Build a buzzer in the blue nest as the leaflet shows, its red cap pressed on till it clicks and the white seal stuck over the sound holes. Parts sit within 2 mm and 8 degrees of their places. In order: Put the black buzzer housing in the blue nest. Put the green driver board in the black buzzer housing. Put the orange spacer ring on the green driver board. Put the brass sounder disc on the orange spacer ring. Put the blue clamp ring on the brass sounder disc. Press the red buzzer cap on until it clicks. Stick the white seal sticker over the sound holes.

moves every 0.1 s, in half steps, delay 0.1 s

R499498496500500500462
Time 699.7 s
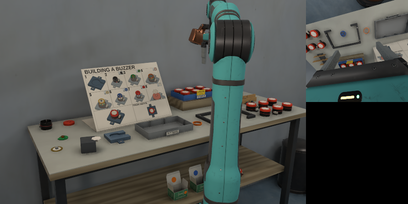C517 R571558593500600500414500449110

R487500491500498500500
R469506480500494500500
R442512467499486498500
R418518456498474499500
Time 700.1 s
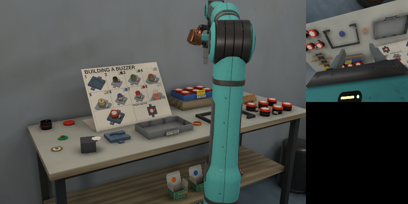C517 R567559591500600500416500446072

R396524446497460497500
R380530440497448497500
R369532440497438497500
R362534439495432497500
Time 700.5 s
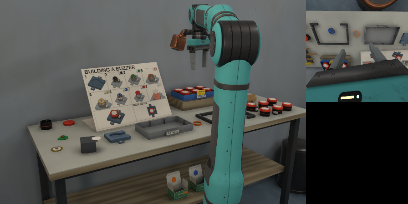C517 R547564581504600498435501424072

R359534442494432495500
R358536447496432495500
R356536452496432495500
R354536454496430495500
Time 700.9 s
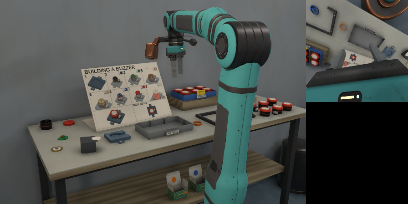C517 R522571572509600498472501404072

R354536459498430494500
R353536463499432496500
R352536466499432496500
R351536472501432496500
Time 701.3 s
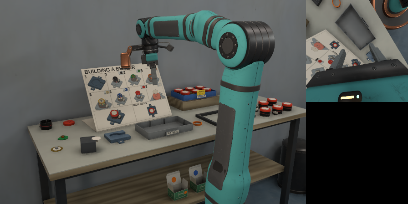C517 R496577565513599502514500401072

R350538474501430496500
R351538478503430495500
R351538483503432495500
R350536487503432497500
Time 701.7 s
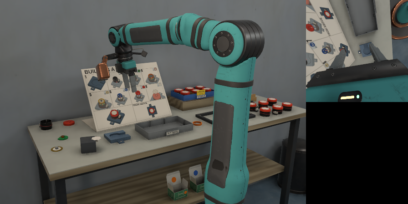C517 R470584561515598509553500415072

R350536493503432497500
R349538498505430496500
R348538502506430498500
R349538504506430498500
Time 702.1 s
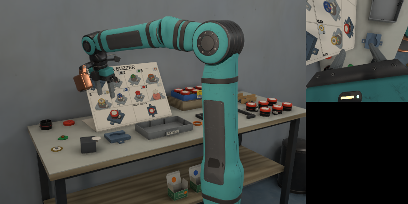C517 R444591560512598518583500445072

R350538510506432498500
R352540514506432498500
R351540518506430500500
R352540522507430502500
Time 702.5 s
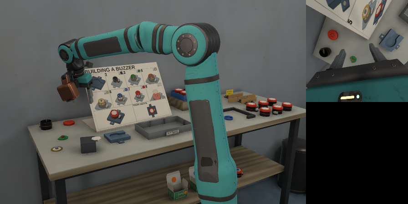C517 R417598562505597525599499483072

R355538525507432502500
R358538528507434504500
R367538530507442502500
R383534529505456503500
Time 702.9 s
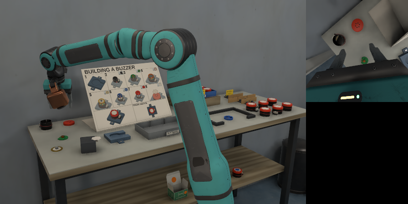C517 R392606566494596528597500523072

R408530526505472503500
R433524520503484503500
R458516513
R481508506501496502500
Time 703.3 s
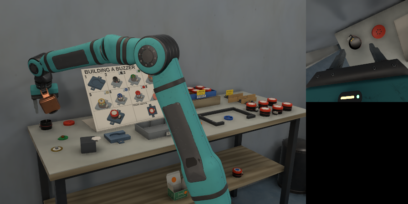C517 R378611569489595529593500536072

hold
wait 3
R502496501
R504494501
hold
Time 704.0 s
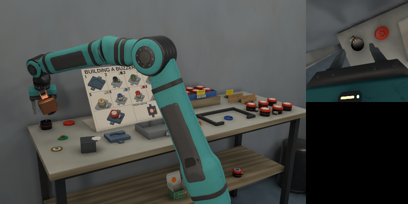C517 R377611570489595529593500537072

R504494499
hold
hold
R499510502
R497526505
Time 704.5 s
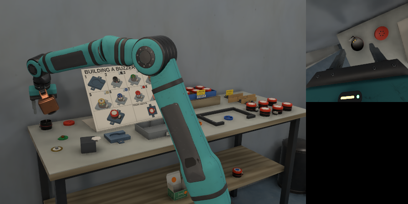C517 R377611570489595529593500537072

R496544507500502500500
R499552504
R501554502
R502550499500502500500
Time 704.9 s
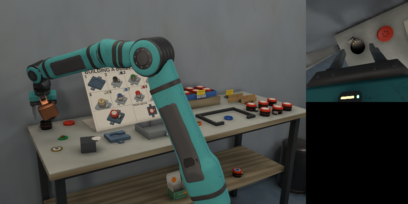C517 R377620571489595529593500536072

R502540499
R502530499
R504516499
hold
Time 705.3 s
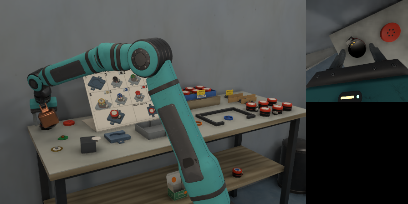C517 R377627571490595529594500535072

R502498499
hold
hold
R502496499500500500460
R502496499500500500460
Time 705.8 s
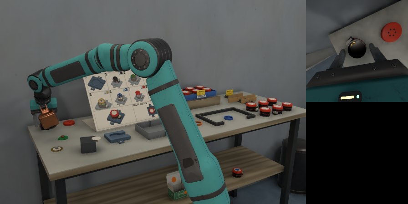C517 R377627571489595529594500535060

R502496499501500502460
R502496499501500502490
R504496499500500500490
R504496499500500500490
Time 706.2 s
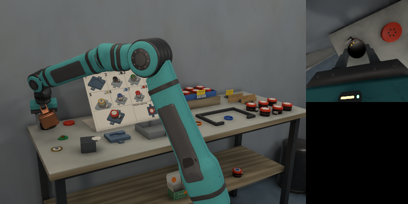C517 R377627571489595529594500535051

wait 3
R502498499
hold
hold
R502474499
R504450499500502500500
R516420491500512500500
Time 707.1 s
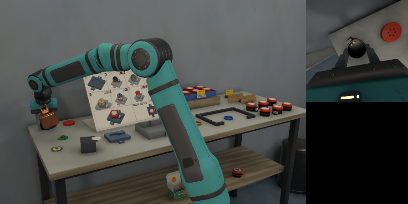C517 R377625571489595529594500535051

R535408479500528500500
R567414459500552500500
R595432442500572500500
R617458431500586500500
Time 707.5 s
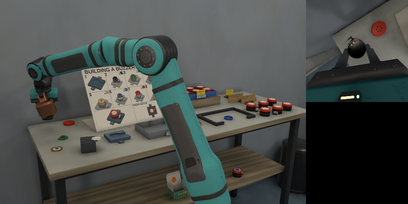C517 R384611566495595530599500515051

R628478432500590500500
R635492436499592498500
R638498439499590498500
R642498444499590498500
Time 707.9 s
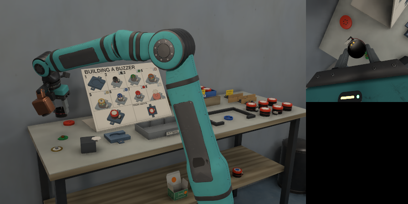C517 R406607555511595529592501461051

R644498450499590498500
R645500456498592501500
R647502462498592501500
R647510468498590499500
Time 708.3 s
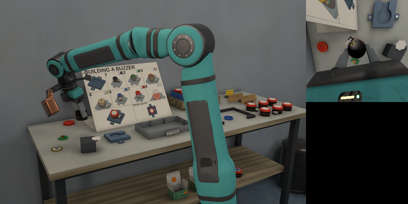C517 R431607547525595518558501418051

R644518473499588498500
R625532479499578498500
R604544485499564498500
R570550491500544500500
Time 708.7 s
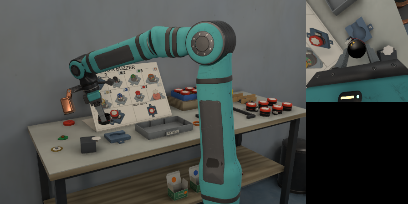C517 R454611542531595504510500401051

R541546496500526500500
R518530497
hold
hold
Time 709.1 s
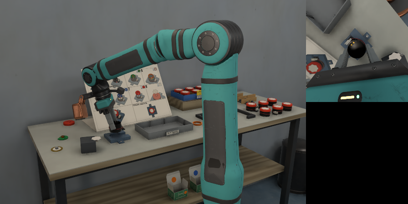C517 R461619542531595498495500400051

hold
R502504501
R501510502500502500500
R501516502
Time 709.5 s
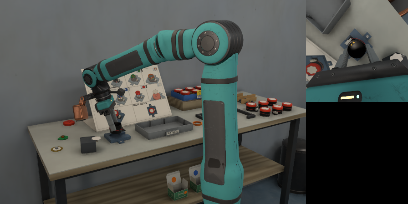C517 R461620542531595498494500400051

R502514499
R502512499
R502510499
R502510499
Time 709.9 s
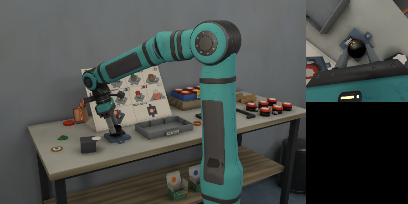C517 R461623542531595498494500400051

R502510499
R502510499
R502510499
hold
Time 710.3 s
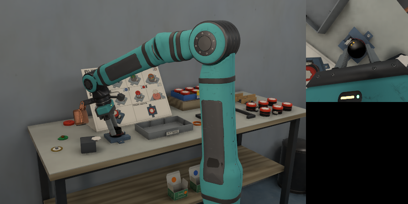C517 R461625542531595498494500400051

hold
hold
R502498499500500500512
hold
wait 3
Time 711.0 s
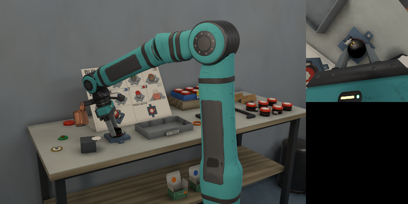C517 R461625542531595498494500400056

hold
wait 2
R501476498
R499456498501498502500
R487438498501488502500
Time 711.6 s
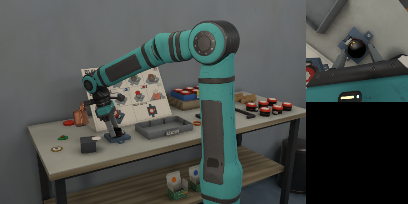C517 R461624542531595498494500400063

R470436499499474504500
R452450500500454506500
R441466499498434509500
R435480499497424511500
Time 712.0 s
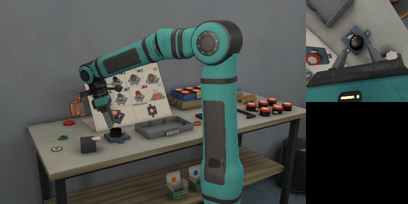C517 R455614542528596504513500401063

R433488499495420512500
R433492499495418512500
R433494499493418511500
R432496498493418511500
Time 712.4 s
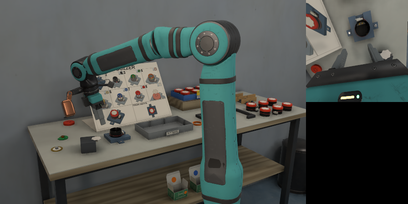C517 R443612542518598512559500419063

R433496499490418509500
R433498499490418507500
R433498499489420505500
R433500499489420505500
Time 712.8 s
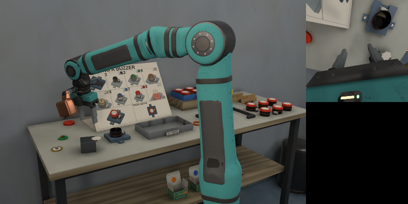C517 R431612542507599512591499458063

R433498499489418503500
R433500499488418502500
R432502498488418502500
R433504499489420499500
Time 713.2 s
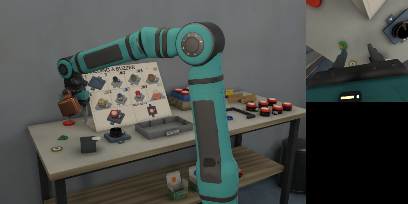C517 R418612542500600507600499507063

R435506499489424499500
R444512500493442498500
R456516499495464497500
R477510499498482499500
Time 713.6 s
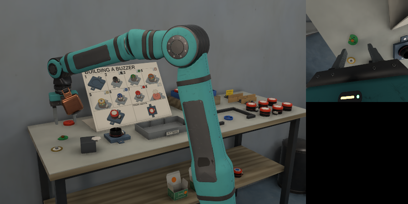C517 R407614542500600501588500547063

R491504498
hold
hold
R502510499501502502461
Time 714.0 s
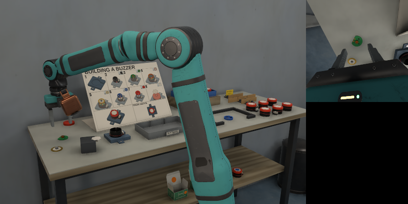C517 R405616541500600500586500552063

R500524500
R500538500
R502546501500500500500
R504546499
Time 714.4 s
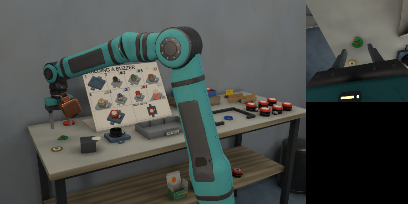C517 R404621542500600500586500551063

R502542499
R502534499
R502526499
R502514499
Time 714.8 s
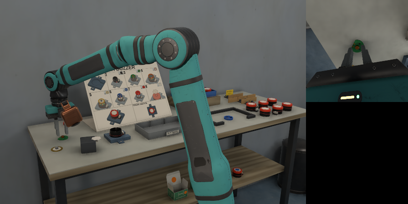C517 R404628542500600500586500551024

hold
hold
hold
R504498499500500500476
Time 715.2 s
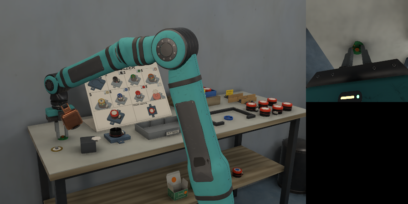C517 R404630542500600500586500551024

hold
hold
hold
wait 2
R502474499
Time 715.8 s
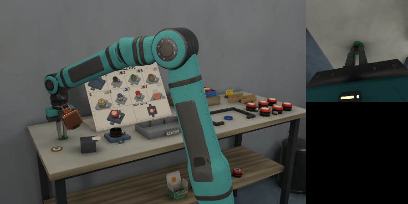C517 R405630541500600500586500551011

R504452501500504500500
R513428500500520500500
R525422501500540500500
R542430500500564500500
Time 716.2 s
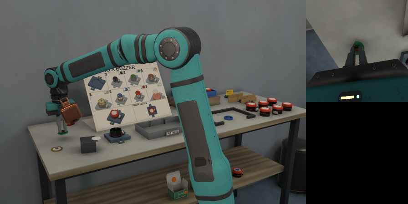C517 R406620542500600500591500542011

R554444500501578502500
R565462499500586500500
R571474499500588500500
R575484498500588500500
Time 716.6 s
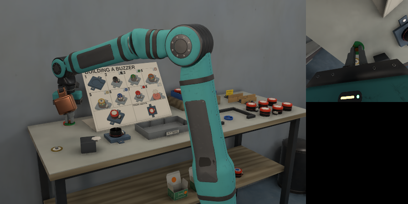C517 R416612542500600500600500493011

R575488498500588500500
R575492500500588500500
R575494500500590500500
R577496500500590500500
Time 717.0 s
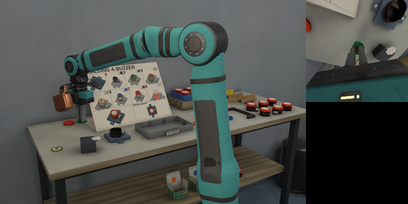C517 R429611542500600500581500442011

R577498498500588500500
R575498498500588500500
R575500500502588499500
R575500500502590499500
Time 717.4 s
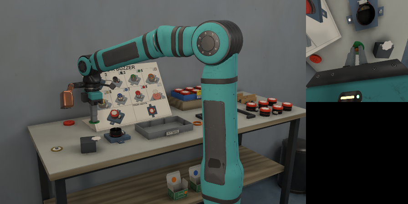C517 R442611542500600500539500408011

R575504498502590499500
R575506498500588500500
R573510499500584500500
R563518500500564500500
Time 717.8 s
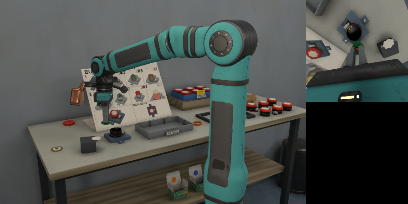C517 R455613542500600500485500401011

R548522498502542499500
R529518498502520499500
hold
R504500499500502500500
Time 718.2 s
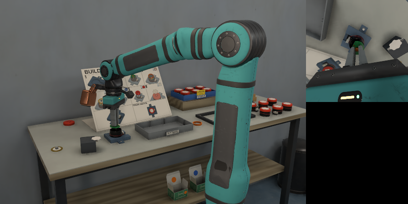C517 R461616542500600500467500406011

R502498499
hold
hold
R502502499500502500500
R502506499
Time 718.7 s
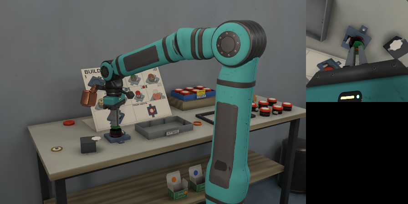C517 R461616542500600500466500406011

R502510499
R502510499
R502510499
R502508499
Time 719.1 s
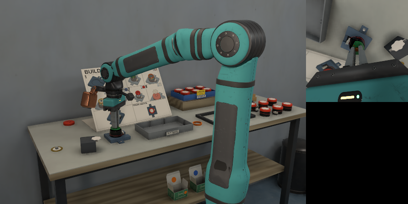C517 R462619542500600500466500406011

R502510499
R502512499
R501514498
R499516498
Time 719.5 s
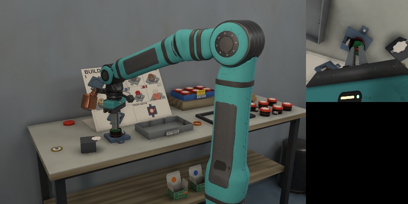C517 R462621542500600500466500406011

R499518498
R502518499
R502518499
R502518499
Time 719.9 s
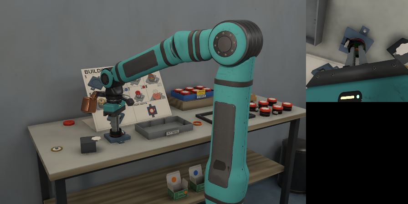C517 R461624542500600500466500406011

R502516499
R502514499
hold
hold
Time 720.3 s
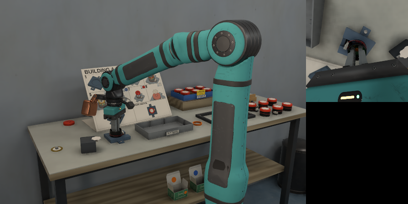C517 R462627542500600500466500406011

hold
hold
R501498498500500500510
R501498498500500500505
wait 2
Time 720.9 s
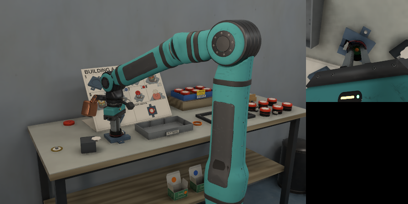C517 R461628542501600500466500406016

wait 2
R502476499
R502454501
R514430504
R529422512
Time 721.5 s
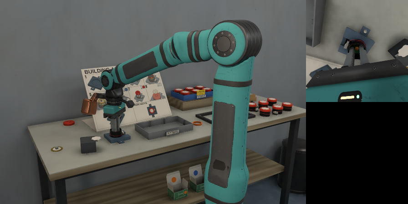C517 R462623542500600500466500406016

R563430529
R597448544
R619470556
R629486559500500500500
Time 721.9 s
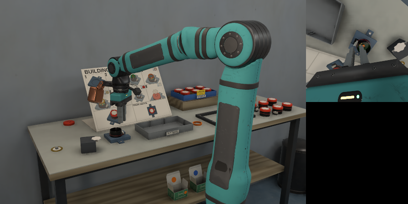C517 R473612548500600500466500406016

R631494560
R633498560
R633498560
R633500560501498498500
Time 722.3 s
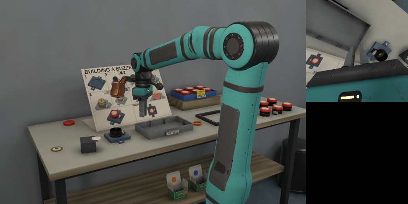C517 R496611559499600499466499406016

R633500560
R633500560
R634500562
R634500562
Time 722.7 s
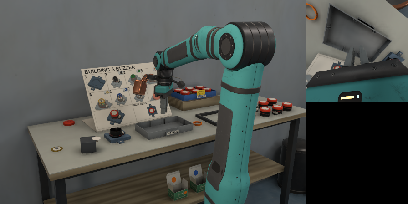C517 R519611570499600500466499406016

R631502560
R626506556
R613510549
R596514542501498498500
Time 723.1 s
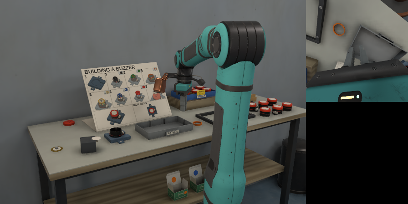C517 R541611581499600500467499406016

R571518533
R549522523
R526516511
hold
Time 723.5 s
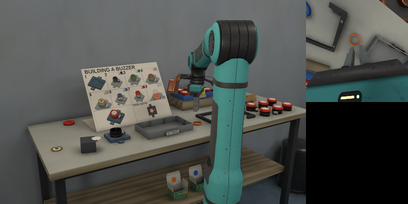C517 R553615587500600500467500406016

hold
hold
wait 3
R497498497
hold
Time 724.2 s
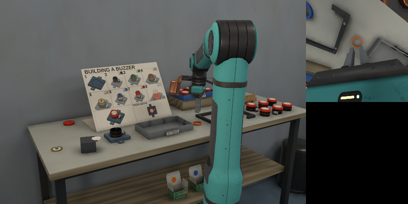C517 R554616587500600500467500405016

hold
hold
R501512498500500500484
R501526498
R501540498
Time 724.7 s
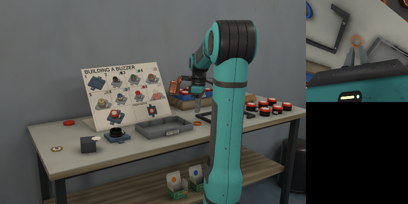C517 R554617587500600500467500405000

R501546498
R499546498
R499544496
R499534498
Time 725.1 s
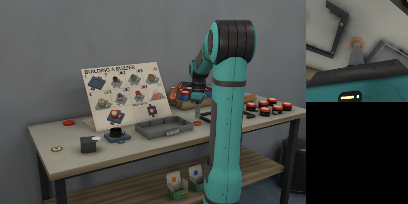C517 R554625587500600500467500405000

R501526498
R501514498
hold
hold
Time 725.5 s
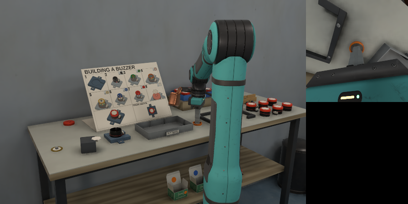C517 R554630587500600500467500405000

R499498498
hold
R499498498500500500516
hold
hold
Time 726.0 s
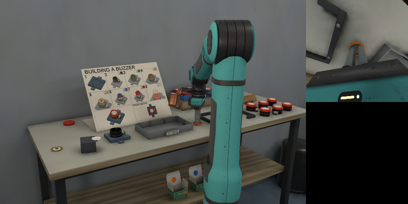C517 R554630587500600500467500405014

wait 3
R499476498
R497452497
R488426493
R473414485
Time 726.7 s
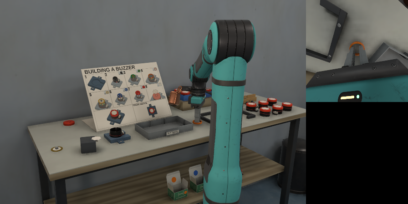C517 R554625587500600500467500405014

R441414470500496500500
R409428455500494500500
R384452443500492500500
R373474438500494500500
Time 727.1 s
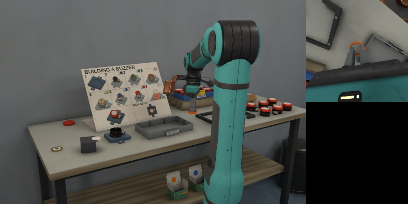C517 R543611581501600500469500405014

R368490436501494502500
R365498434499492502500
R365500434499492502500
R365500434499492502500
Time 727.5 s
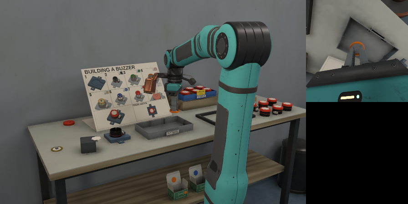C517 R519610570501600500474500404014

R367500434501492502500
R367500434501494502500
R368500436499494502500
R366502436499494502500
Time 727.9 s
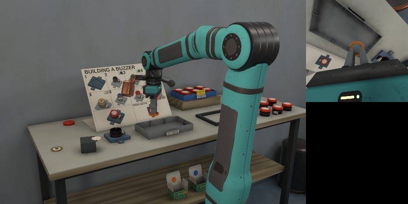C517 R496610559501600501478501403014

R368506436499492502500
R373508438499492502500
R387514444499494502500
R406522453499496502500
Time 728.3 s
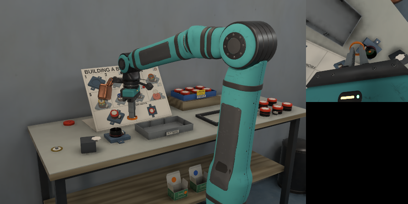C517 R473611548501600500482501402014

R433530466
R458532477
R478524488
hold
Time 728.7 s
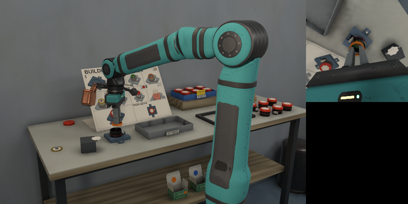C517 R462616542500600500483500401014

hold
R502498499500498500500
hold
hold
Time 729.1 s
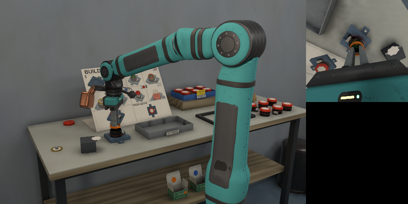C517 R461617542500600500484500401014

R502502499
R502506499
R502510499
R502510499
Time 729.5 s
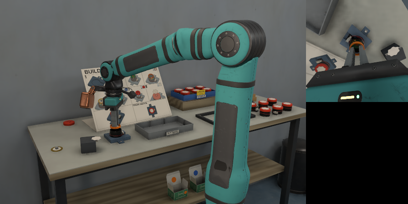C517 R461617542500600500484500401014

R501510498
R501510498
R501510498
R502510499
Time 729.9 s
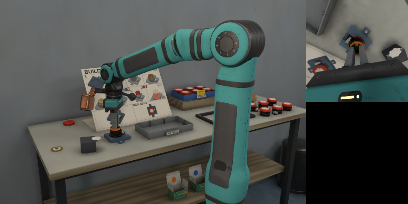C517 R461620542500600500484500401014

R502514499
R502522499
R502526499
R502526499
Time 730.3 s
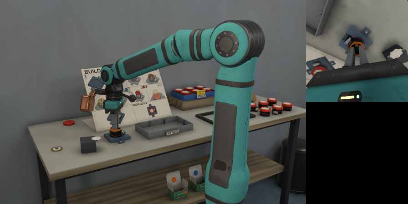C517 R461621542500600500484500401013

R502524499
R502516499
R501506498
R501502498
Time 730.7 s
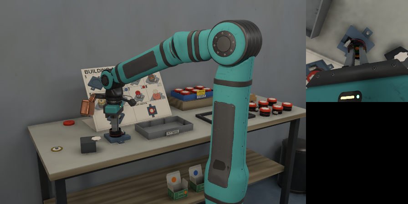C517 R461626542500600500484500401014

hold
hold
R502498499500500500495
hold
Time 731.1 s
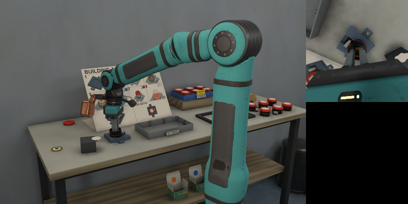C517 R461626542500600500484500401012

hold
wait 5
R504498499
hold
hold
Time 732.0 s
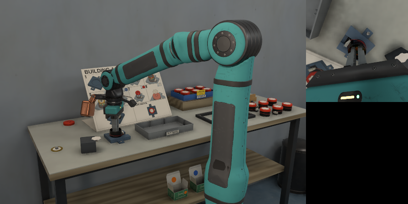C517 R462626542500600500484500401008

hold
R502474499
R497452497
R477432486
R448430472
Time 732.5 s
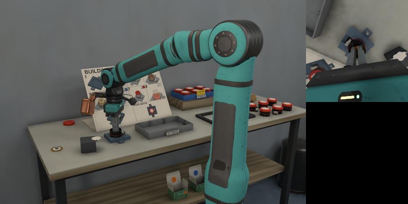C517 R461621542500600500484500401008

R411446456
R384466443
R369484433
R363492429
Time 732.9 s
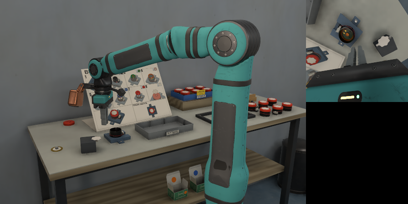C517 R446612534501600500484500401008

R363498427
R366502430
R380506436
R396508446
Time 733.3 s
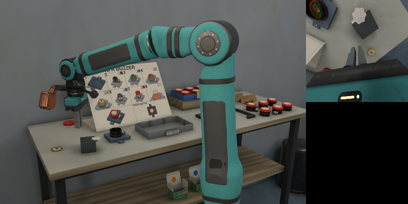C517 R422612522501600500484501401008

R423514459
R445516471
R472512483
hold
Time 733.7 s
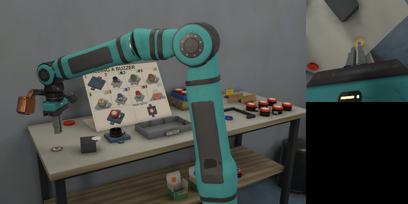C517 R408615515501600500484500401008

hold
hold
hold
hold
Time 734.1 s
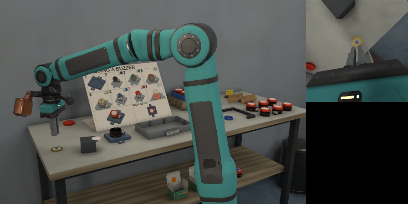C517 R407616514501600500484500401008

R502510499501500502516
R500526500
R500540500
R500548500
R502548499
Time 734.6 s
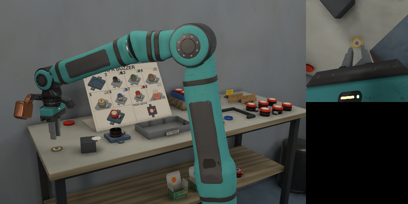C517 R407621514500600500484500401024

R504544499
R504534499
R502526499
R502514499
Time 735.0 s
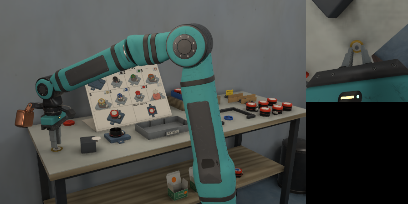C517 R407629514500600500484500401024

R502506499
hold
hold
hold
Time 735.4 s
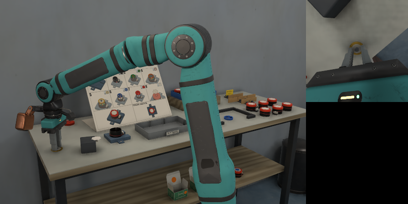C517 R407630514500600500484500401024

R502496499500500500476
hold
hold
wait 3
R502476499
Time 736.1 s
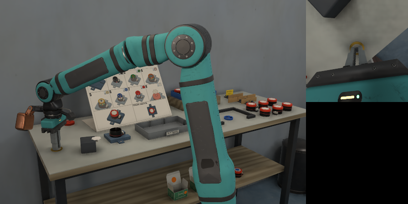C517 R407630514500600500484500401010

R504454501
R514430504
R529420512
R559422528
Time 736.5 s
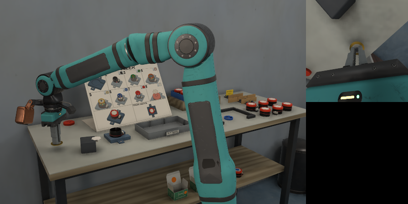C517 R409621515500600500484500401010

R589434544
R613456556
R625476560
R627490562
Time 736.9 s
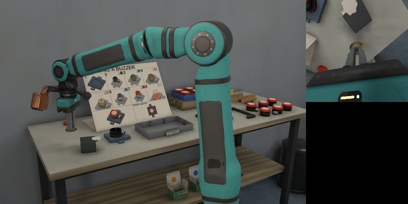C517 R426612524499600500484500401010

R627498562
R625502562
R622506559
R608510553
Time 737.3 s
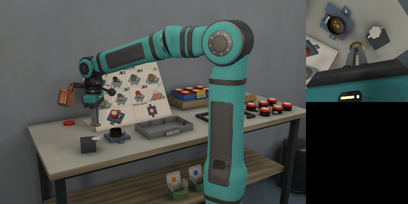C517 R447612535499600500484499401010

R591516544
R566522532
R544526522
R524518511
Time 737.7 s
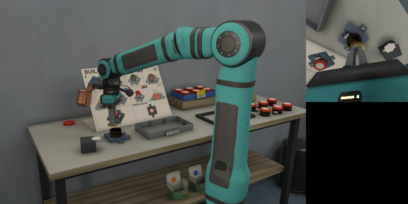C517 R460616542500600500484500401010

R511508503
R504500499
hold
hold
R499502498
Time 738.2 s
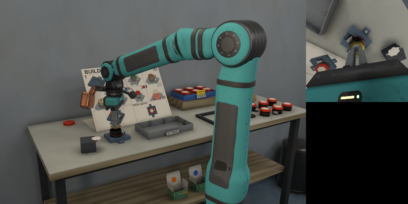C517 R462617542500600500484500401010

R499506498
R499510498
R502510499
R502510499
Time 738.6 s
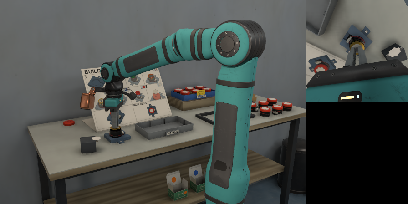C517 R461619542500600500484500401010

R502510499
R501512498
R501514498
R502516499
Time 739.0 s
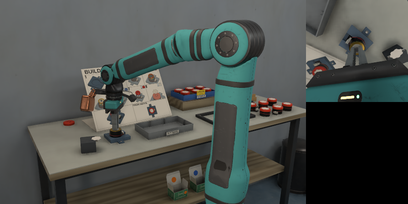C517 R461621542500600500484500401010

R502518499
R502518499
R502516499
hold
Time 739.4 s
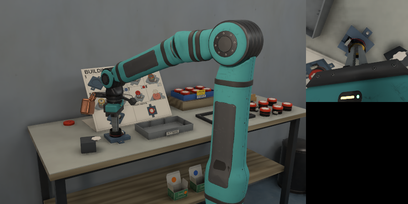C517 R461625542500600500484500401010

hold
hold
R501500498500500500510
R501500498500500500506
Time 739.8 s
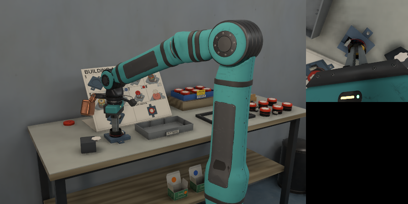C517 R461625542500600500484500401014

hold
hold
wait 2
R502476499
R504452501
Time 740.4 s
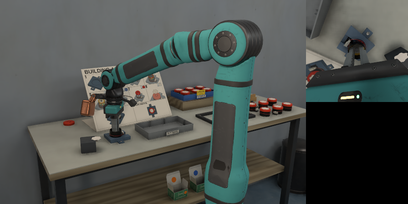C517 R461625542500600500484500401016

R519428509500502500500
R541422519500506500500
R578434535500510500500
R609452549500516500500
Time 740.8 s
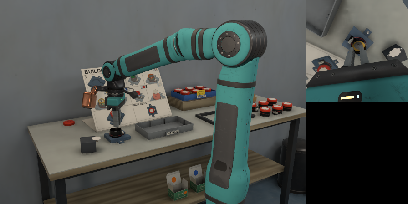C517 R466614544500600500482500402016

R628474557500518500500
R636488561500520500500
R638496563500522500500
R638498563501522498500
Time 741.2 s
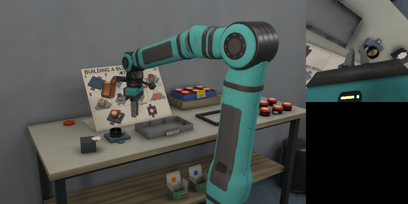C517 R487609555499600499472499404016

R640498562501522498500
R640500562501520498500
R640500562501520498500
R638500563501522498500
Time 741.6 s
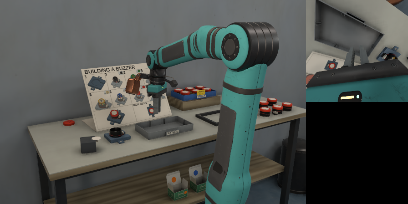C517 R511609566499600500459499409016

R638500563501522498500
R639500564501522498500
R641498564501520498500
R641498564501520498500
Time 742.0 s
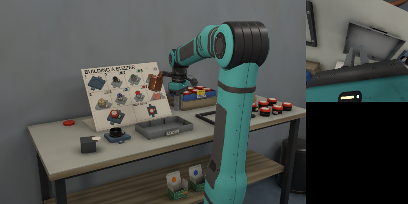C517 R535609578498600500447499415016

R638500563501522496500
R638500563501522496500
R638500563499522498500
R638500563499520498500
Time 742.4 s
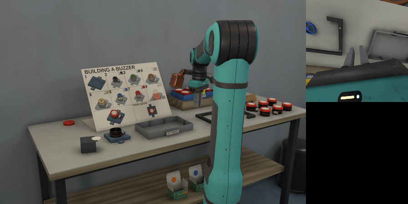C517 R559609589499600500437499423016

R636504561501520498500
R631506559501520498500
R618510552501516498500
R601516545499512498500
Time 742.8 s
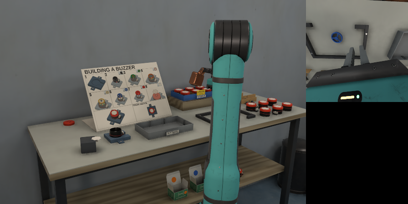C517 R583610600499600500428499431016

R575522534501508498500
R551524522
R526516511501502498500
R511508503
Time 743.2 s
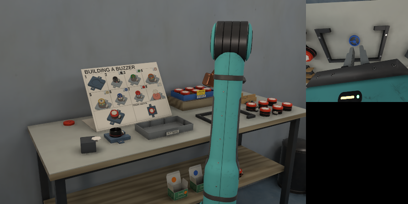C517 R595614606499600500424499435016

hold
hold
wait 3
R497498497
hold
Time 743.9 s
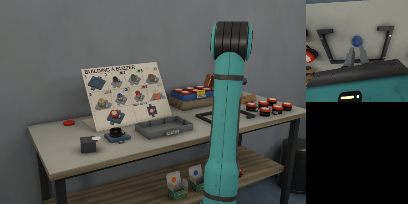C517 R596615607500600500424500435016

R497496497
hold
hold
hold
R499516498500500500508
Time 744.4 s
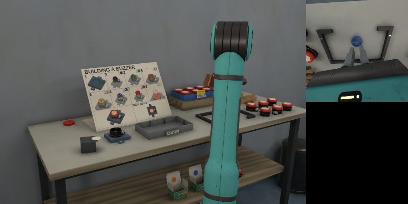C517 R596615606500600500424500435016

R499536498
R499554498
R499556498
R499550498
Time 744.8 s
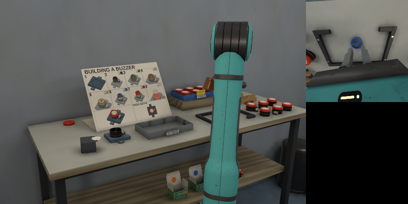C517 R596621607500600500424500435024

R499538498
R499522498
hold
R499500498
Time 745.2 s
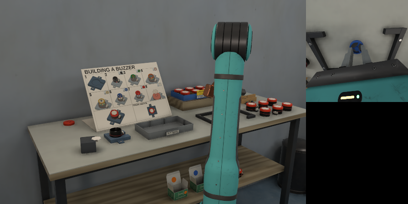C517 R596628607500600500424500435024

hold
hold
R499498498500500500476
hold
hold
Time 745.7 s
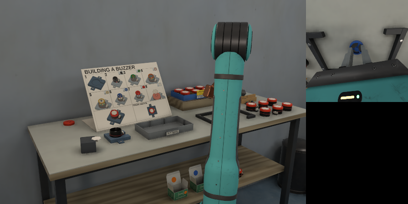C517 R596628607500600500424500435011

hold
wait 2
R499474498
R499450496
R487418491500498500500
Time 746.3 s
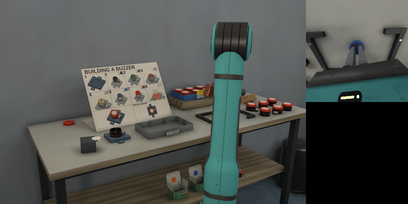C517 R596625607500600500424500435010

R470404484500496500500
R436406469500494500500
R404422452500490500500
R378450441500488500500
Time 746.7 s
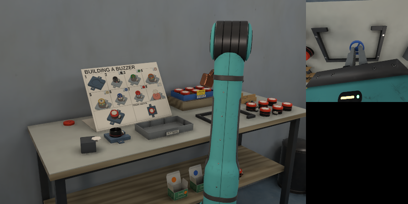C517 R587610602500600500427500432010

R365472434500488500500
R361490434501488502500
R360496432501488502500
R358498432501486502500
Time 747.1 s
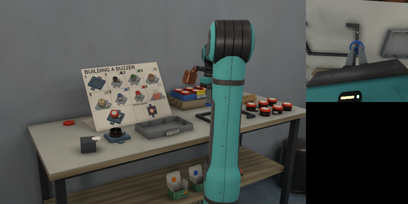C517 R563606591501600500432501427010

R358500432499486502500
R358498432499486502500
R358498432499488502500
R358500432499488502500
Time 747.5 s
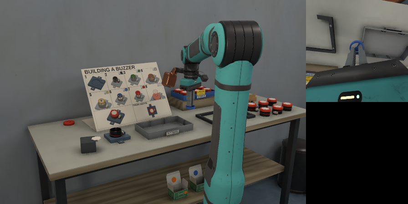C517 R538606579501600500438501421010

R358500432501488502500
R358500432501486502500
R358498430499486502500
R358498432499486502500
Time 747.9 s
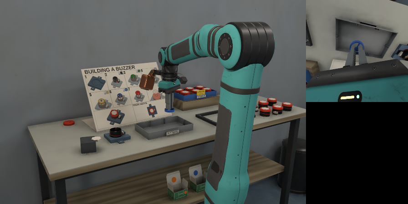C517 R513606567501600501445501416010

R358500432499488502500
R358500432499488502500
R360502432499488502500
R361506434499486502500
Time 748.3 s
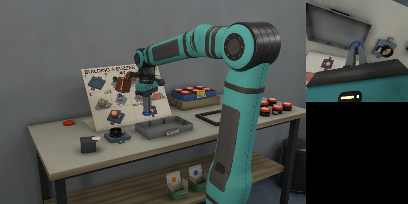C517 R488606555501600500452501412010

R365512434499488502500
R378520443499490502500
R398528452499492502500
R429534465
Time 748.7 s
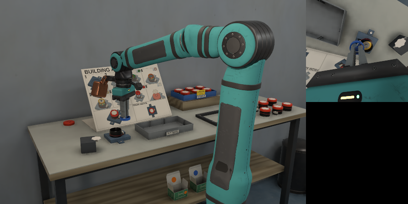C517 R467610545501600500458501409010

R456538478
R480528489
R493514496
hold
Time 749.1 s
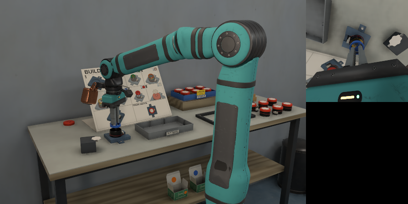C517 R461615542500600500459500409010

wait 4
R504498501
hold
hold
hold
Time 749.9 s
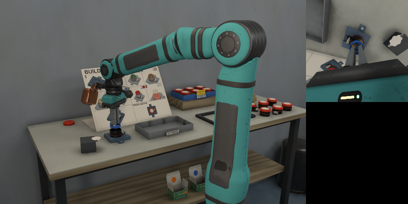C517 R461615542500600500459500409010

hold
R501502498
R501506498
R502510499
R502510499
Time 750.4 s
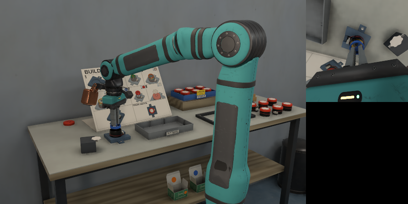C517 R461616542500600500459500409010

R502510499
R501508498
R502510499
R502510499
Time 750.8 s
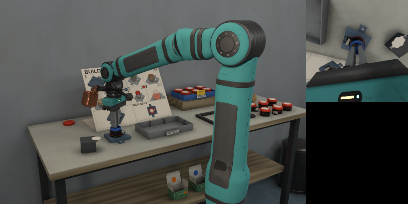C517 R461618542500600500459500409010

R502514499
R501516498
R499516498
R500514500
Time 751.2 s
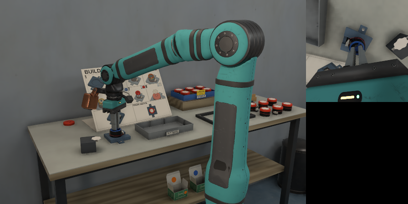C517 R461621542500600500459500409010

R502508499
hold
hold
hold
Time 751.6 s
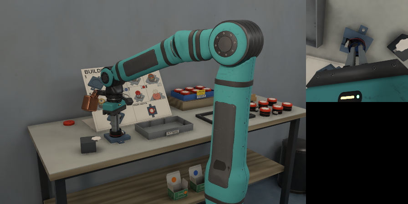C517 R461623542500600500459500409010

R500498500500498500510
R500498500500498500506
hold
hold
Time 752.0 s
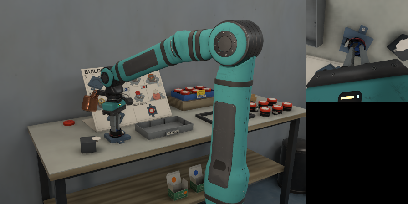C517 R461623542500600500459500409016

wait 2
R499478498
R494460500
R468448505500488500500
R438454515499474498500
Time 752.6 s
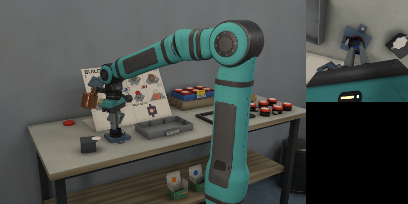C517 R460617543500600500461500408016

R403468523499454496500
R382480530499438496500
R369490531500428494500
R366496532500424494500
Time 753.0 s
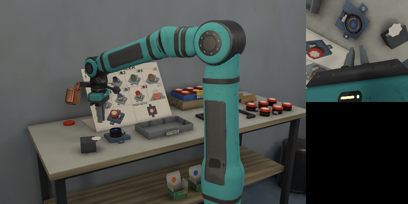C517 R440613547503600500494500400016

R363498531500424494500
R364500533501424496500
R365500539501422496500
R370500546503422497500
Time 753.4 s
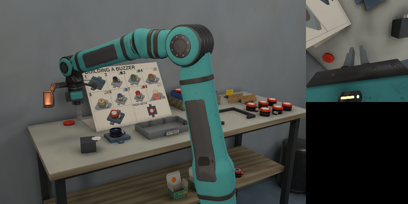C517 R416613553507600503540500408016

R376500561503424497500
R389502575503424497500
R420504595503426497500
R456506610503430497500
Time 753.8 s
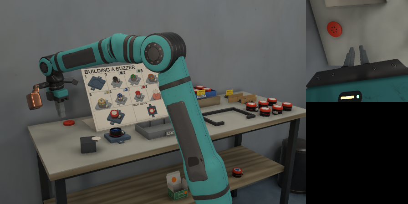C517 R395614566507599507577499437016

R497504606504448499500
R523504591504466499500
R535502567
R535502546502494501500
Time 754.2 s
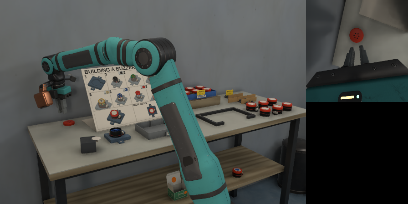C517 R396615582505599510591499458016

R523500527
hold
R505498503
hold
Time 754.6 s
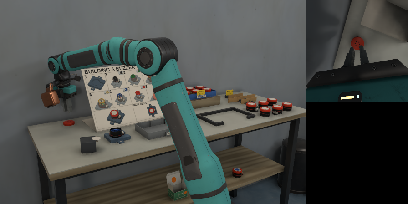C517 R399616586505599511591500459016

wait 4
R504496499
hold
hold
R502510499500498500540
R502524499500498500540
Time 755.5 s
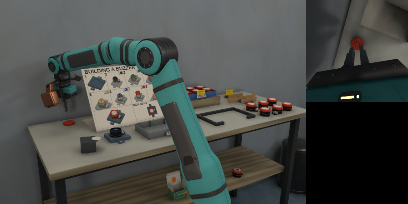C517 R399616586505599511591500459016

R502540499500500500540
R502548499500500500540
R502548499500500500540
R502544499500500500526
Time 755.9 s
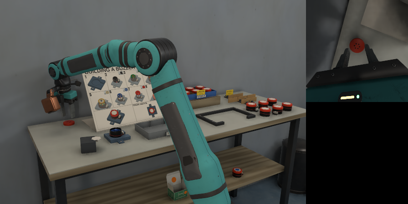C517 R399624586505599511591500459057

R502534499
R504526499
R502514499
hold
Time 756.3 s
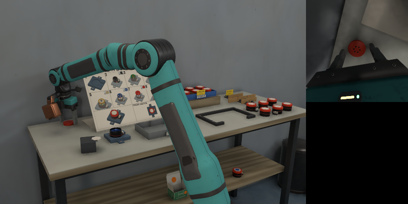C517 R399630586505599511591500459072

hold
hold
R502498499500500500460
R502498499500500500460
R502498499500500500460
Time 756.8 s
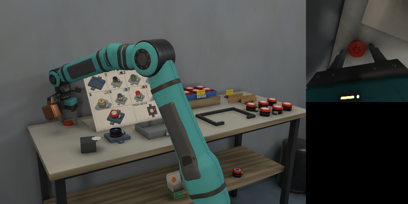C517 R399630586505599511591500459053

R504496499500500500490
R504496499500500500490
R502496499500500500490
hold
R502498499
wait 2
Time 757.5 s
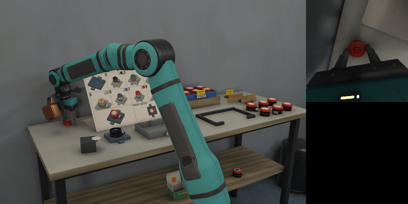C517 R399630586505599511591500459052

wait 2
R502476499
R501454498
R498426486
R494414466
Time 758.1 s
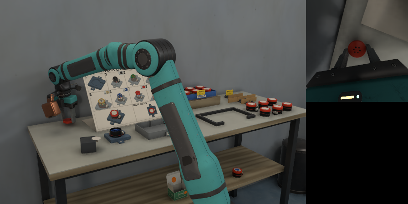C517 R399624585505599511591500459052

R485422431500496500500
R482442401500490500500
R506470381500486500500
R541488381500484500500
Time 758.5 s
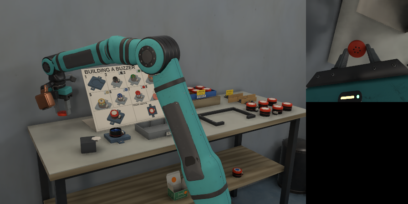C517 R396614570505599512593500464052

R584498397498484501500
R610502416498484501500
R629504436498484501500
R636504446498484501500
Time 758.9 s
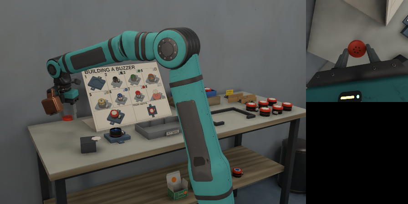C517 R413614554503599512596500473052

R641504455500484500500
R640504460500484500500
R640506464499484498500
R636506467499486498500
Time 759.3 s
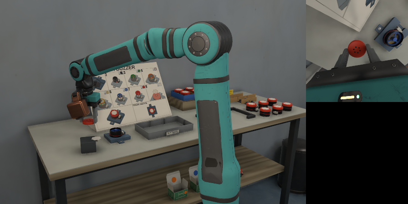C517 R438615547501599512599501483052

R623504471499488498500
R606502476500490500500
R580502482
R559500486499496498500
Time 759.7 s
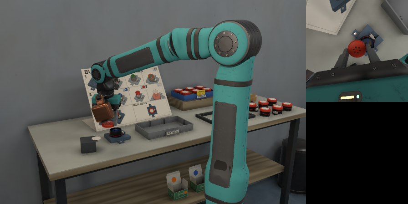C517 R457617543501599512599501490052

R535500491
hold
hold
hold
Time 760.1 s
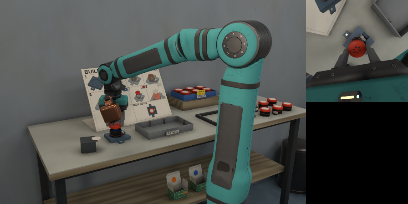C517 R461617542502599512600500491052

R502500499
R502506499
R504510499
R502510499
R502508499
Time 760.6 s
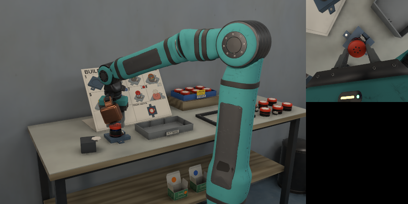C517 R462618542502599512600500491052

R502508499
R501512498
R501514498
R501514498
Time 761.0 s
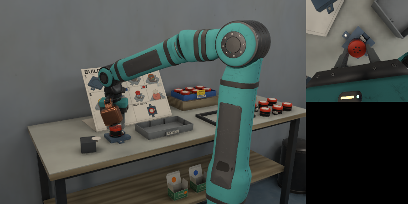C517 R462620542502599512600500491052

R502510499
R502508499
R502510499
R502514499
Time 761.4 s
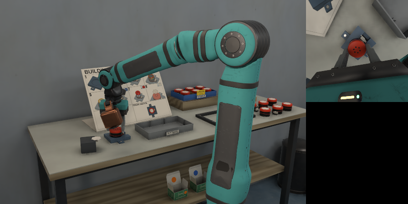C517 R462622542501599512600500491052

R502516499
R502514499500500500500
hold
R502510499
R502504499
R502500499
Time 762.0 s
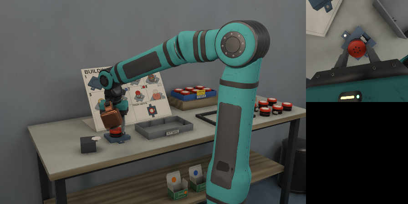C517 R462622542501599512600500491052

R502496499
R502492499
R502488499
hold
hold
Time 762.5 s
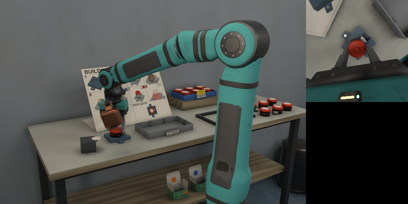C517 R462621542501599512600500491052

hold
hold
R502502499
R502504499
R502504499
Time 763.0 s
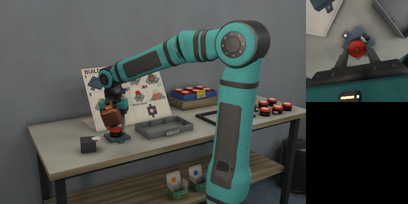C517 R462622542501599512600500491052

hold
hold
R501498498
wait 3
R502498499500500500514
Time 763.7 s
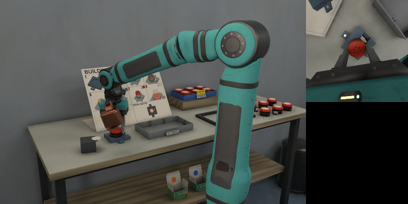C517 R462622542501599512600500491052

hold
hold
hold
R502494499
R502488499
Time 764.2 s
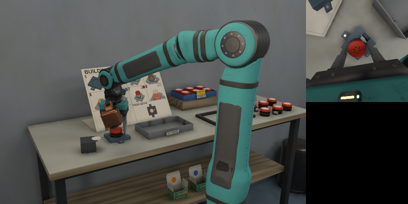C517 R462622542501599512600500491066

R502480499
R501472498
R501474498
hold
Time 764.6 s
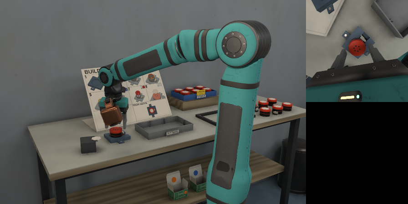C517 R462618542501599512600500491066

hold
hold
R501478496499496504460
R498458486500492513460
R491446465496482528460
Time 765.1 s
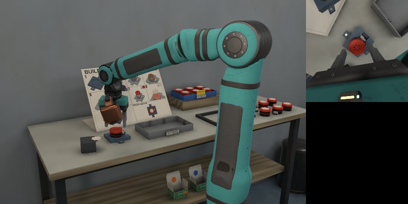C517 R462616542500599512600501492056

R484450440492472542467
R478466421489466553500
R477484411486462557500
R478508413483462555500
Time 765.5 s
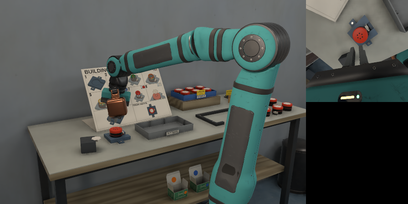C517 R459609531474596505596526507012

R479526423482464551500
R486536446485474540500
R492538467489484526500
R497526484494492514500
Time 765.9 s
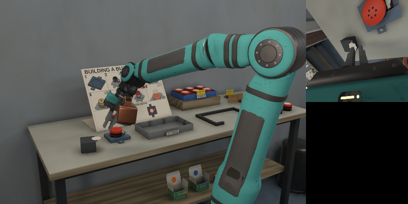C517 R455613519449585488583552521012

R500514494
hold
hold
hold
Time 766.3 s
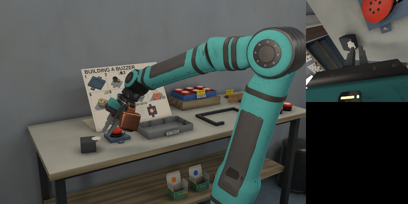C517 R455616518446583485580556522012

hold
hold
R499498498
R499500498
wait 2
R501498498
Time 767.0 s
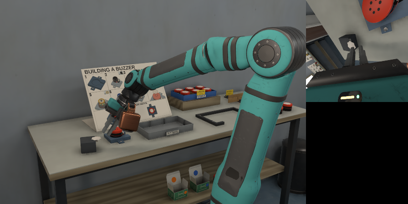C517 R455616518446583485580556522012

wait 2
R497502497
R493508496500498500500
R488516495
R486520496
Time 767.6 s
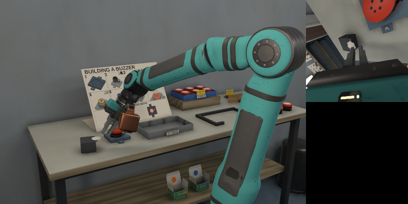C517 R454617517446583485580556523012

R486518494
R488512493
R485504492
R483500493
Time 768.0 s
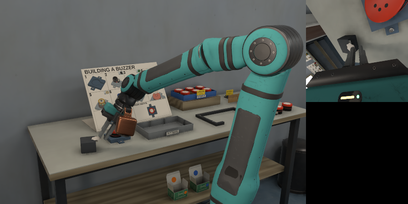C517 R451620517446583485580556523012

R486498494
R491498497
R495494497
R499492498
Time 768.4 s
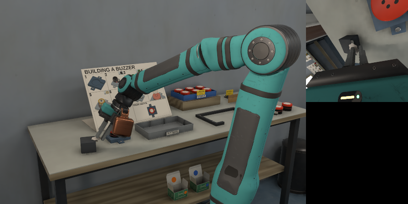C517 R449620516446583485580556523012

R499490498
R499490498
hold
R499494498
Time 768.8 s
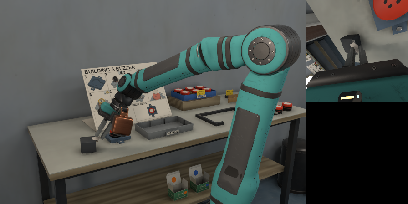C517 R448619516446583485580556523013

hold
hold
hold
R502498499500500500487
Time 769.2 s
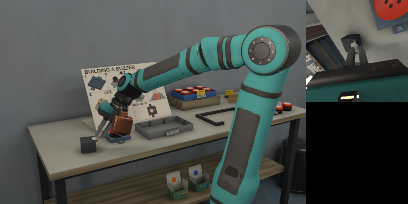C517 R448619516446583485580556523013

hold
hold
hold
hold
hold
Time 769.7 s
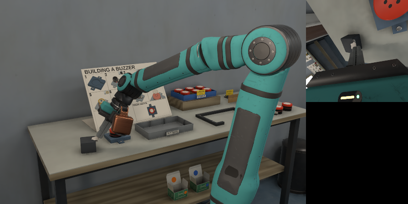C517 R449619516446583485580556522000

R499498498504500486500
R499496498507500475500
R499496498510500465500
R498496499510498464500
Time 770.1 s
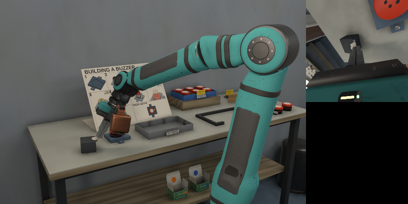C517 R448618516457589488586545524000

R498496499510498464500
R498496499510500464500
R499498498510500464500
R499496498512500463500
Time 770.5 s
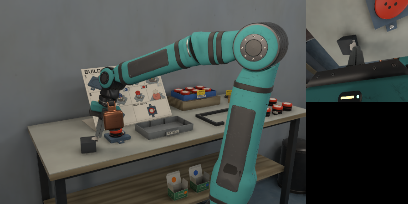C517 R448618516478597494594523526000

R499498498512500463500
R499498498510500465500
R498498499506502477500
R498498499503506489500
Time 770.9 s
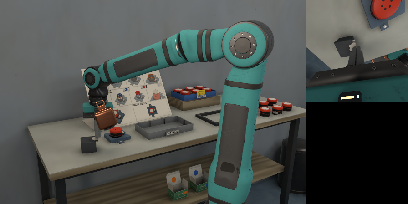C517 R448618516499600500596501527000

R499496498501508496500
R499496498500508500500
R499498498498508501500
R499498498498508501500
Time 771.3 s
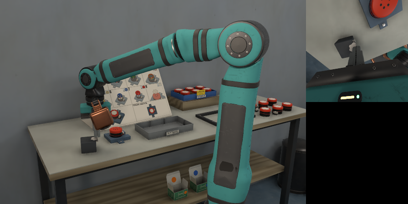C517 R447618515500600500598500522000

R499498498500510500500
R499496498501510502500
R499494498501508502500
R499494498500506500500
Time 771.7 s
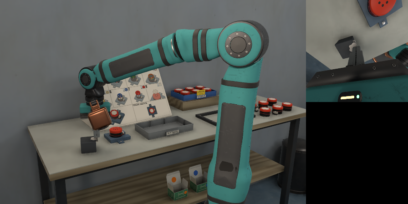C517 R447618515500600500599500517000

R500494500500504500500
hold
R502496499
hold
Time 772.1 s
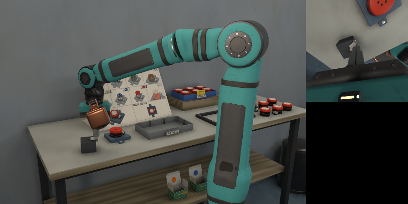C517 R447617515500600500599500515000

hold
hold
R502480499
R503460503501500502500
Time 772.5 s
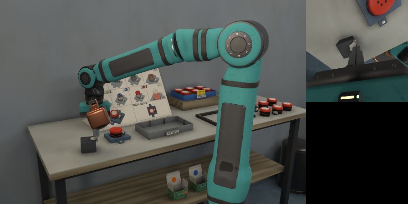C517 R447617515500600500599500515000

R512444517498506515500
R521442533496512528500
R531454553496518543500
R535470567499522551500
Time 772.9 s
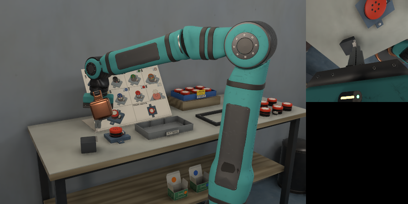C517 R449608520486599498599514509000

R538486576501524550500
R540494578500526542500
R540504578502526527500
R537512572502524514500
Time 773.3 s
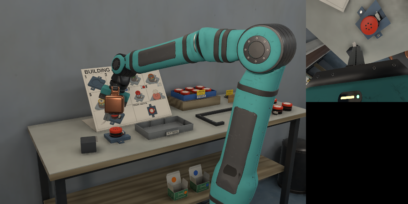C517 R456606534461592501592539494000

R529520556503518503500
R519524536
R512518517502504499500
hold
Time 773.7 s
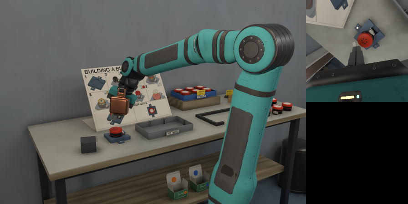C517 R459610542460591505591541488000

hold
hold
R511514497
R520526496
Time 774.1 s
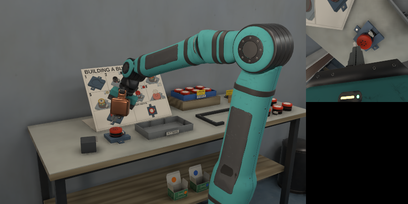C517 R460611542460591506590541488000

R522528496
R513520496
R510512497
R508510498
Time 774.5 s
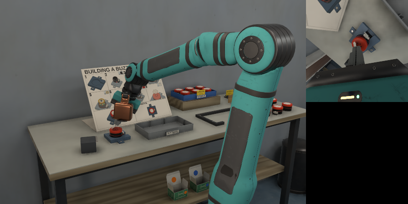C517 R463616542460591506591541488000

R508508498
R506506498
R504504499
R504504499
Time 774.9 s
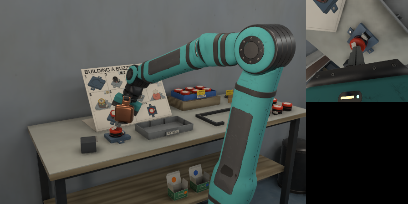C517 R464617542460591506590541488000

hold
hold
hold
R501500498
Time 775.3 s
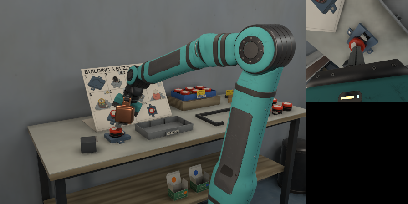C517 R464618542460591506590541487000

R503502497
R503504497
R502506499
R502504499
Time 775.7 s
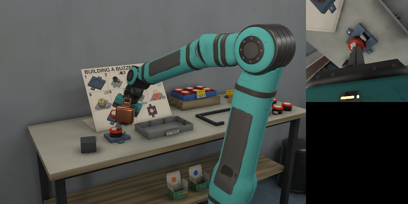C517 R464619542460591506590541488000

hold
hold
R501502498500500500510
R501502498500500500508
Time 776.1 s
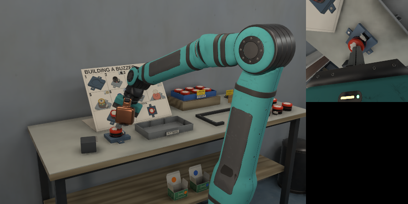C517 R464619542459591506590541488003

hold
hold
R500500500499500490500
R500502500497500476500
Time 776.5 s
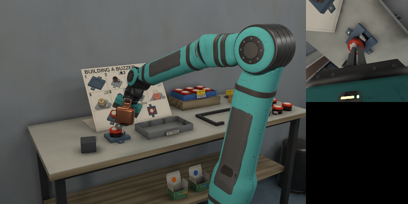C517 R464619541461592505591540487006

R498504499495500464500
R498506499494500458500
R498506501492500454500
R498506501492502454500
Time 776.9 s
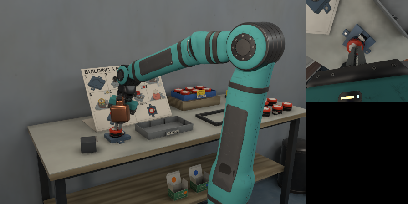C517 R464620542483599502598517487006

R498504501495502462500
hold
hold
hold
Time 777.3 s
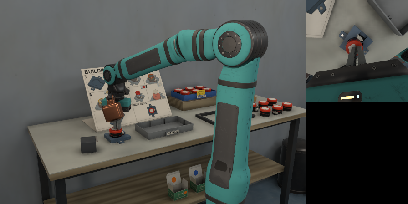C517 R464620542500600500599500486006

hold
R499500498500500500520
hold
hold
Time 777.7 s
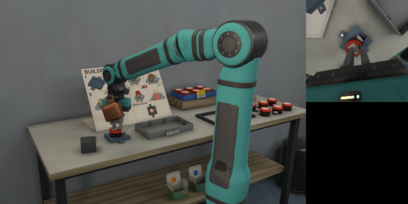C517 R463620542500600500599500486026

hold
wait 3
R500496500
R500490500
R499484498
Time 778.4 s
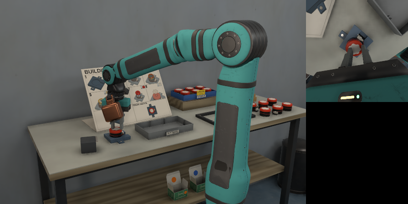C517 R463620542500600500599500486026

R498478499
R496476499
R494480500
hold
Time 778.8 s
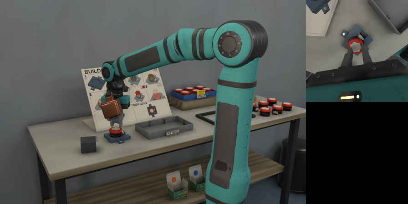C517 R462616542500600500599500486026

hold
hold
R499500498500498500482
R497504497
R498508492
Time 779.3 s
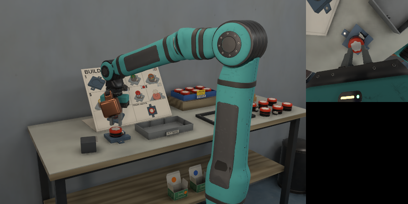C517 R462616542500600500599500486007

R498512492
R500514492
R500514494
R503514495
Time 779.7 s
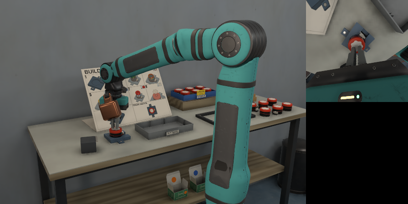C517 R461619541500600500599500486007

R501512498
R502510499
hold
R502504499
R502500499
R501496504
R502492506
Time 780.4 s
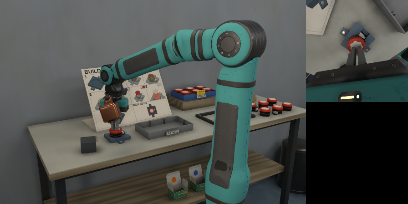C517 R461620540500600500599500486007

R503492511
R504494513
R504498513
R503502510
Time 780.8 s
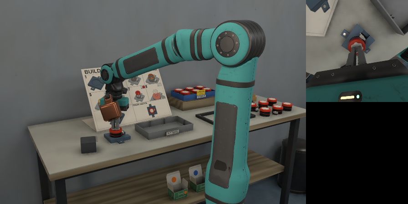C517 R462619543500600500599500486007

R503504503
R502506499
R502506499
R502506499
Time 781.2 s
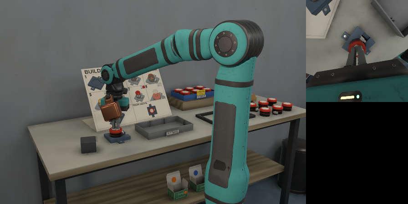C517 R462620543500600500599500486007

R502504499
R502498499
R501492498
R501484498
R500472494
R500464492
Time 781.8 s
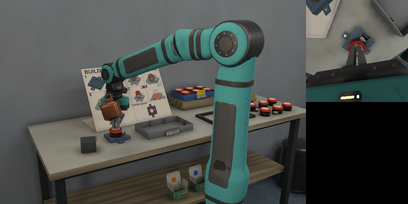C517 R462618543500600500599500486007

R500458492
R500458494
R501468496
hold
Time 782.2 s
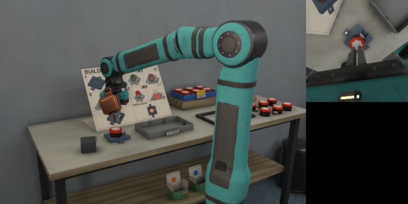C517 R462612542500600500599500486007

hold
hold
R503482497500500500540
R505464496500500500540
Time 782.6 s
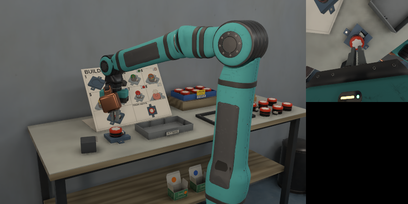C517 R461611542500600500599500486019

R514444490501500502540
R521434481500500500529
R540430465
R554432450
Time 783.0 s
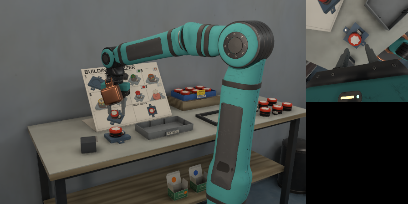C517 R465600539500600500599500486047

R562444443
R562454443
R553466453
R541474463
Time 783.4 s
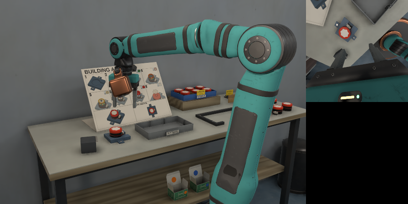C517 R475592530500600500599500486070

R525484478
R513492488
hold
hold
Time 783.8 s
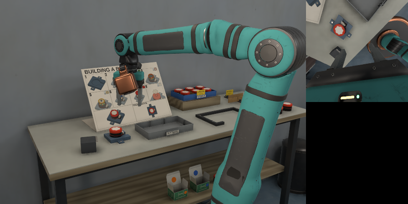C517 R478590527500600500599500486070

hold
hold
hold
hold
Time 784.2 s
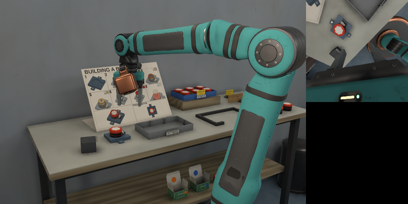C517 R478590527500600500599500486070

hold
hold
hold
hold
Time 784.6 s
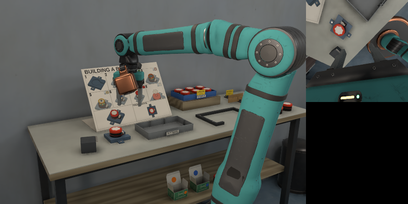C517 R478590527500600500599500486070

done
